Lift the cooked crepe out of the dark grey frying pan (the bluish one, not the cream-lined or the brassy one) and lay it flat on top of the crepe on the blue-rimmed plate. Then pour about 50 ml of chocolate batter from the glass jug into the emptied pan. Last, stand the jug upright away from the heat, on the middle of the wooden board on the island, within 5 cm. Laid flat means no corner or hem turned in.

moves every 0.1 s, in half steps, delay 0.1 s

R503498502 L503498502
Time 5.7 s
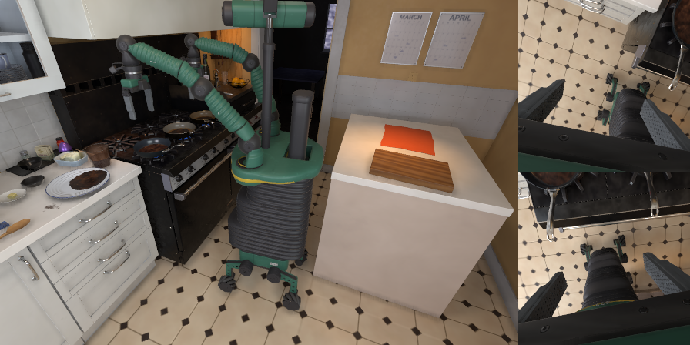C532 R414599610500600500528500596110e489555616 L373596521500600500528500596110e441567522

B501502500
B505508500
B510516500
B514524500
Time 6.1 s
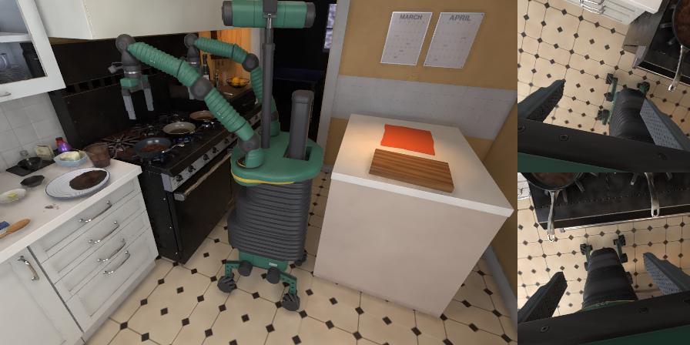C532 R414599610500600499528501596110e488555615 L372595520500600500528500596110e439567521

B519531500
B523538500
B526543500
B529548499
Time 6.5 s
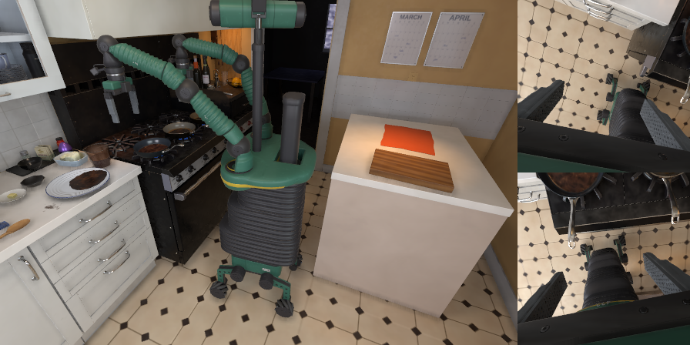C532 R400599597500600500528500596110e476555604 L358596508500600500528500596110e427568510

B532552499
B533554500
B534556500
B535558500
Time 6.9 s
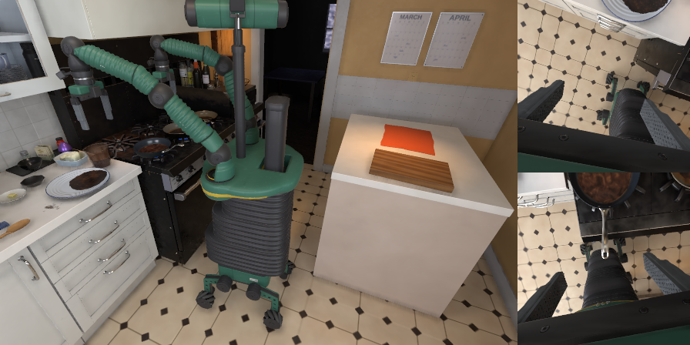C532 R379599579500600500528500596110e456555586 L338596489500600500528500596110e408567492

L504496498 B535557500
B534555500
B532553500
R505496503 B530549500
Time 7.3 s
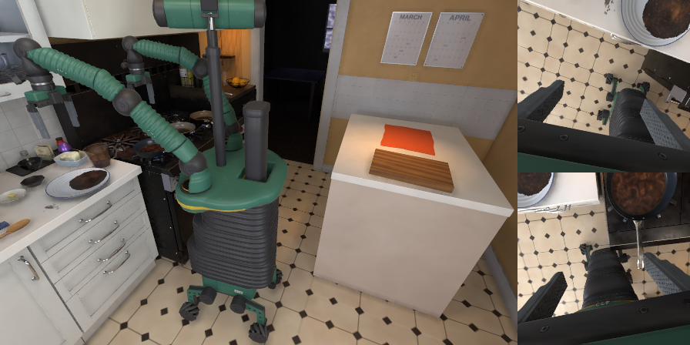C532 R357599558500600500528500596110e435555566 L316596468500600500528500596110e386567472

B527544500
B524539500
B520533499
B515525499
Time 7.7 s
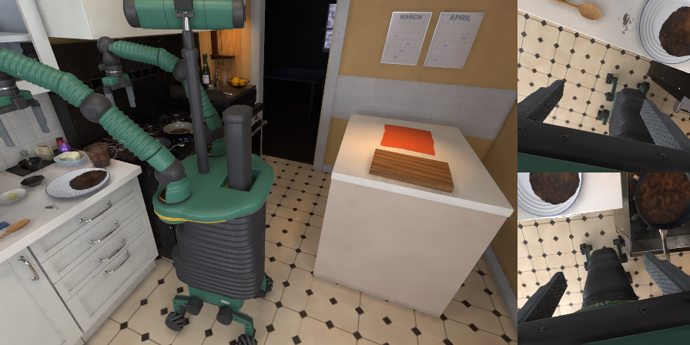C532 R341599543500600500528500596110e417555550 L299596453500600500528500596110e369567456

B511518500
B506510500
hold
hold
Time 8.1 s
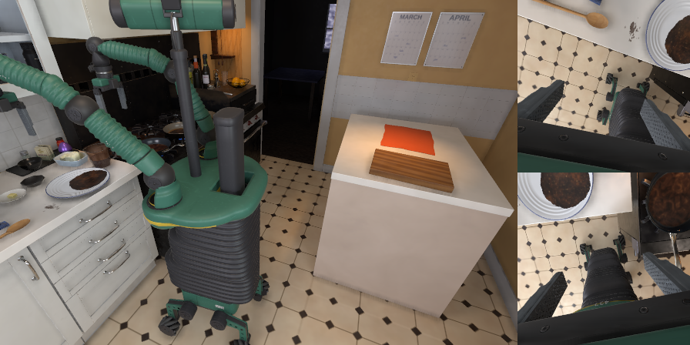C532 R335599537501600500528500596110e410555543 L293596448501600500528499596110e361567450

hold
hold
hold
hold
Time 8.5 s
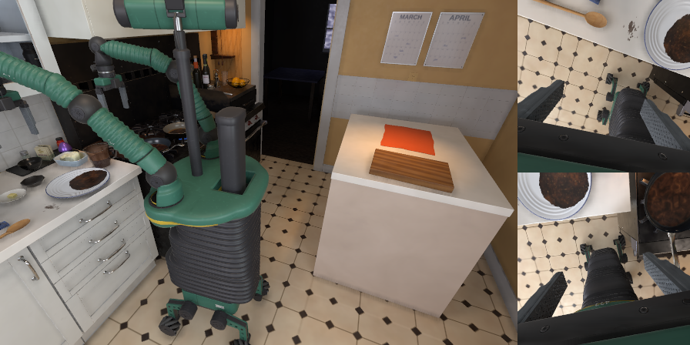C532 R336599539500600500528500596110e410555543 L294596450500600500528500596110e361567450

hold
hold
hold
hold
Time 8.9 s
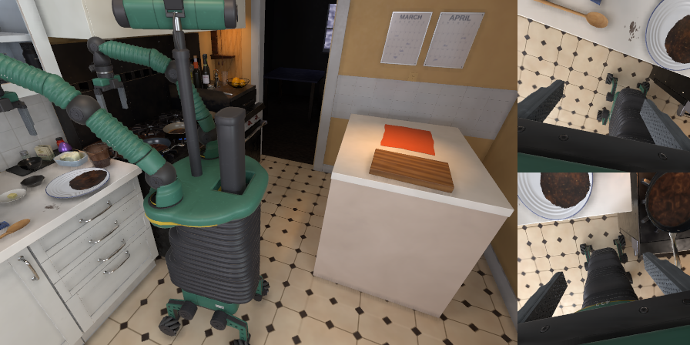C532 R335599538500600500528500596110e410555543 L294596448500600500528500596110e361567449

R503516523501494505460 L509516540504510505460
R501532542501488510460 L514534578508520510460
R504538556502486513460 L524540600509526512460
R503540558504484514460 L524538605508526514460
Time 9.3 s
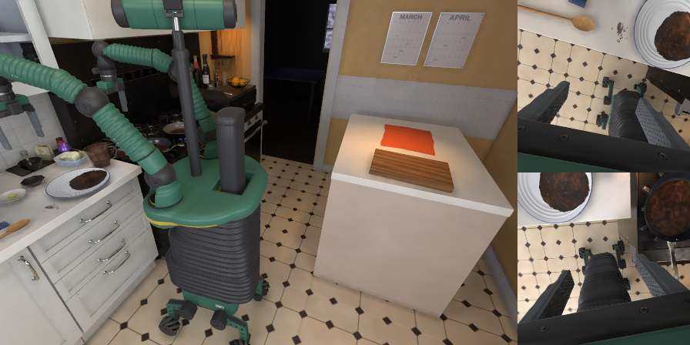C532 R335604543496600501523500597082e414554544 L295601458497600504537498593089e369562451

R500542556504484514465 L521542603509526512460
R499540553502484513500 L517544601511526513473
R497540552502486513500 L518544599511526513500
R500540551504486514500 L520542600512526512500
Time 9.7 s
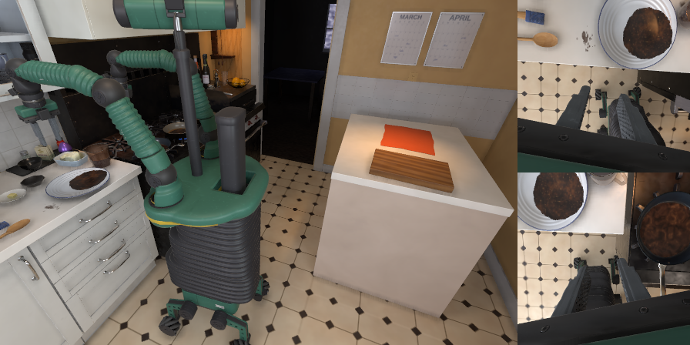C532 R335613555487599501511500599040e421552546 L299611480489599512554496584040e381556455

R500540551504484514500 L520540600512526512500
R499540553504484514500 L520542600511526513500
R499540553504486514500 L520542600511526513500
R500540551504486514500 L518542599511526513500
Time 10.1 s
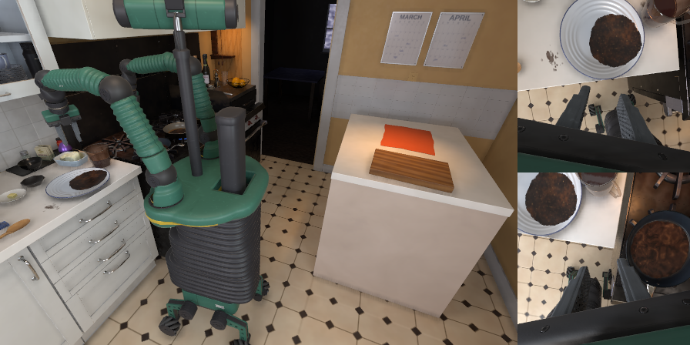C532 R334623566477597501500499600040e425551547 L303621501484596521569496572040e386554457

R500540551504486514500 L518542599511526513500
R498540550504484514500 L520542600512526512500
R500540551502484513500 L520542600512526512500
R500540551502486513500 L520542600511526513500
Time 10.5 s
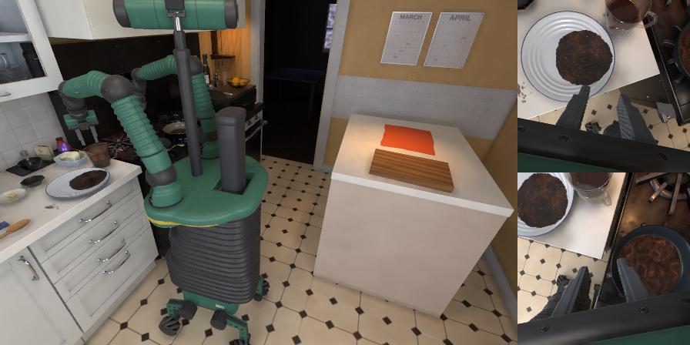C532 R333632577468595500488496599040e427551548 L307630522481593531582497557040e386554459

R500540551504486514500 L520542600511528513500
R499538548504484514500 L521542598511526513500
R499538548504484514500 L521542598512526512500
R499540548504486514500 L521542598512526512500
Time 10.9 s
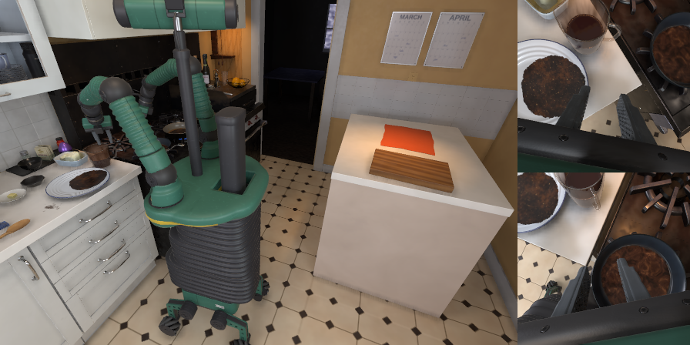C532 R333641588460591497478493597040e424551551 L311640543480589541592502540040e381557464

R499540548505486512500 L518542599511526513500
R498540550505484512500 L521542598511526513500
R501540549502484513500 L521542598512526512500
R501538549504484514500 L519542597512526512500
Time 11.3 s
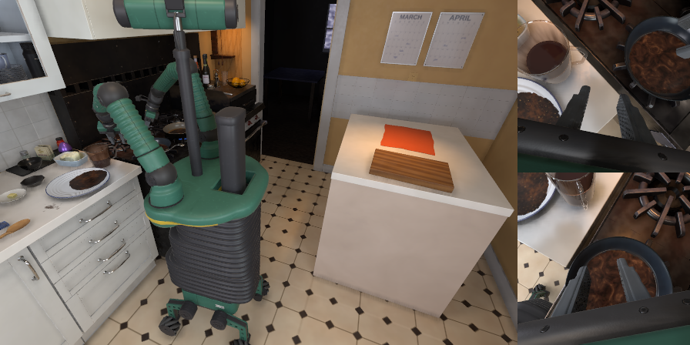C532 R332651599452588494468489594040e419553557 L315650564482584551597507522040e374562472

R499538548504484514500 L521542598511526513500
R499538548504486514500 L521542598511526513500
R499538548504486514500 L522542597511526513500
R500540547504484514500 L520542596512526512500
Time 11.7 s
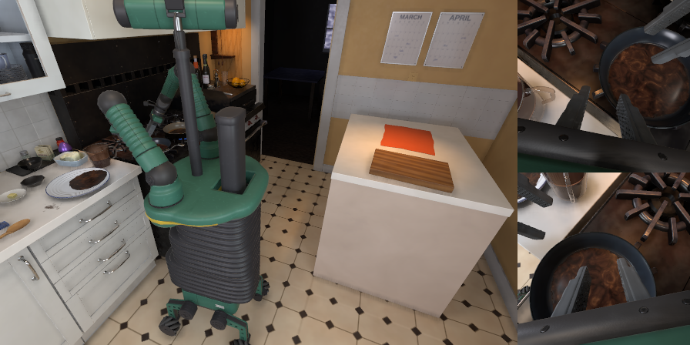C532 R332660610445583490459484590040e413557567 L319659586486579560599515504040e366572481

R499538546504484514500 L522540597513526513500
R500536544504486514500 L519540590512524512500
R502522529502490508500 L514524559508516510500
L506508522
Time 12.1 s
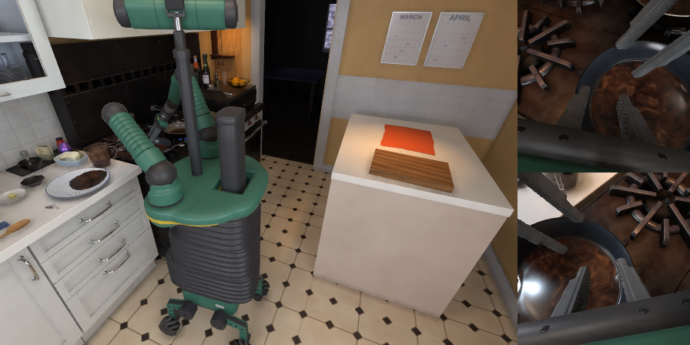C532 R332669620439578485451478584040e409564579 L323669605491574567597523488040e360586492

hold
hold
hold
R499498497
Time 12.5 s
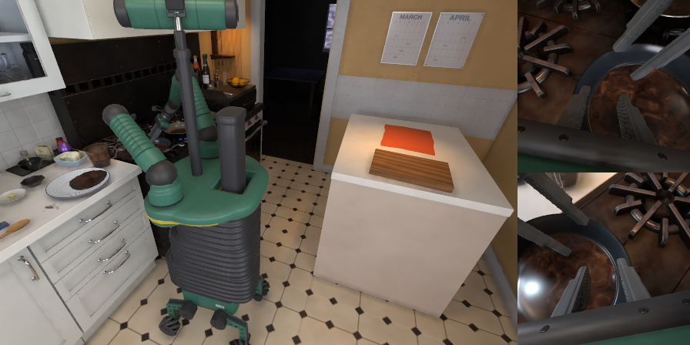C532 R332669620439578485450477584040e409565581 L324669606491573568596524487040e359588493

hold
L501494498
R502494497
hold
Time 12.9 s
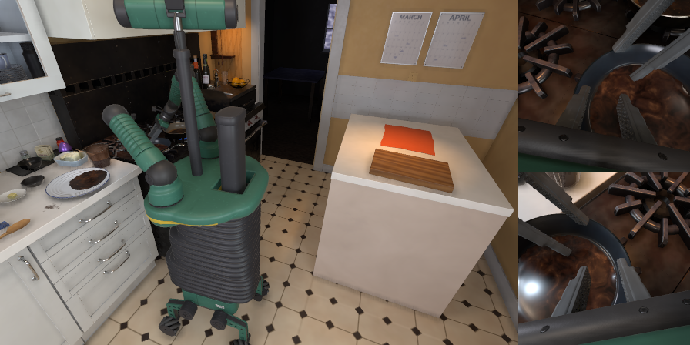C532 R332669621439578485450478584040e409566581 L324669607491573568596524487040e359588493

hold
hold
R501528494 L501526494
R502554492 L502554492
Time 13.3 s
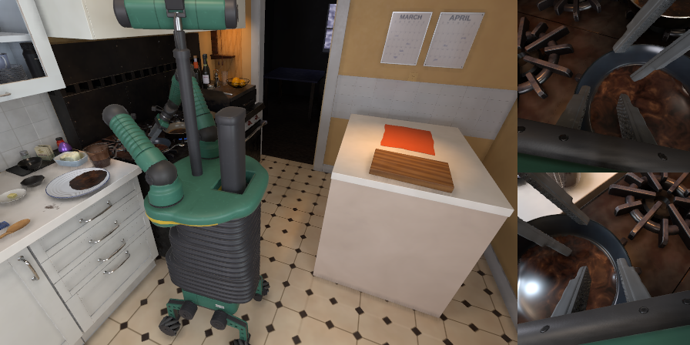C532 R332669620439578485450477584040e409565581 L324669606491573568596524487040e359588493

R501554494 L501554494
R501534498 L502536497
R505516496498500496500 L505516496499500495500
R509506493494500490500 L509506493494502490500
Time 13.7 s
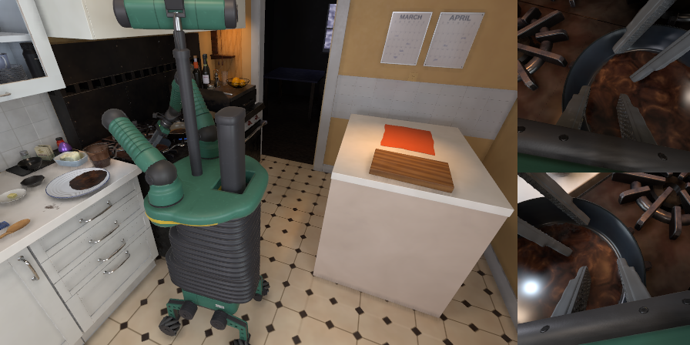C532 R331679620439578484450478584039e407570586 L324679606491573568596524487040e356593494

R509508493490500482500 L509510493490502482500
R508512495488500477500 L509514493485500477500
R510512494487500474500 L511514493484500476500
R511512493488500477500 L514514492484500479500
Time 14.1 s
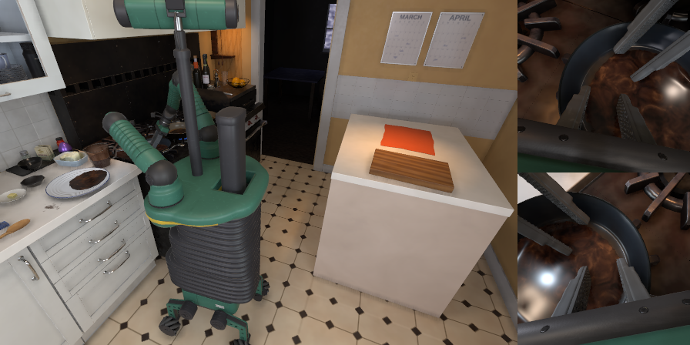C532 R333680619449583478448491585039e403572585 L325680605502578563598510485040e355597496

R508510495 L509510493491500488500
R505508499499500495500
hold
hold
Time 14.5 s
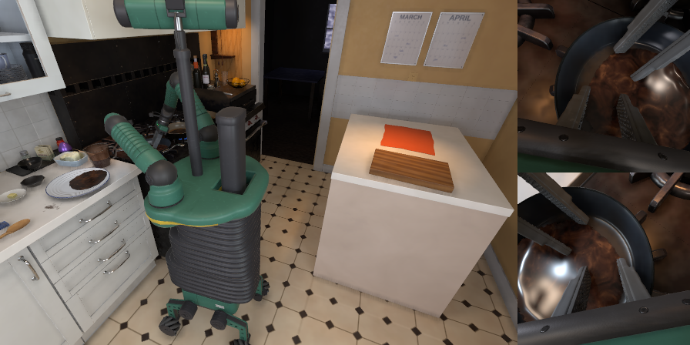C532 R334681618456586474448499586040e399574585 L326681604508580559599501485040e355601498

L503508499
R501508498501500498490 L503508499498502499460
R501508498501500498490
R501508498501500498490 L503510499
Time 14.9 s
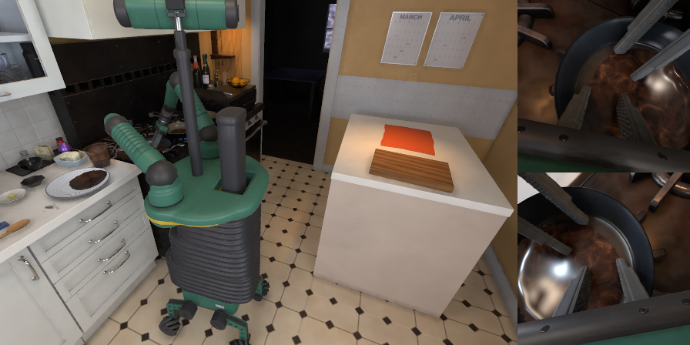C532 R334681618456586474448499585031e399574585 L326681604508580559599501485032e355601498

R500508500503500499490
R499508502503500499490
R501508503501500498490 L499508497497500501500
R501508503501500498490
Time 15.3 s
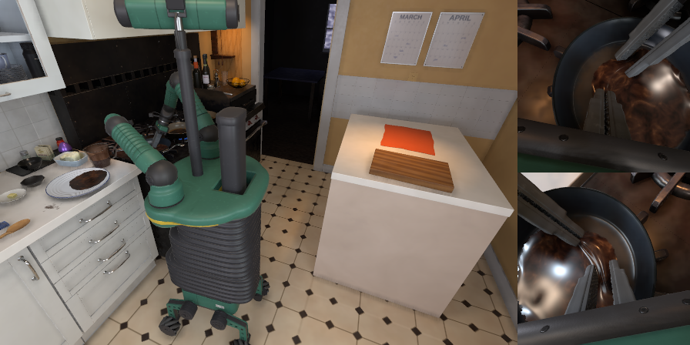C532 R334681618456586474448499585013e399574585 L327681604508580559599501485003e355602498

R502508504501500498494
R502508504501500498495
hold
L498508496
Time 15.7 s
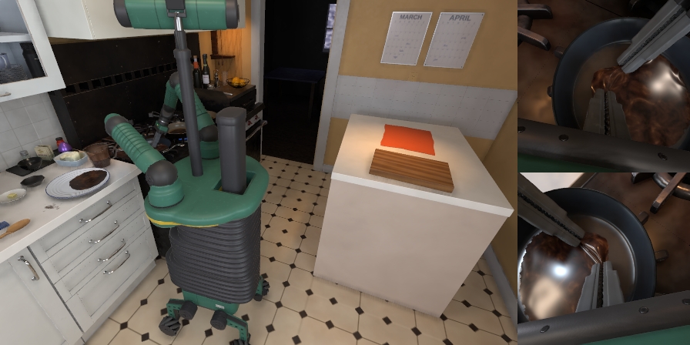C532 R334681617456586474448499585004e399574585 L327681604508580559599501485003e355601498

R503504502 L500504496
R513478494501502498490 L512480491
R525450485499502497500 L526450487497500498500
R538426476 L538424478
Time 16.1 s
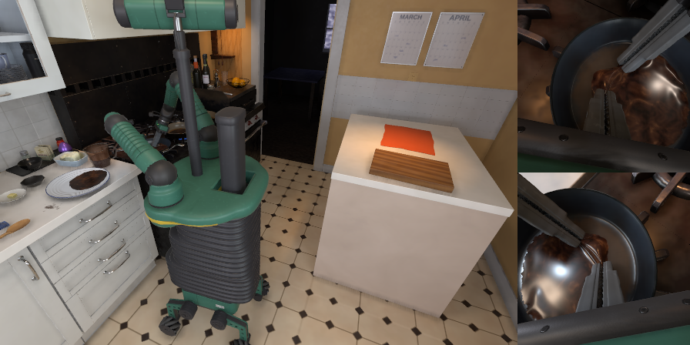C532 R335679617456586474448500586003e400572584 L328679604508581559599501485003e356600498

R548418470 L548418470
R552416468 L551418465
R552416468 L551418465
R551416469 L549418468
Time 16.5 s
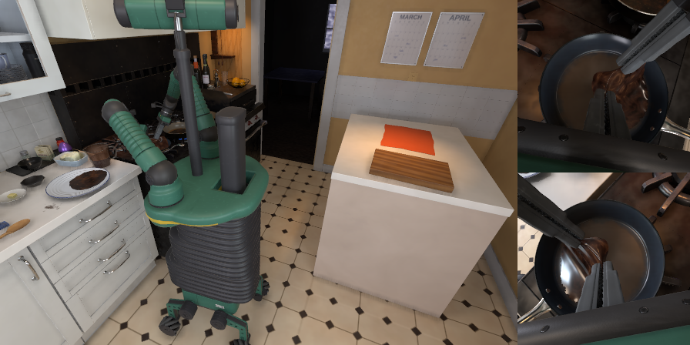C532 R344663611456586474449499586003e409562575 L337662599508581558599500485003e360584491

R550414471 L547414472
R541406473 L540408475
R529404471 L529406471
R504424449 L504424449
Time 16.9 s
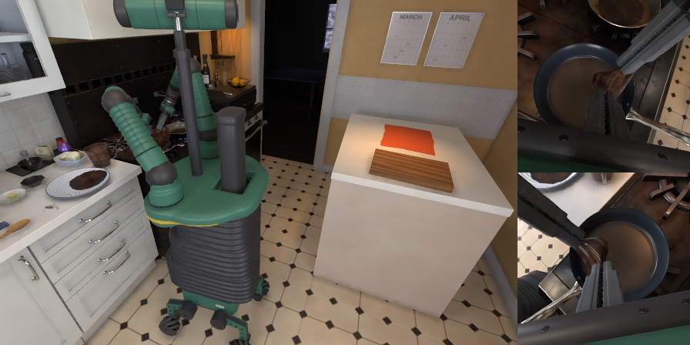C532 R353644606456586474449500586003e421554564 L346644593509581558599500485003e368571484

R483450423 L481452422
R468476405 L464478404
R462492399 L459494397
R459502399 L459502397
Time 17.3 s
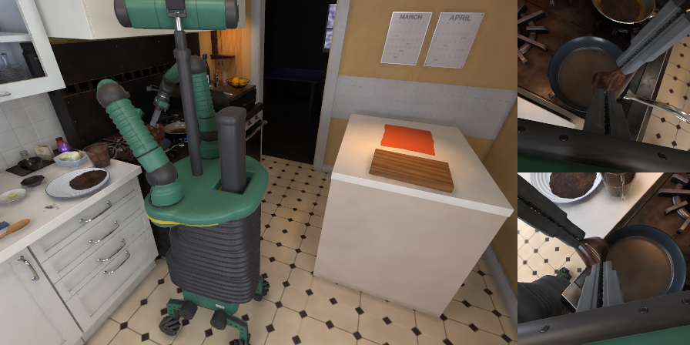C532 R349636590457586474448500586003e428551554 L342636577509581558599500485003e373563472

R461506401502500501500 L461508401499500502500
R463512402502500504500 L460516402501500503500e513484454
R464518404503500506500 L460522402502500504500
R464524404503500506500 L462526403501500505500
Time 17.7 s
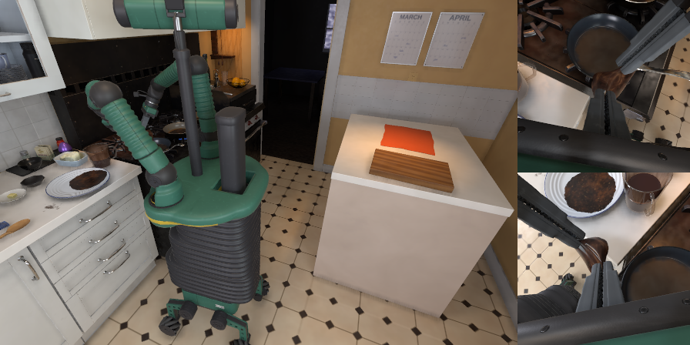C532 R340639569456586475448499586003e432550549 L333638557507580559599502485003e375559460

R462528403503500506500 L462530403501500505500
R462530403503500506500 L462530403503502506500
R463528406503500506500 L462530403503502506500
R464528404503500506500 L464530404501500505500
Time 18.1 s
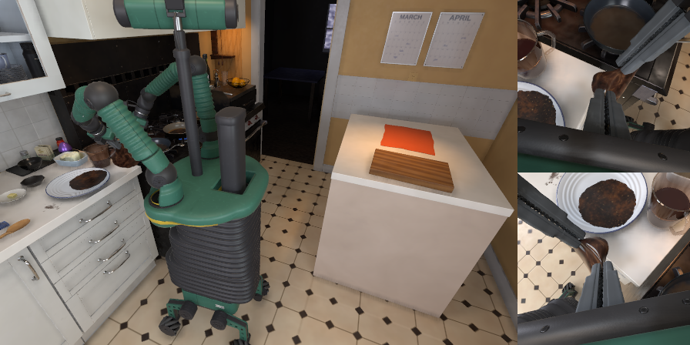C532 R332645549453585477448495585003e431550547 L324645536504579561599507485003e376557451

R464528404504500509500 L464530404501500505500
R463530406504500509500 L462530403503500506500
R463528406503500506500 L464530404503500506500
R461528405503500506500 L463530406503500506500
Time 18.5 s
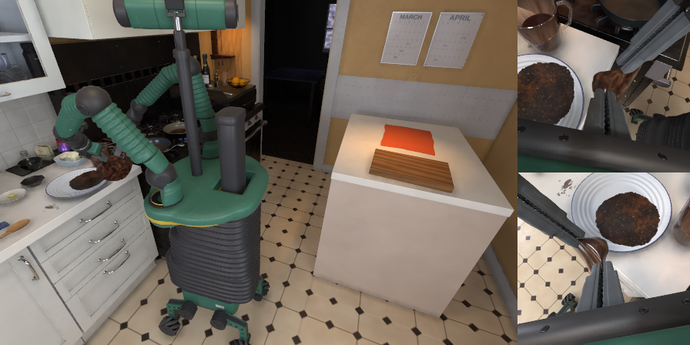C532 R323652529449583479448490585003e424551546 L316652516501578563598511485003e375559442

R464526411503500506500 L466526412501500505500
R478516443501500505500 L480516444
L494504478
R503496502 L503496499499498502500
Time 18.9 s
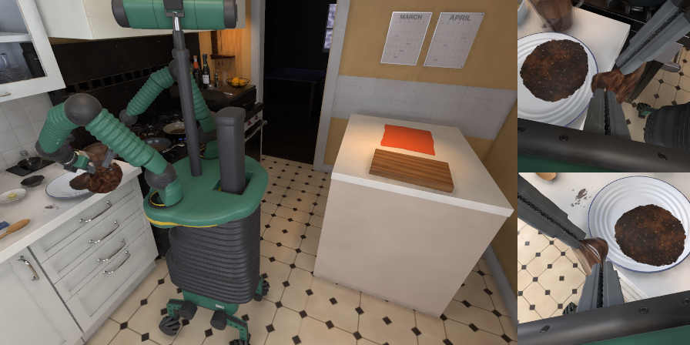C532 R317657514446582481449487585003e415553542 L310657501499576564598514485003e372562433

hold
hold
hold
R502498501
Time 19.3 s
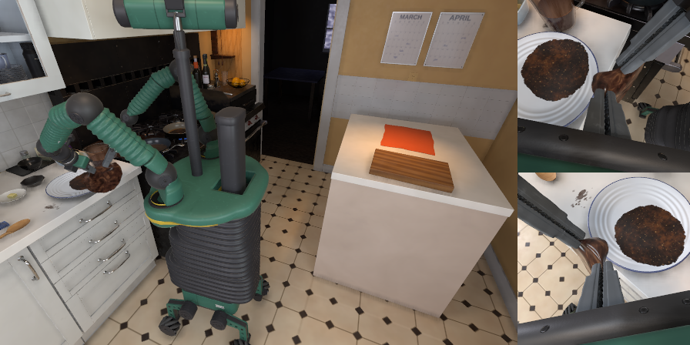C532 R317657514446582480449487585003e415553542 L310657502498577564598515486003e373561433

R504498505
hold
hold
R503496502 L502498501
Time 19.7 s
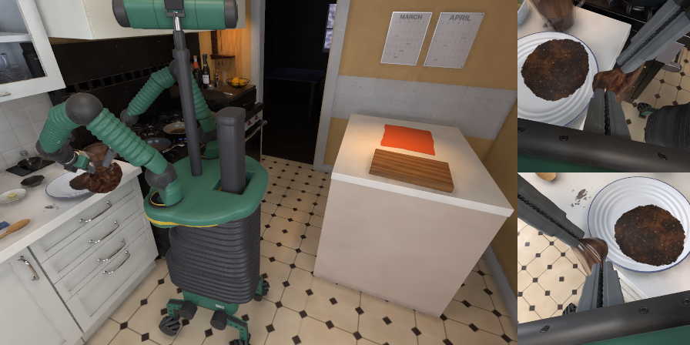C532 R317657514446582480449487585003e415553542 L310657501498577564598514486003e372562433

hold
hold
hold
hold
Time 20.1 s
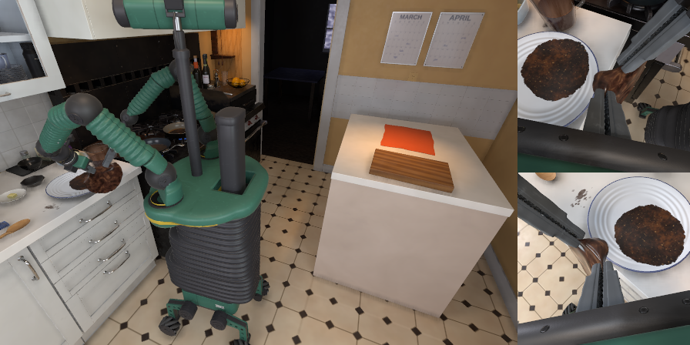C532 R317657514446582480449487585003e415553542 L310657502498577564598514486003e372562433

hold
hold
R476500521504500505500 L475498518502500504500
R447502539505500508500 L448502537505500508500
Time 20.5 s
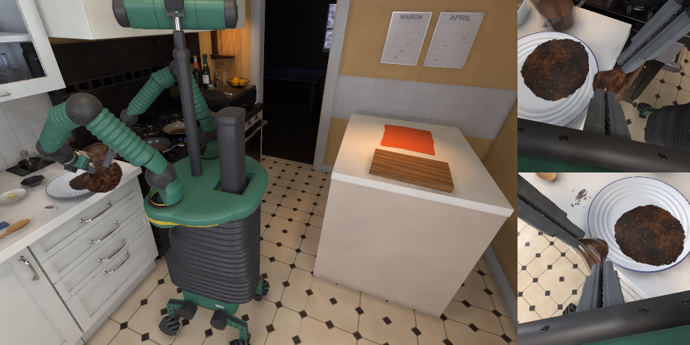C532 R317657515446582480449486585003e415553542 L309657502498576564598515486003e372562433

R434506545506500510500 L432506544505500512500
R435510543508500514500 L433510542507500516500
R442514540510500518500 L440514539509498517500
R445518537510502518500 L445518535510498518500
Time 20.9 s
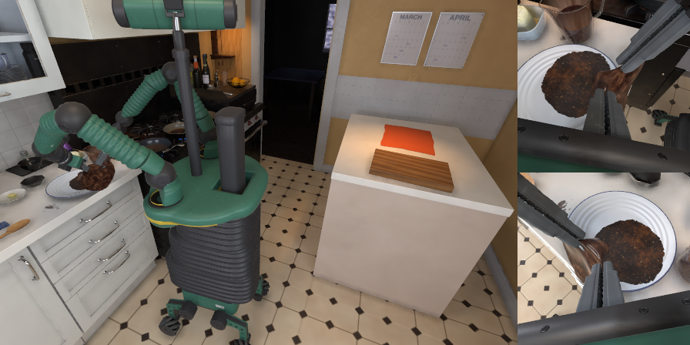C532 R303659523439578484450478584003e406556545 L296659511493573568596523485003e362568433

R446526536512502519500 L446524533511498520500
R445530535511500520500 L444528532511498520500
R447534534510500518500 L444532532510498518500
R452534534508500514500 L449534531509500517500
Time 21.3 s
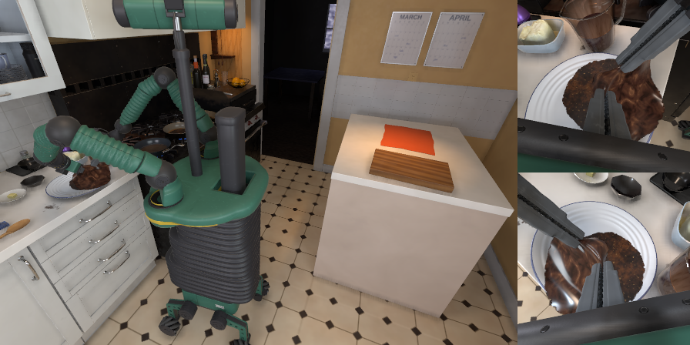C532 R291665530430571490454466582003e396562546 L284666517484566573593536488003e353578431

R456534535506500513500e450540522 L453534528506500513500
R457534533506502510500e453542525 L454534526506498510500
R458536531505502508500e455546522 L454536526504498509500
R461538531503500506500e457546519 L456536523504498509500
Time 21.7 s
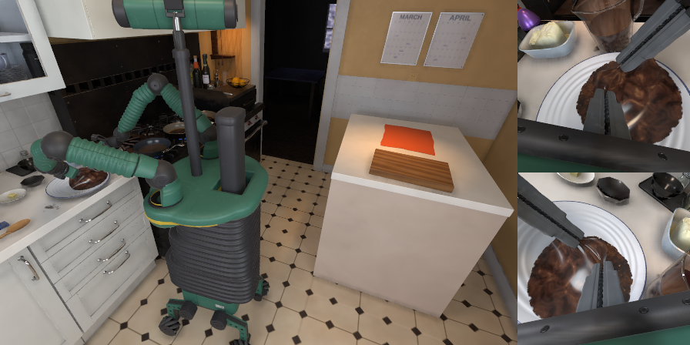C532 R281673537425566494457459580003e386570550 L273674524479561576590543490003e344591432

R470538527503500506500e462542517 L467536517
R482534519e469536514 L477532512
R494520510e482522508 L490518506
Re492510502
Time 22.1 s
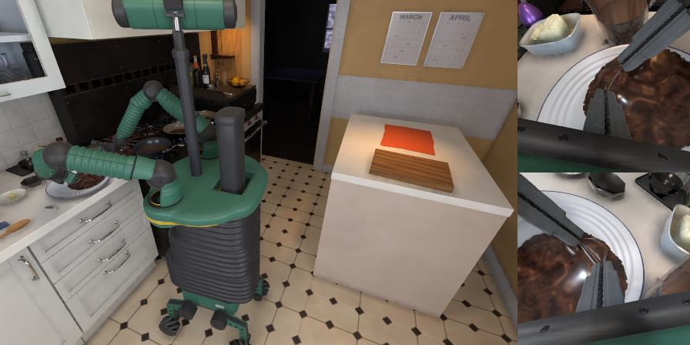C532 R274681541423563494458456579003e379578553 L267682527478559577588546490003e338601435

L502496497
L502496497
hold
hold
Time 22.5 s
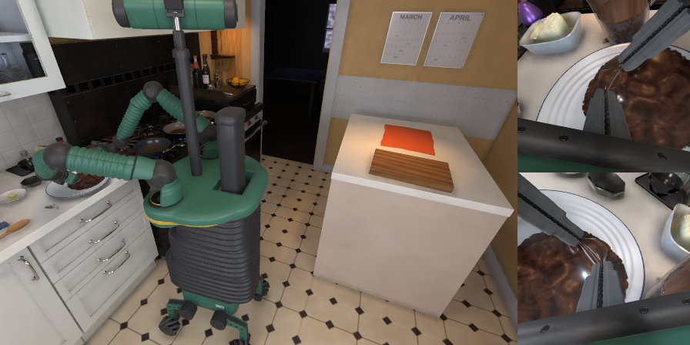C532 R274682541423563494458456580003e378579554 L267682527477559577588546491003e338602435

R502498504500500500532 L501496498500498500532
hold
R503496502
hold
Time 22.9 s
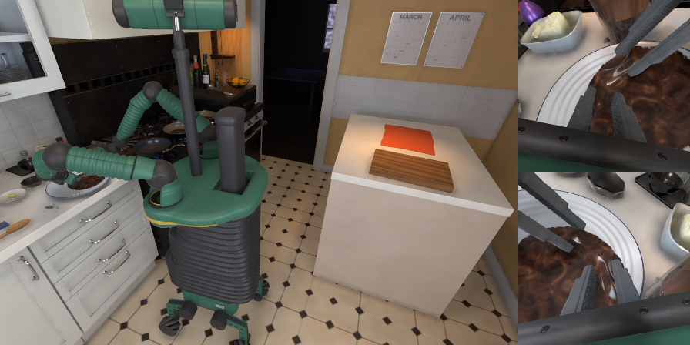C532 R274682541423563494458456580033e378579554 L266682527477559577588546491033e338602435

hold
hold
hold
hold
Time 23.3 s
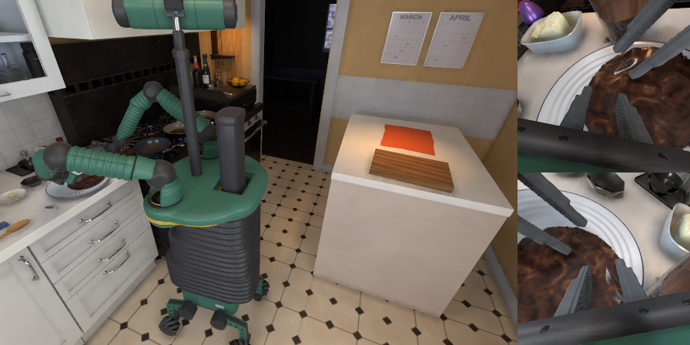C532 R274682541423563494458456579035e378579554 L266682527477559577588546491035e338602435

R509474496 L502476492
R519436491 L502442478
R530408488 L505416464496498495500
R537400489498500499500 L513410459491496488500
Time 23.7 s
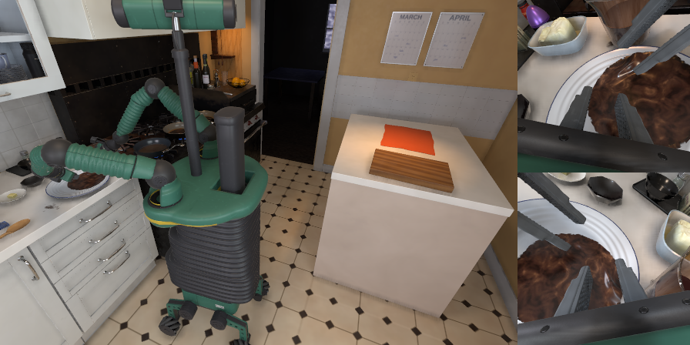C532 R276674540423563494458456579035e381575553 L266675524477560577589546492035e340598434

R536412510494498494500 L516416461485496482500
R533432543490496489500 L517424464481494477500
R530458576485494486500 L519430465480492474500
R526476594481494484500 L522430467481492473500
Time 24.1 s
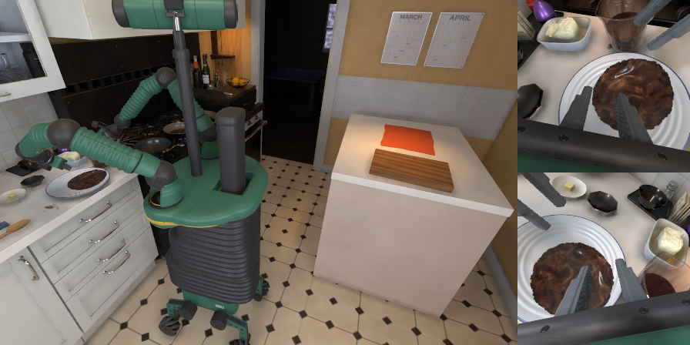C532 R284658544426566490455462581035e395564556 L269658515482570569594532492035e348583438

R523484602480494483500 L522430467480492472500
R524486600480492483500 L521430464480492472500
R524486600479492485500 L522430462479492473500
R524488600479492485500 L523430460480492474500
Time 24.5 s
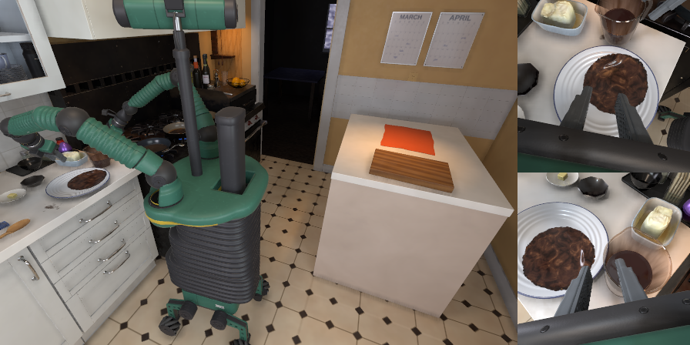C532 R289655564435573477448479583035e402568580 L273644507493582557599512495035e352576445

R525488599480492483500 L519444467484494479500
R524488598478492482500e497552552 L510472483491496488500
R520492577482494487500e490544536
R511496537e492524518
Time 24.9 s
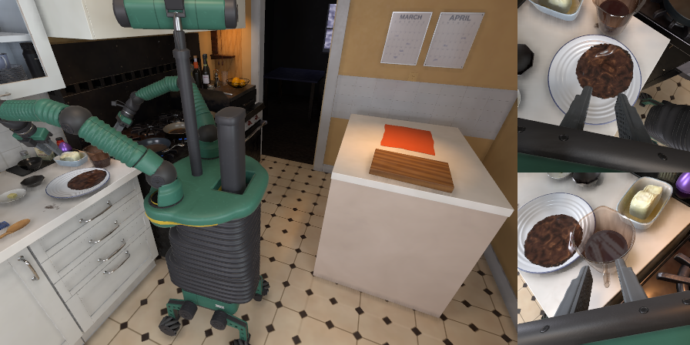C532 R294653585445575463442498581035e405578595 L276635502500587549600501498035e352576449

Re495508504
L505496496
hold
hold
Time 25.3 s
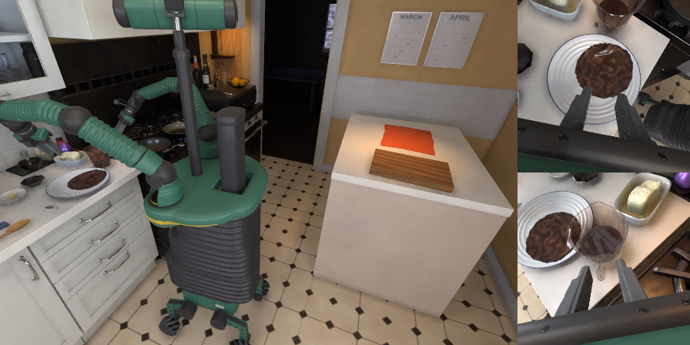C532 R294653587447575461441500581035e405581597 L276635502501587549600500498035e352577449

hold
R501496498
R500494496
hold
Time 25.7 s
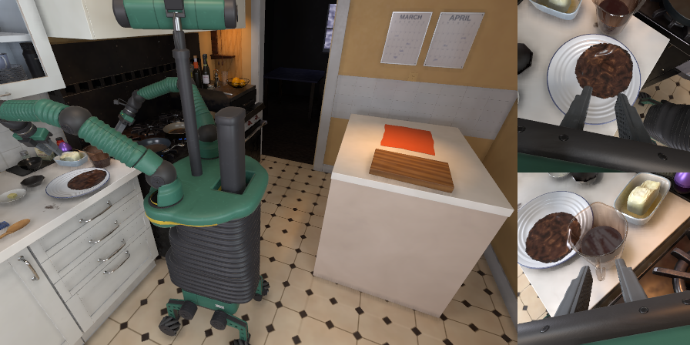C532 R294653587447575461441500581035e405581597 L276635502501587549600500498035e352576449

hold
hold
R499528490505506491515
R495560481510510483500
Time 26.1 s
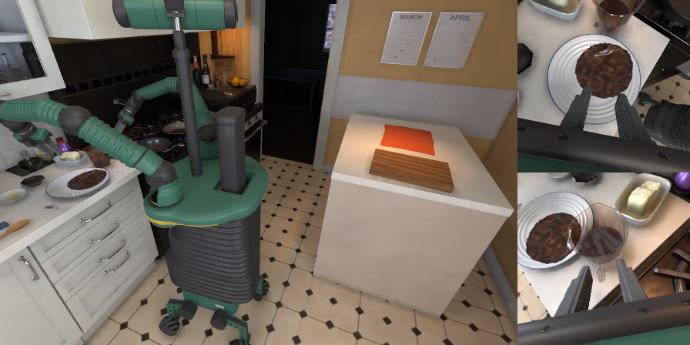C532 R294653587447576462442500581035e405580597 L276635502501587549600500498035e352576449

R492572474514512480500
R491570476514512480500
R492564479512512484500
R492556482510508487500
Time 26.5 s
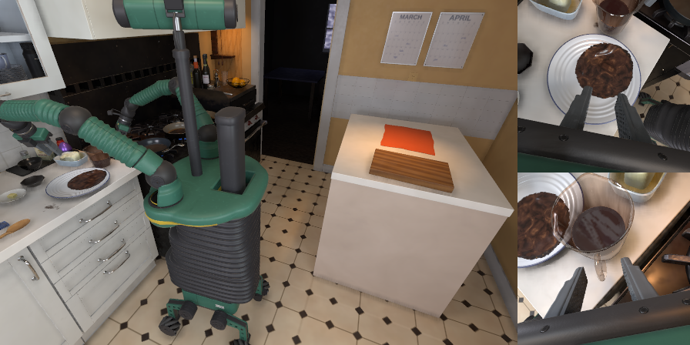C532 R292669583456585473449501586050e396581590 L276635502501587549600500498035e352576449

R489546487508504491500
R488538488504502493500
R487534490503502495500
R489528491504502498500
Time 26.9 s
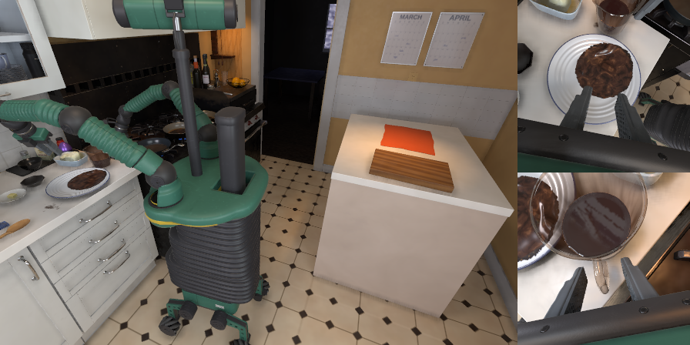C532 R289679580461589477451501587050e388585586 L276635502501587549600500498035e352576449

R494516494
hold
R503496499500500500500
R503496499
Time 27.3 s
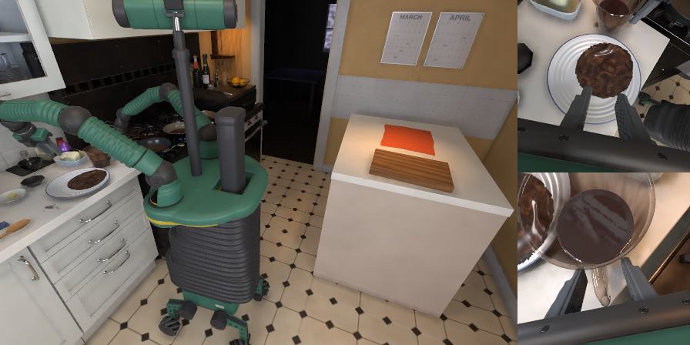C532 R288682579461590479452500588050e385587585 L276635502501587549600500498035e352576449

hold
R503498499500500500460
R503496499500500500460
R503496499500500500460
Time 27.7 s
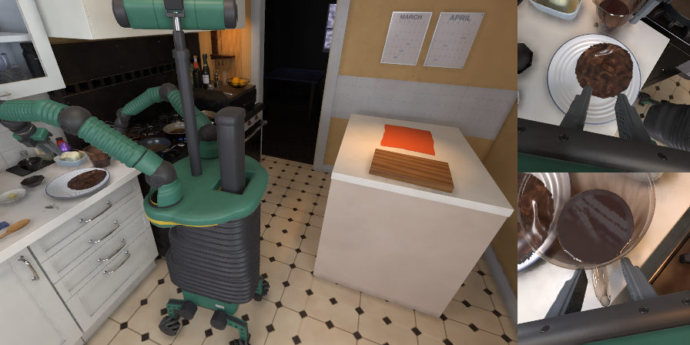C532 R288682579462590479452500588042e385588585 L276635502501587549600500498035e352576449

R502496497500500500465
hold
hold
hold
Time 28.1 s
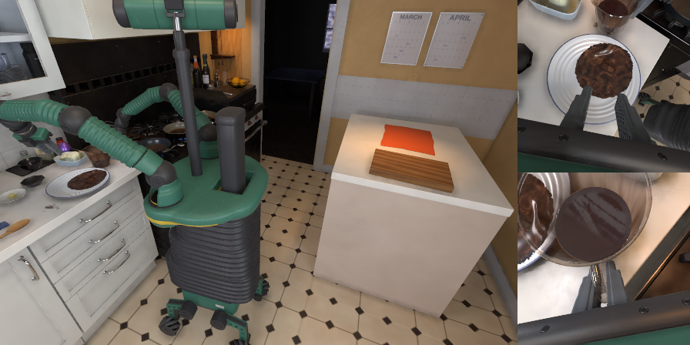C532 R288682579462590479452500588010e385587585 L276635502501587549600500498035e352576449

hold
hold
R501496498
hold
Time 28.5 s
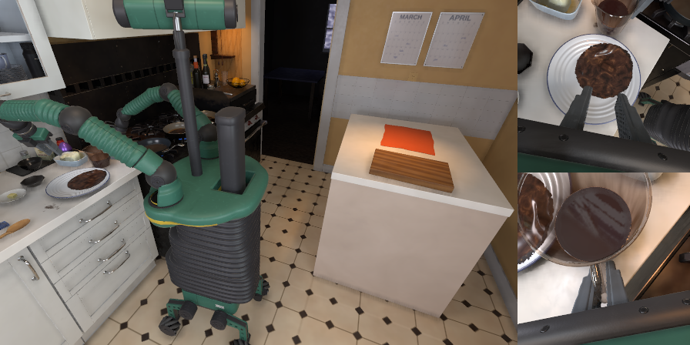C532 R288682579462590479452500588010e385587585 L276635502501587549600500498035e352576449

hold
R510468503
R518438508
R529408515502500501500
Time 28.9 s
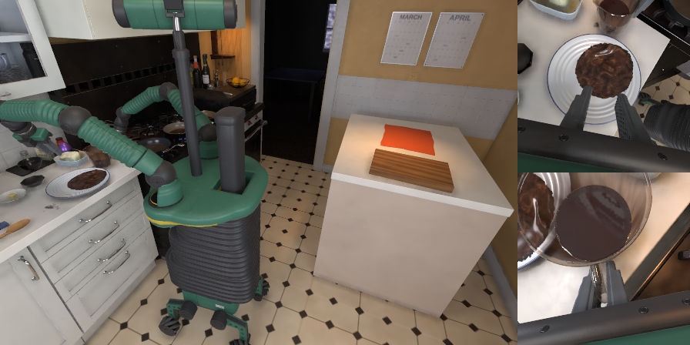C532 R289680580464591479452501588010e385587584 L275635503501587549600500498035e352576449

R546392520503500499500
R557392529502500497500
R565406536503500495500
R576430545504500493500
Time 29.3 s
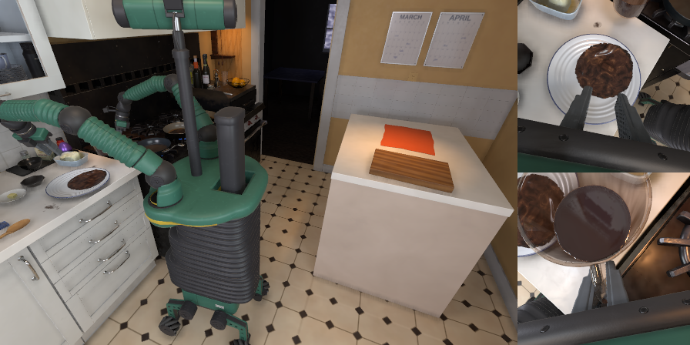C532 R299661585467593481451500587010e394576582 L276635502501587549600500498035e352576449

R589450550506500490500
R599466553507498488500
R600474554507498488500
R600478554507500488500
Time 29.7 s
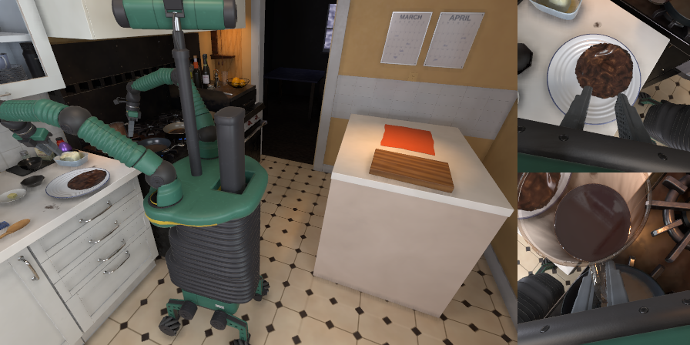C532 R317653596477596486450500587010e404567580 L275635502501587549600500498035e352576449

R600480554510500487500
R601480557510498487500
R601478557508498486500
R600478554508500486500
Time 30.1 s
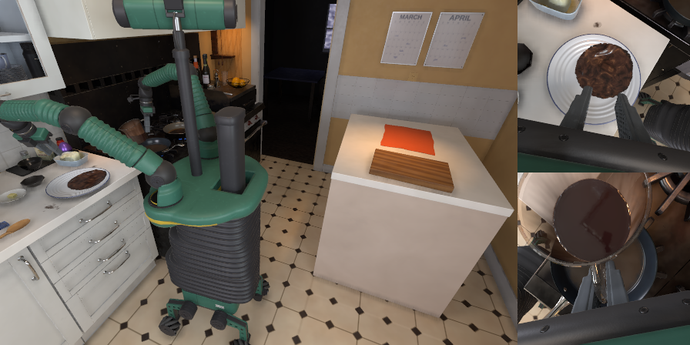C532 R338651608488599493449500586010e413562578 L276635502501587549600500498035e352576449

R600480554508500486500e535486495
R602478555508498486500
R602478555508498486500
R600478554509498489500
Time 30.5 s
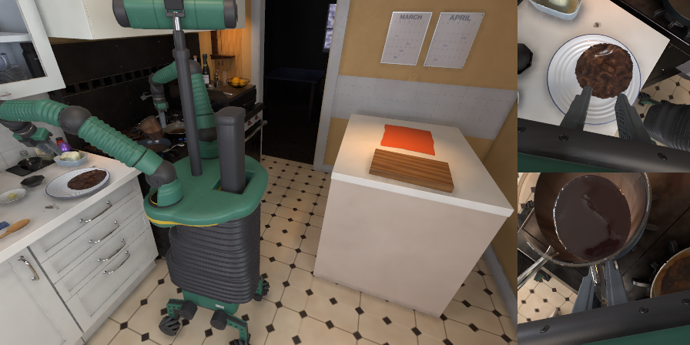C532 R359648620500600499448501585010e420559576 L276635503501587549600500498035e352576449

R593478550509500489500
R561482531504500493500
R524488510501500498500
hold
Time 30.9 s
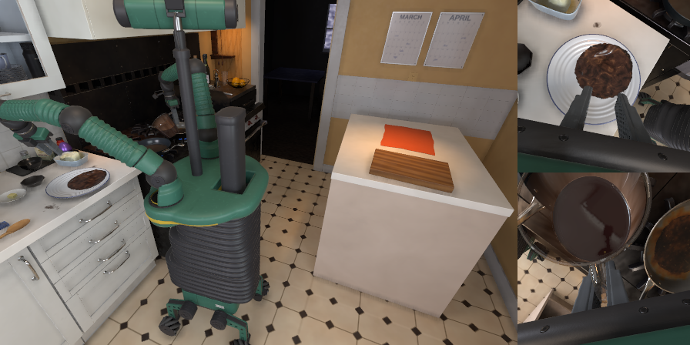C532 R374646628508600504447501585010e424557574 L276635503501587549600500498035e351576449

hold
R501490494498500503500
hold
hold
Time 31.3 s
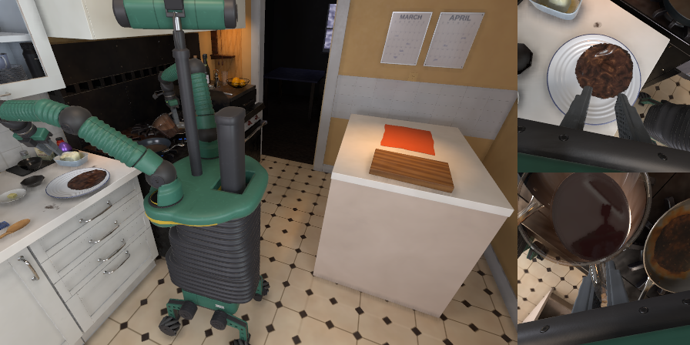C532 R374646629508600505447500585010e424557574 L276635503501587549600500498035e351576449

R500492496498500503500
R500490496499500502500
R500482496505500491500
R500474493515500479500
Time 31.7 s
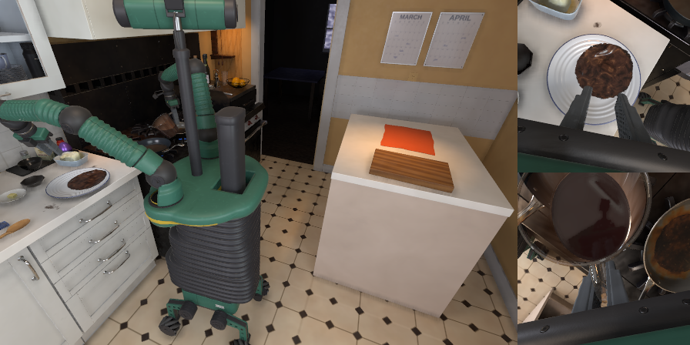C532 R374646629510599505447501585010e424557574 L276635503501587549600500498035e351576449

R495472492517500475500
R493474491516500477500
R493480491511500481500
R495484492508500486500
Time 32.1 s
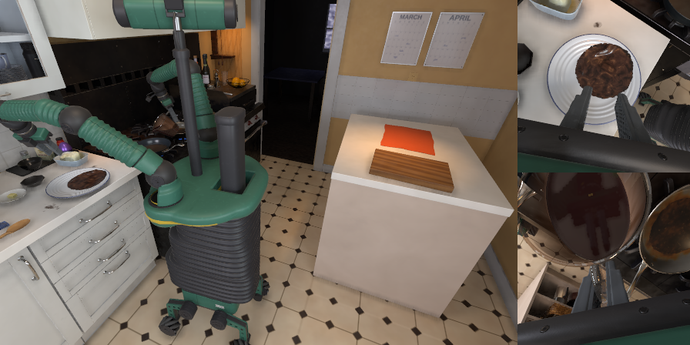C532 R373642628529594518448500585010e418558574 L275635503501587549600500498035e352576449

R497486494506500494500
R500488493504500498500
hold
L503496495
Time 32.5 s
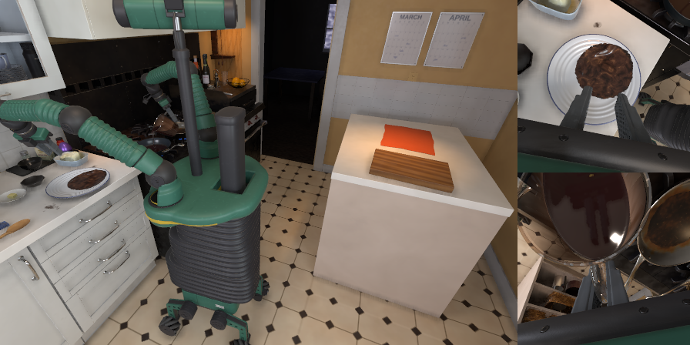C532 R372641628535591522448500585010e415559574 L276635503501587549600500498035e352576449

hold
hold
hold
hold
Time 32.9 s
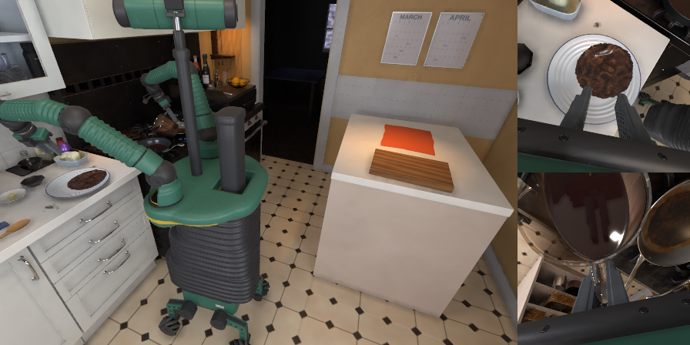C532 R372641628535591522448500585010e415559574 L276635502501587549600500498035e351576449

R500492496500500500500
hold
hold
R502490497
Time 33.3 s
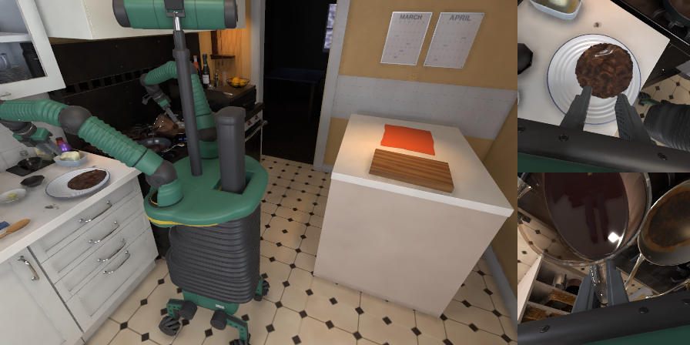C532 R372641628536591522448500585010e414560574 L275635502501587549600500498035e351576449

hold
hold
hold
R502492497497500505500
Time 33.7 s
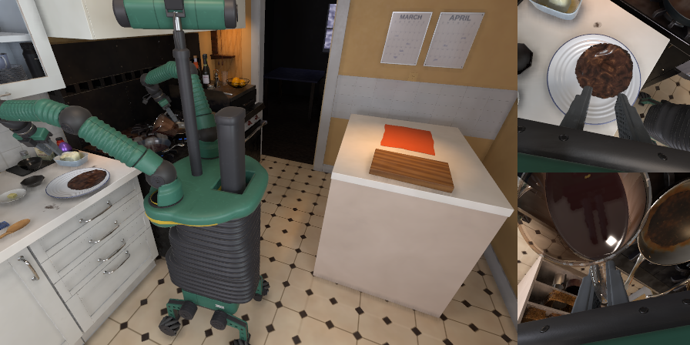C532 R372641628536591522448500585010e414560574 L276635502501587549600500498035e351576449

R505494499492500514500
R510496499486500524500
R512494500483500529500
R509492501482500531500
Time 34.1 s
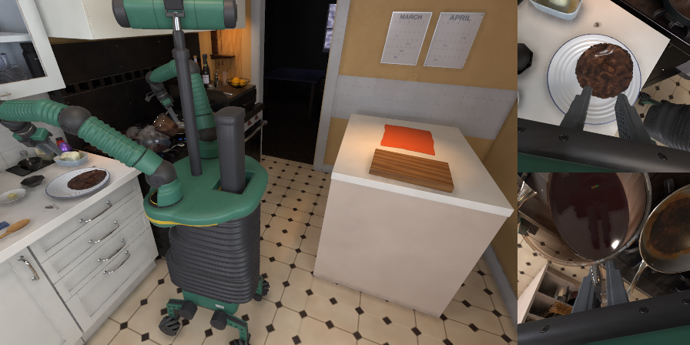C532 R373642628525596515448501585010e418558574 L275635502501587549600500498035e351576449

R504492498482500531500
R502492497482500531500
R500490496483500529500
R499490495483500529500
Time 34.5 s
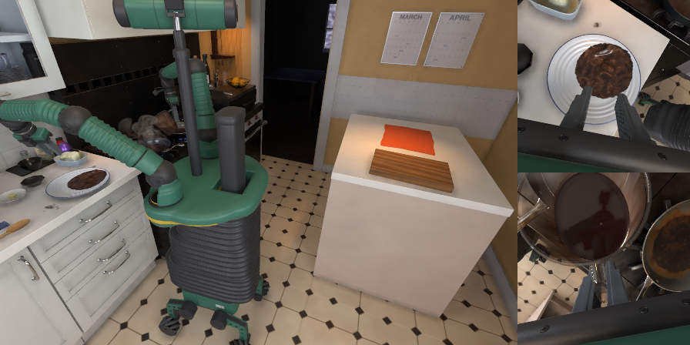C532 R374642628503600501447500585010e425556573 L276635503501587549600500498035e351577449

R495490492482500531500
R493490491482502531500
R490490489482502531500
R488490488482500531500
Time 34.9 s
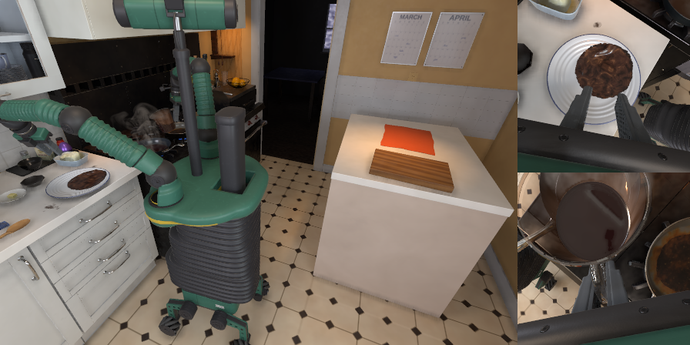C532 R372642628482598489448500585010e430556573 L276635503501587549600500498035e351577449

R486488485482500531500
R486488485481500528500
R492488490489500519500
R499490495
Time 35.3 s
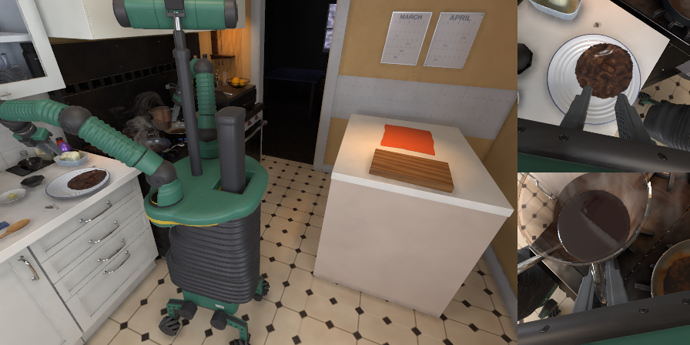C532 R369641626463590477447500585010e434557576 L276635503501587549600500498035e351577449

hold
hold
hold
hold
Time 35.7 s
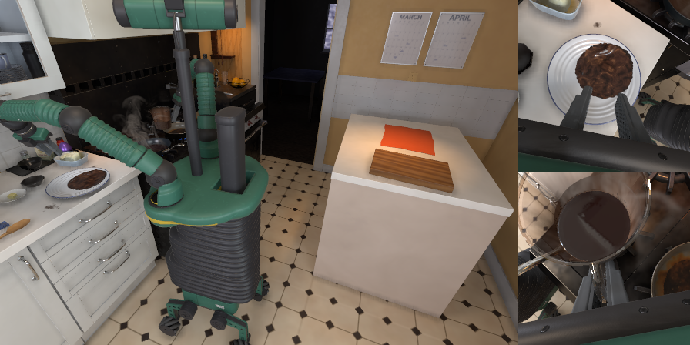C532 R369641625463590477447500585010e434557577 L275635502501587549600500498035e351577449

R504490493
R504490493497500505500
hold
hold
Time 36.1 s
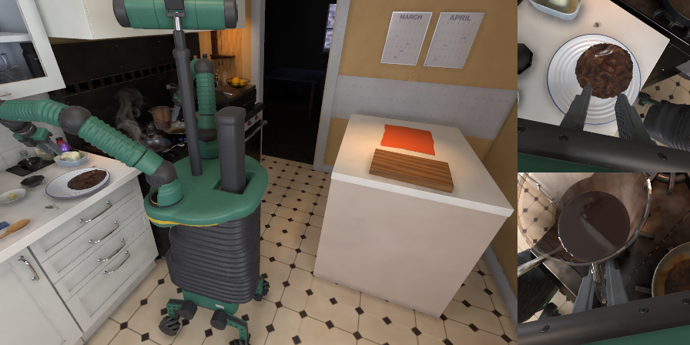C532 R369641625462590477447500585010e434557576 L276635503501587549600500498035e351577449

hold
B499500499
B495498496
B489495491
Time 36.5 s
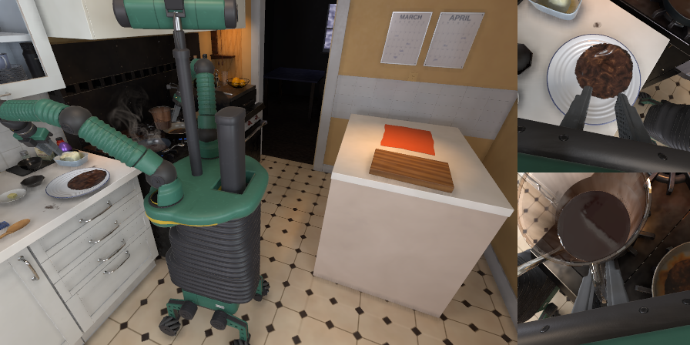C532 R370641625462590477447500585010e435557576 L276635503501587549600500498035e351577449

B483493486
B477491481
B472489477
B467487473
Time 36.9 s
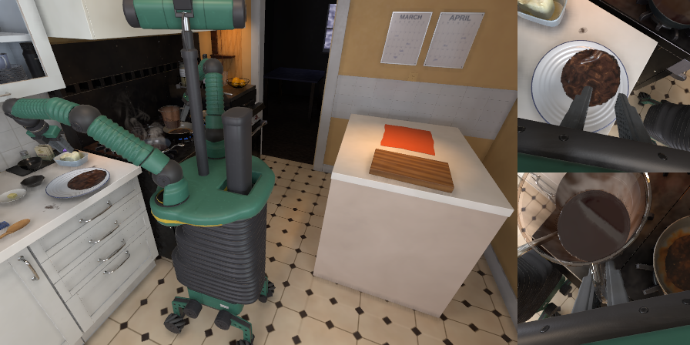C532 R385641629461590479452500588010e446557577 L285635511504587549600500493035e358576453

B462485468
R504492498498500503500 B457484464
B452482461
B448481458
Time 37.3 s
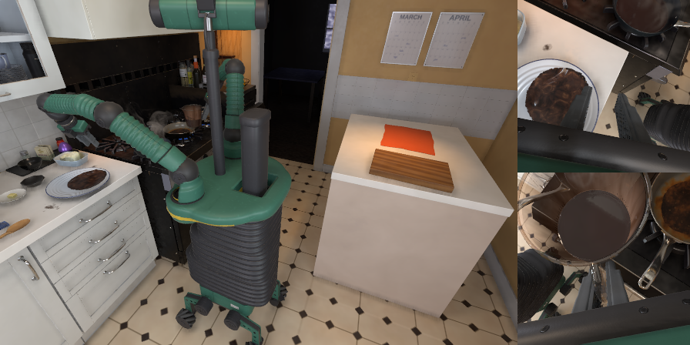C532 R419641635459590482461500592010e472557577 L307635529509587549598500483035e372576463

B445480455
B442479452
B439477450
B437477448
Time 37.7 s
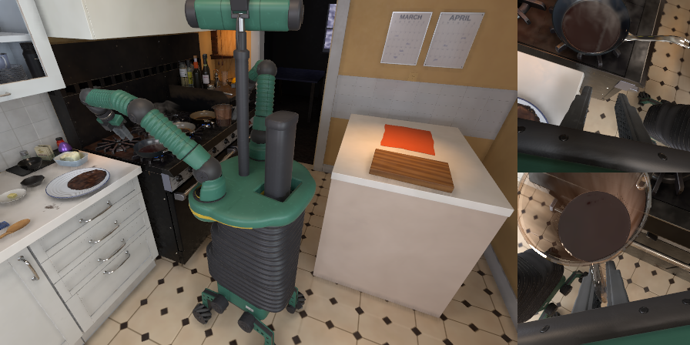C532 R467641638457590488475500597010e510557573 L341635548515587547595500469035e395576473

B435477447
B434476446
B433476445
B433476445
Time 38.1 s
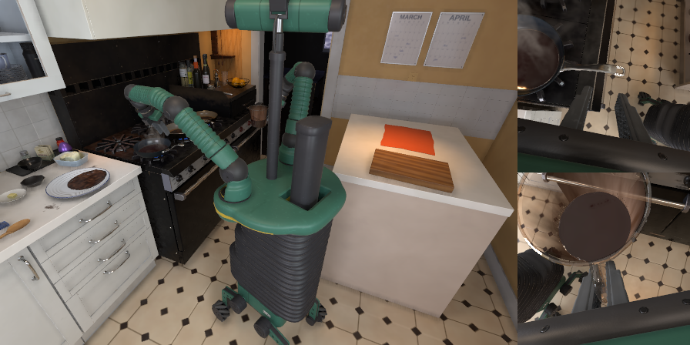C532 R522641632456590496491500600010e552557561 L383635565523587543588500453035e423577482

B434476445
B435476446
B436477447
B437478449
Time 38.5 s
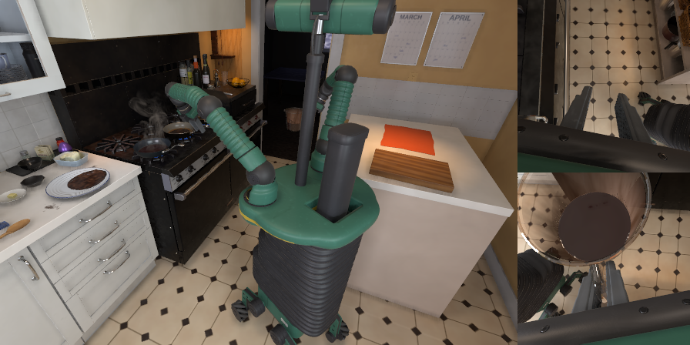C532 R576641617456589503508500600010e594557541 L428635574530587539579500439035e453577486

B440478451
B443479453
B447480456
B451482459
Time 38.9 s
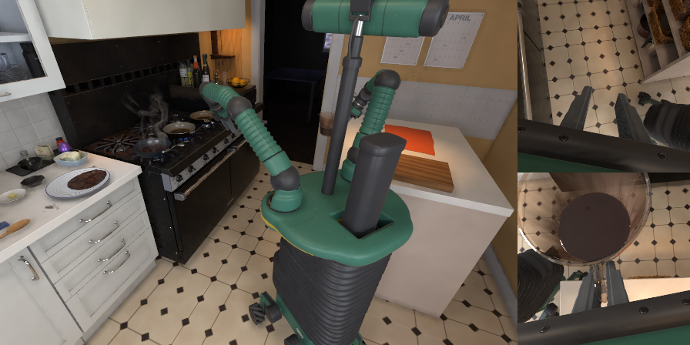C532 R621641595456589510523500597010e628556517 L468635575535587534569500428035e480577484

B455483463
B459484466
R496490495501500503500 B464486470
B469488475
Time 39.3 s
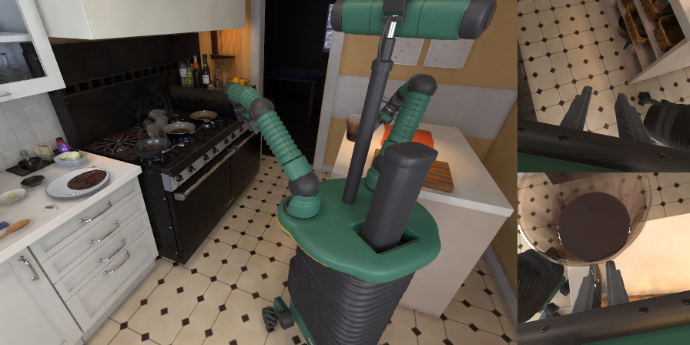C532 R652641575458590515534500594010e652557496 L498635573539587530560500420035e501577481

B474490479
R494492499 B480492483
B486494488
B492497493
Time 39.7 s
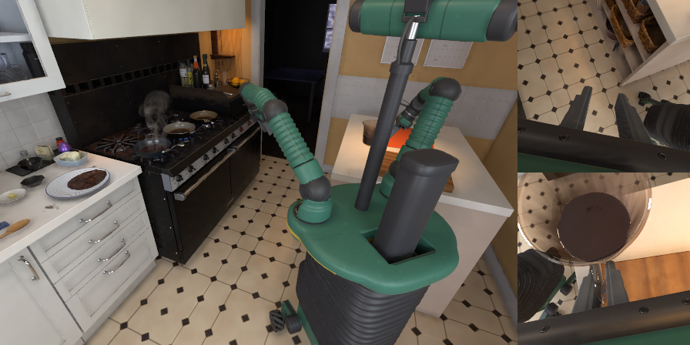C532 R669641562459590517540500592010e664557482 L514635570541587528556500417035e512577478

B497499497
hold
hold
hold
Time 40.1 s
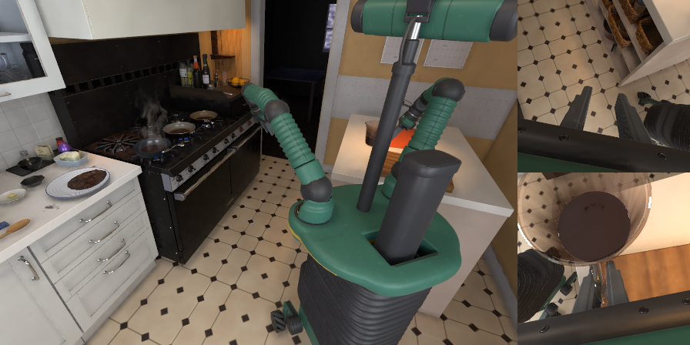C532 R670641561459590517541501591010e667557480 L516635570541587527555500416035e515577477

hold
hold
hold
hold
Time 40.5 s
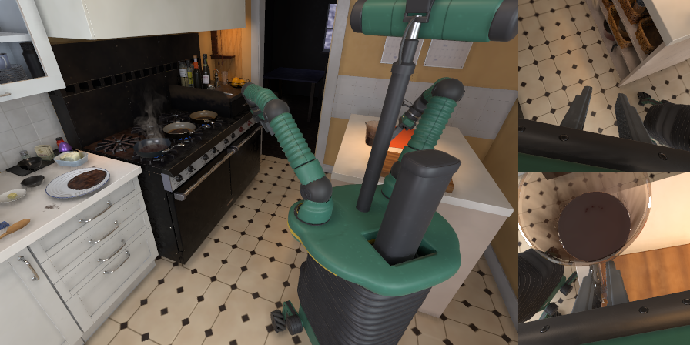C532 R670641561459590518541501591010e667557480 L516635569541587527555500416035e515577477

hold
hold
R506494494
R540506496
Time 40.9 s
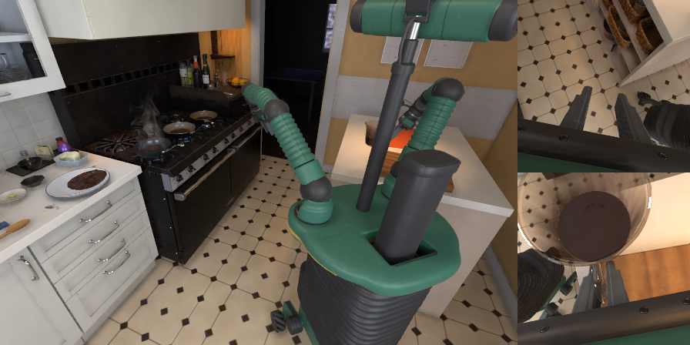C532 R670641561459590517541501591010e667557480 L516635570541587527555500416035e515577477

R578518497
R598524500
R599526501
R599526498503500502500
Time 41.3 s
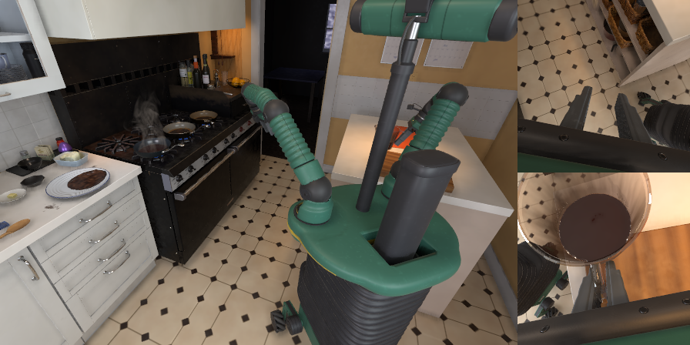C532 R687646561459590517540501592010e675561483 L516635570541587527555500416035e515577477

R596526499
R596526499
R596524499
R596524499503500499500
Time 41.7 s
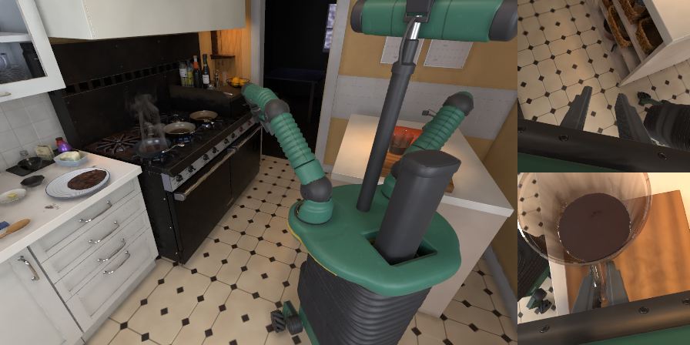C532 R708654562458589517540501592010e688572488 L516635570541587527555500416035e515577477

R594526498
R583534498
R564542498
R533546499
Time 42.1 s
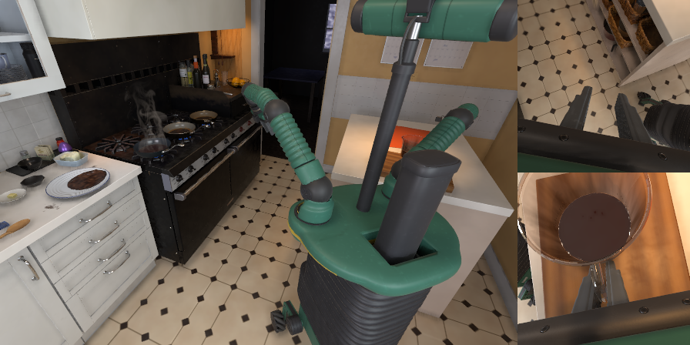C532 R727662562459590517539501592010e699587494 L516635570541587527555500416035e515577477

R508542498
R496530495
R494516494
R496504495
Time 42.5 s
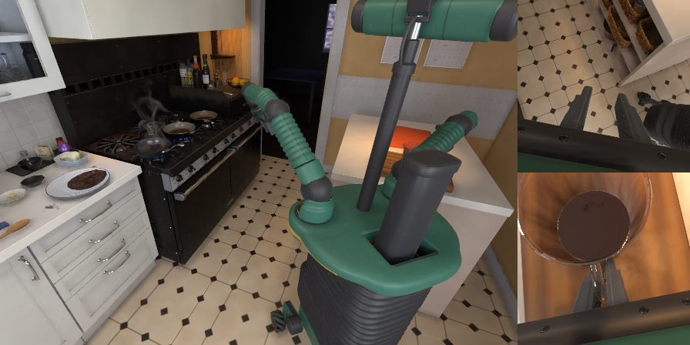C532 R730672562460590517540500592010e702594496 L516635570541587527555500416035e514577477

hold
hold
hold
R495500497499500497540
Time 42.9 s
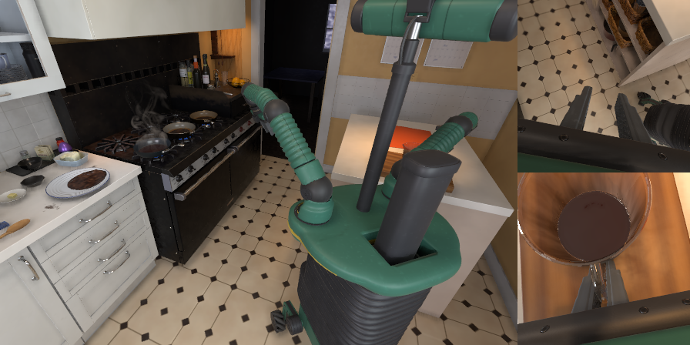C532 R730673562459590518540500592010e703595496 L516635569541587527555500416035e514577477

hold
R497498498500498500500
R501490498
R511470493500500500500
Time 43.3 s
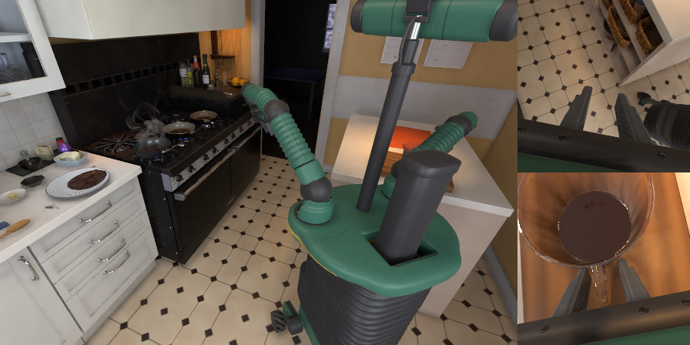C532 R730673562460590517539500592047e702595496 L516635569541587527555500416035e514577477

R523444485
R530428481
R531426483
R530428485
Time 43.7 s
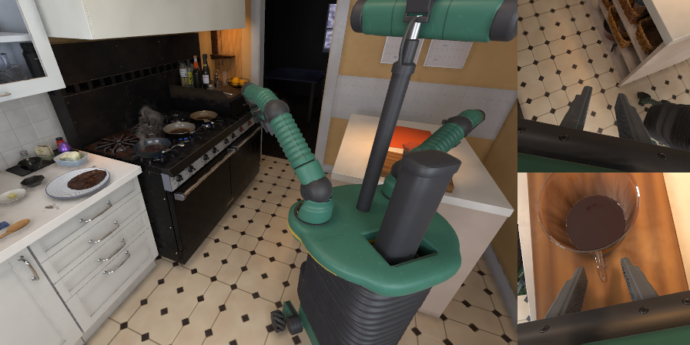C532 R735662559460590517540500592050e703596496 L516635569541587527555500416035e515577477

R523440485e509580536
R509464489e504568528
Re498536515
hold
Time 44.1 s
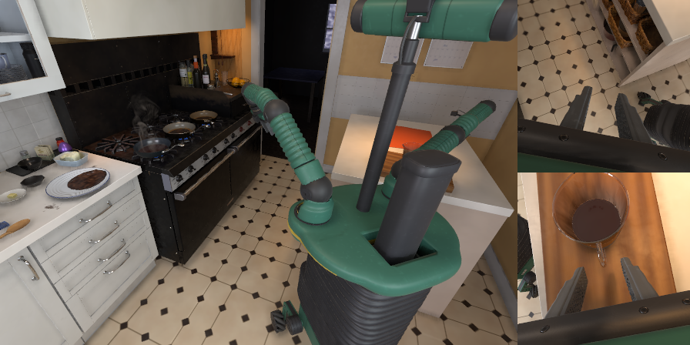C532 R740652558460590518540499592050e705608501 L516635569541587527555500416035e515577477

R494498494
hold
hold
hold
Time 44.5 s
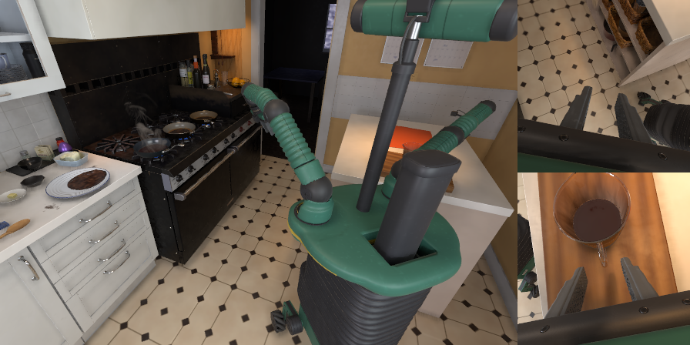C532 R740652558460590517540500592050e705609502 L516635569541587527555500416035e514577477

hold
hold
hold
hold
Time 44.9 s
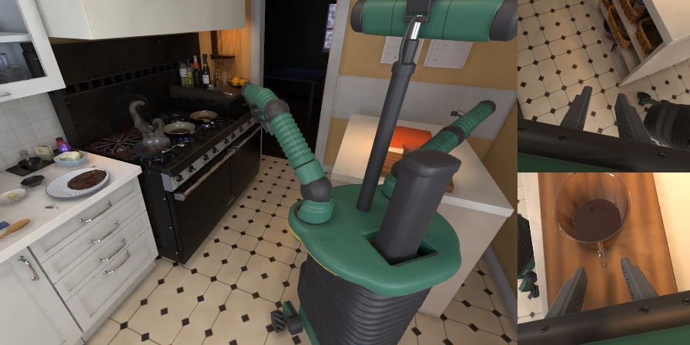C532 R740652558460590517539500592050e705609502 L516635569541587527555500416035e514577477

hold
hold
hold
hold
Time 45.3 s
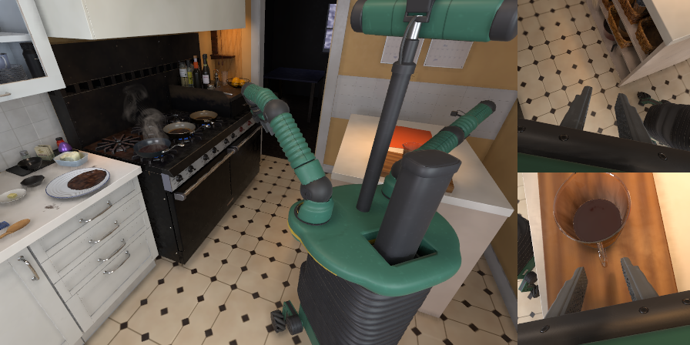C532 R740652558460590517539500592050e705609502 L516635569541587527555500416035e514577477

hold
hold
hold
hold
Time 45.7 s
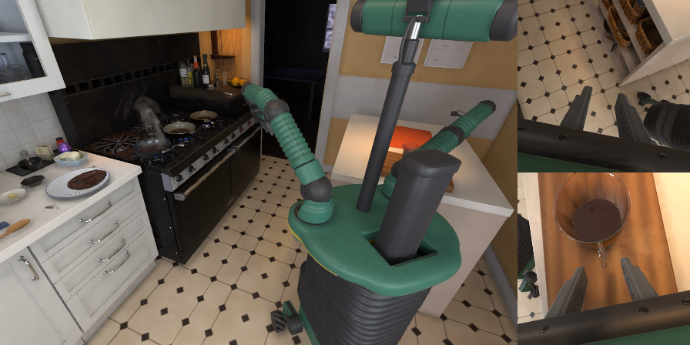C532 R740652558460590517539500592050e705609502 L516635569541587527555500416035e514577477

done
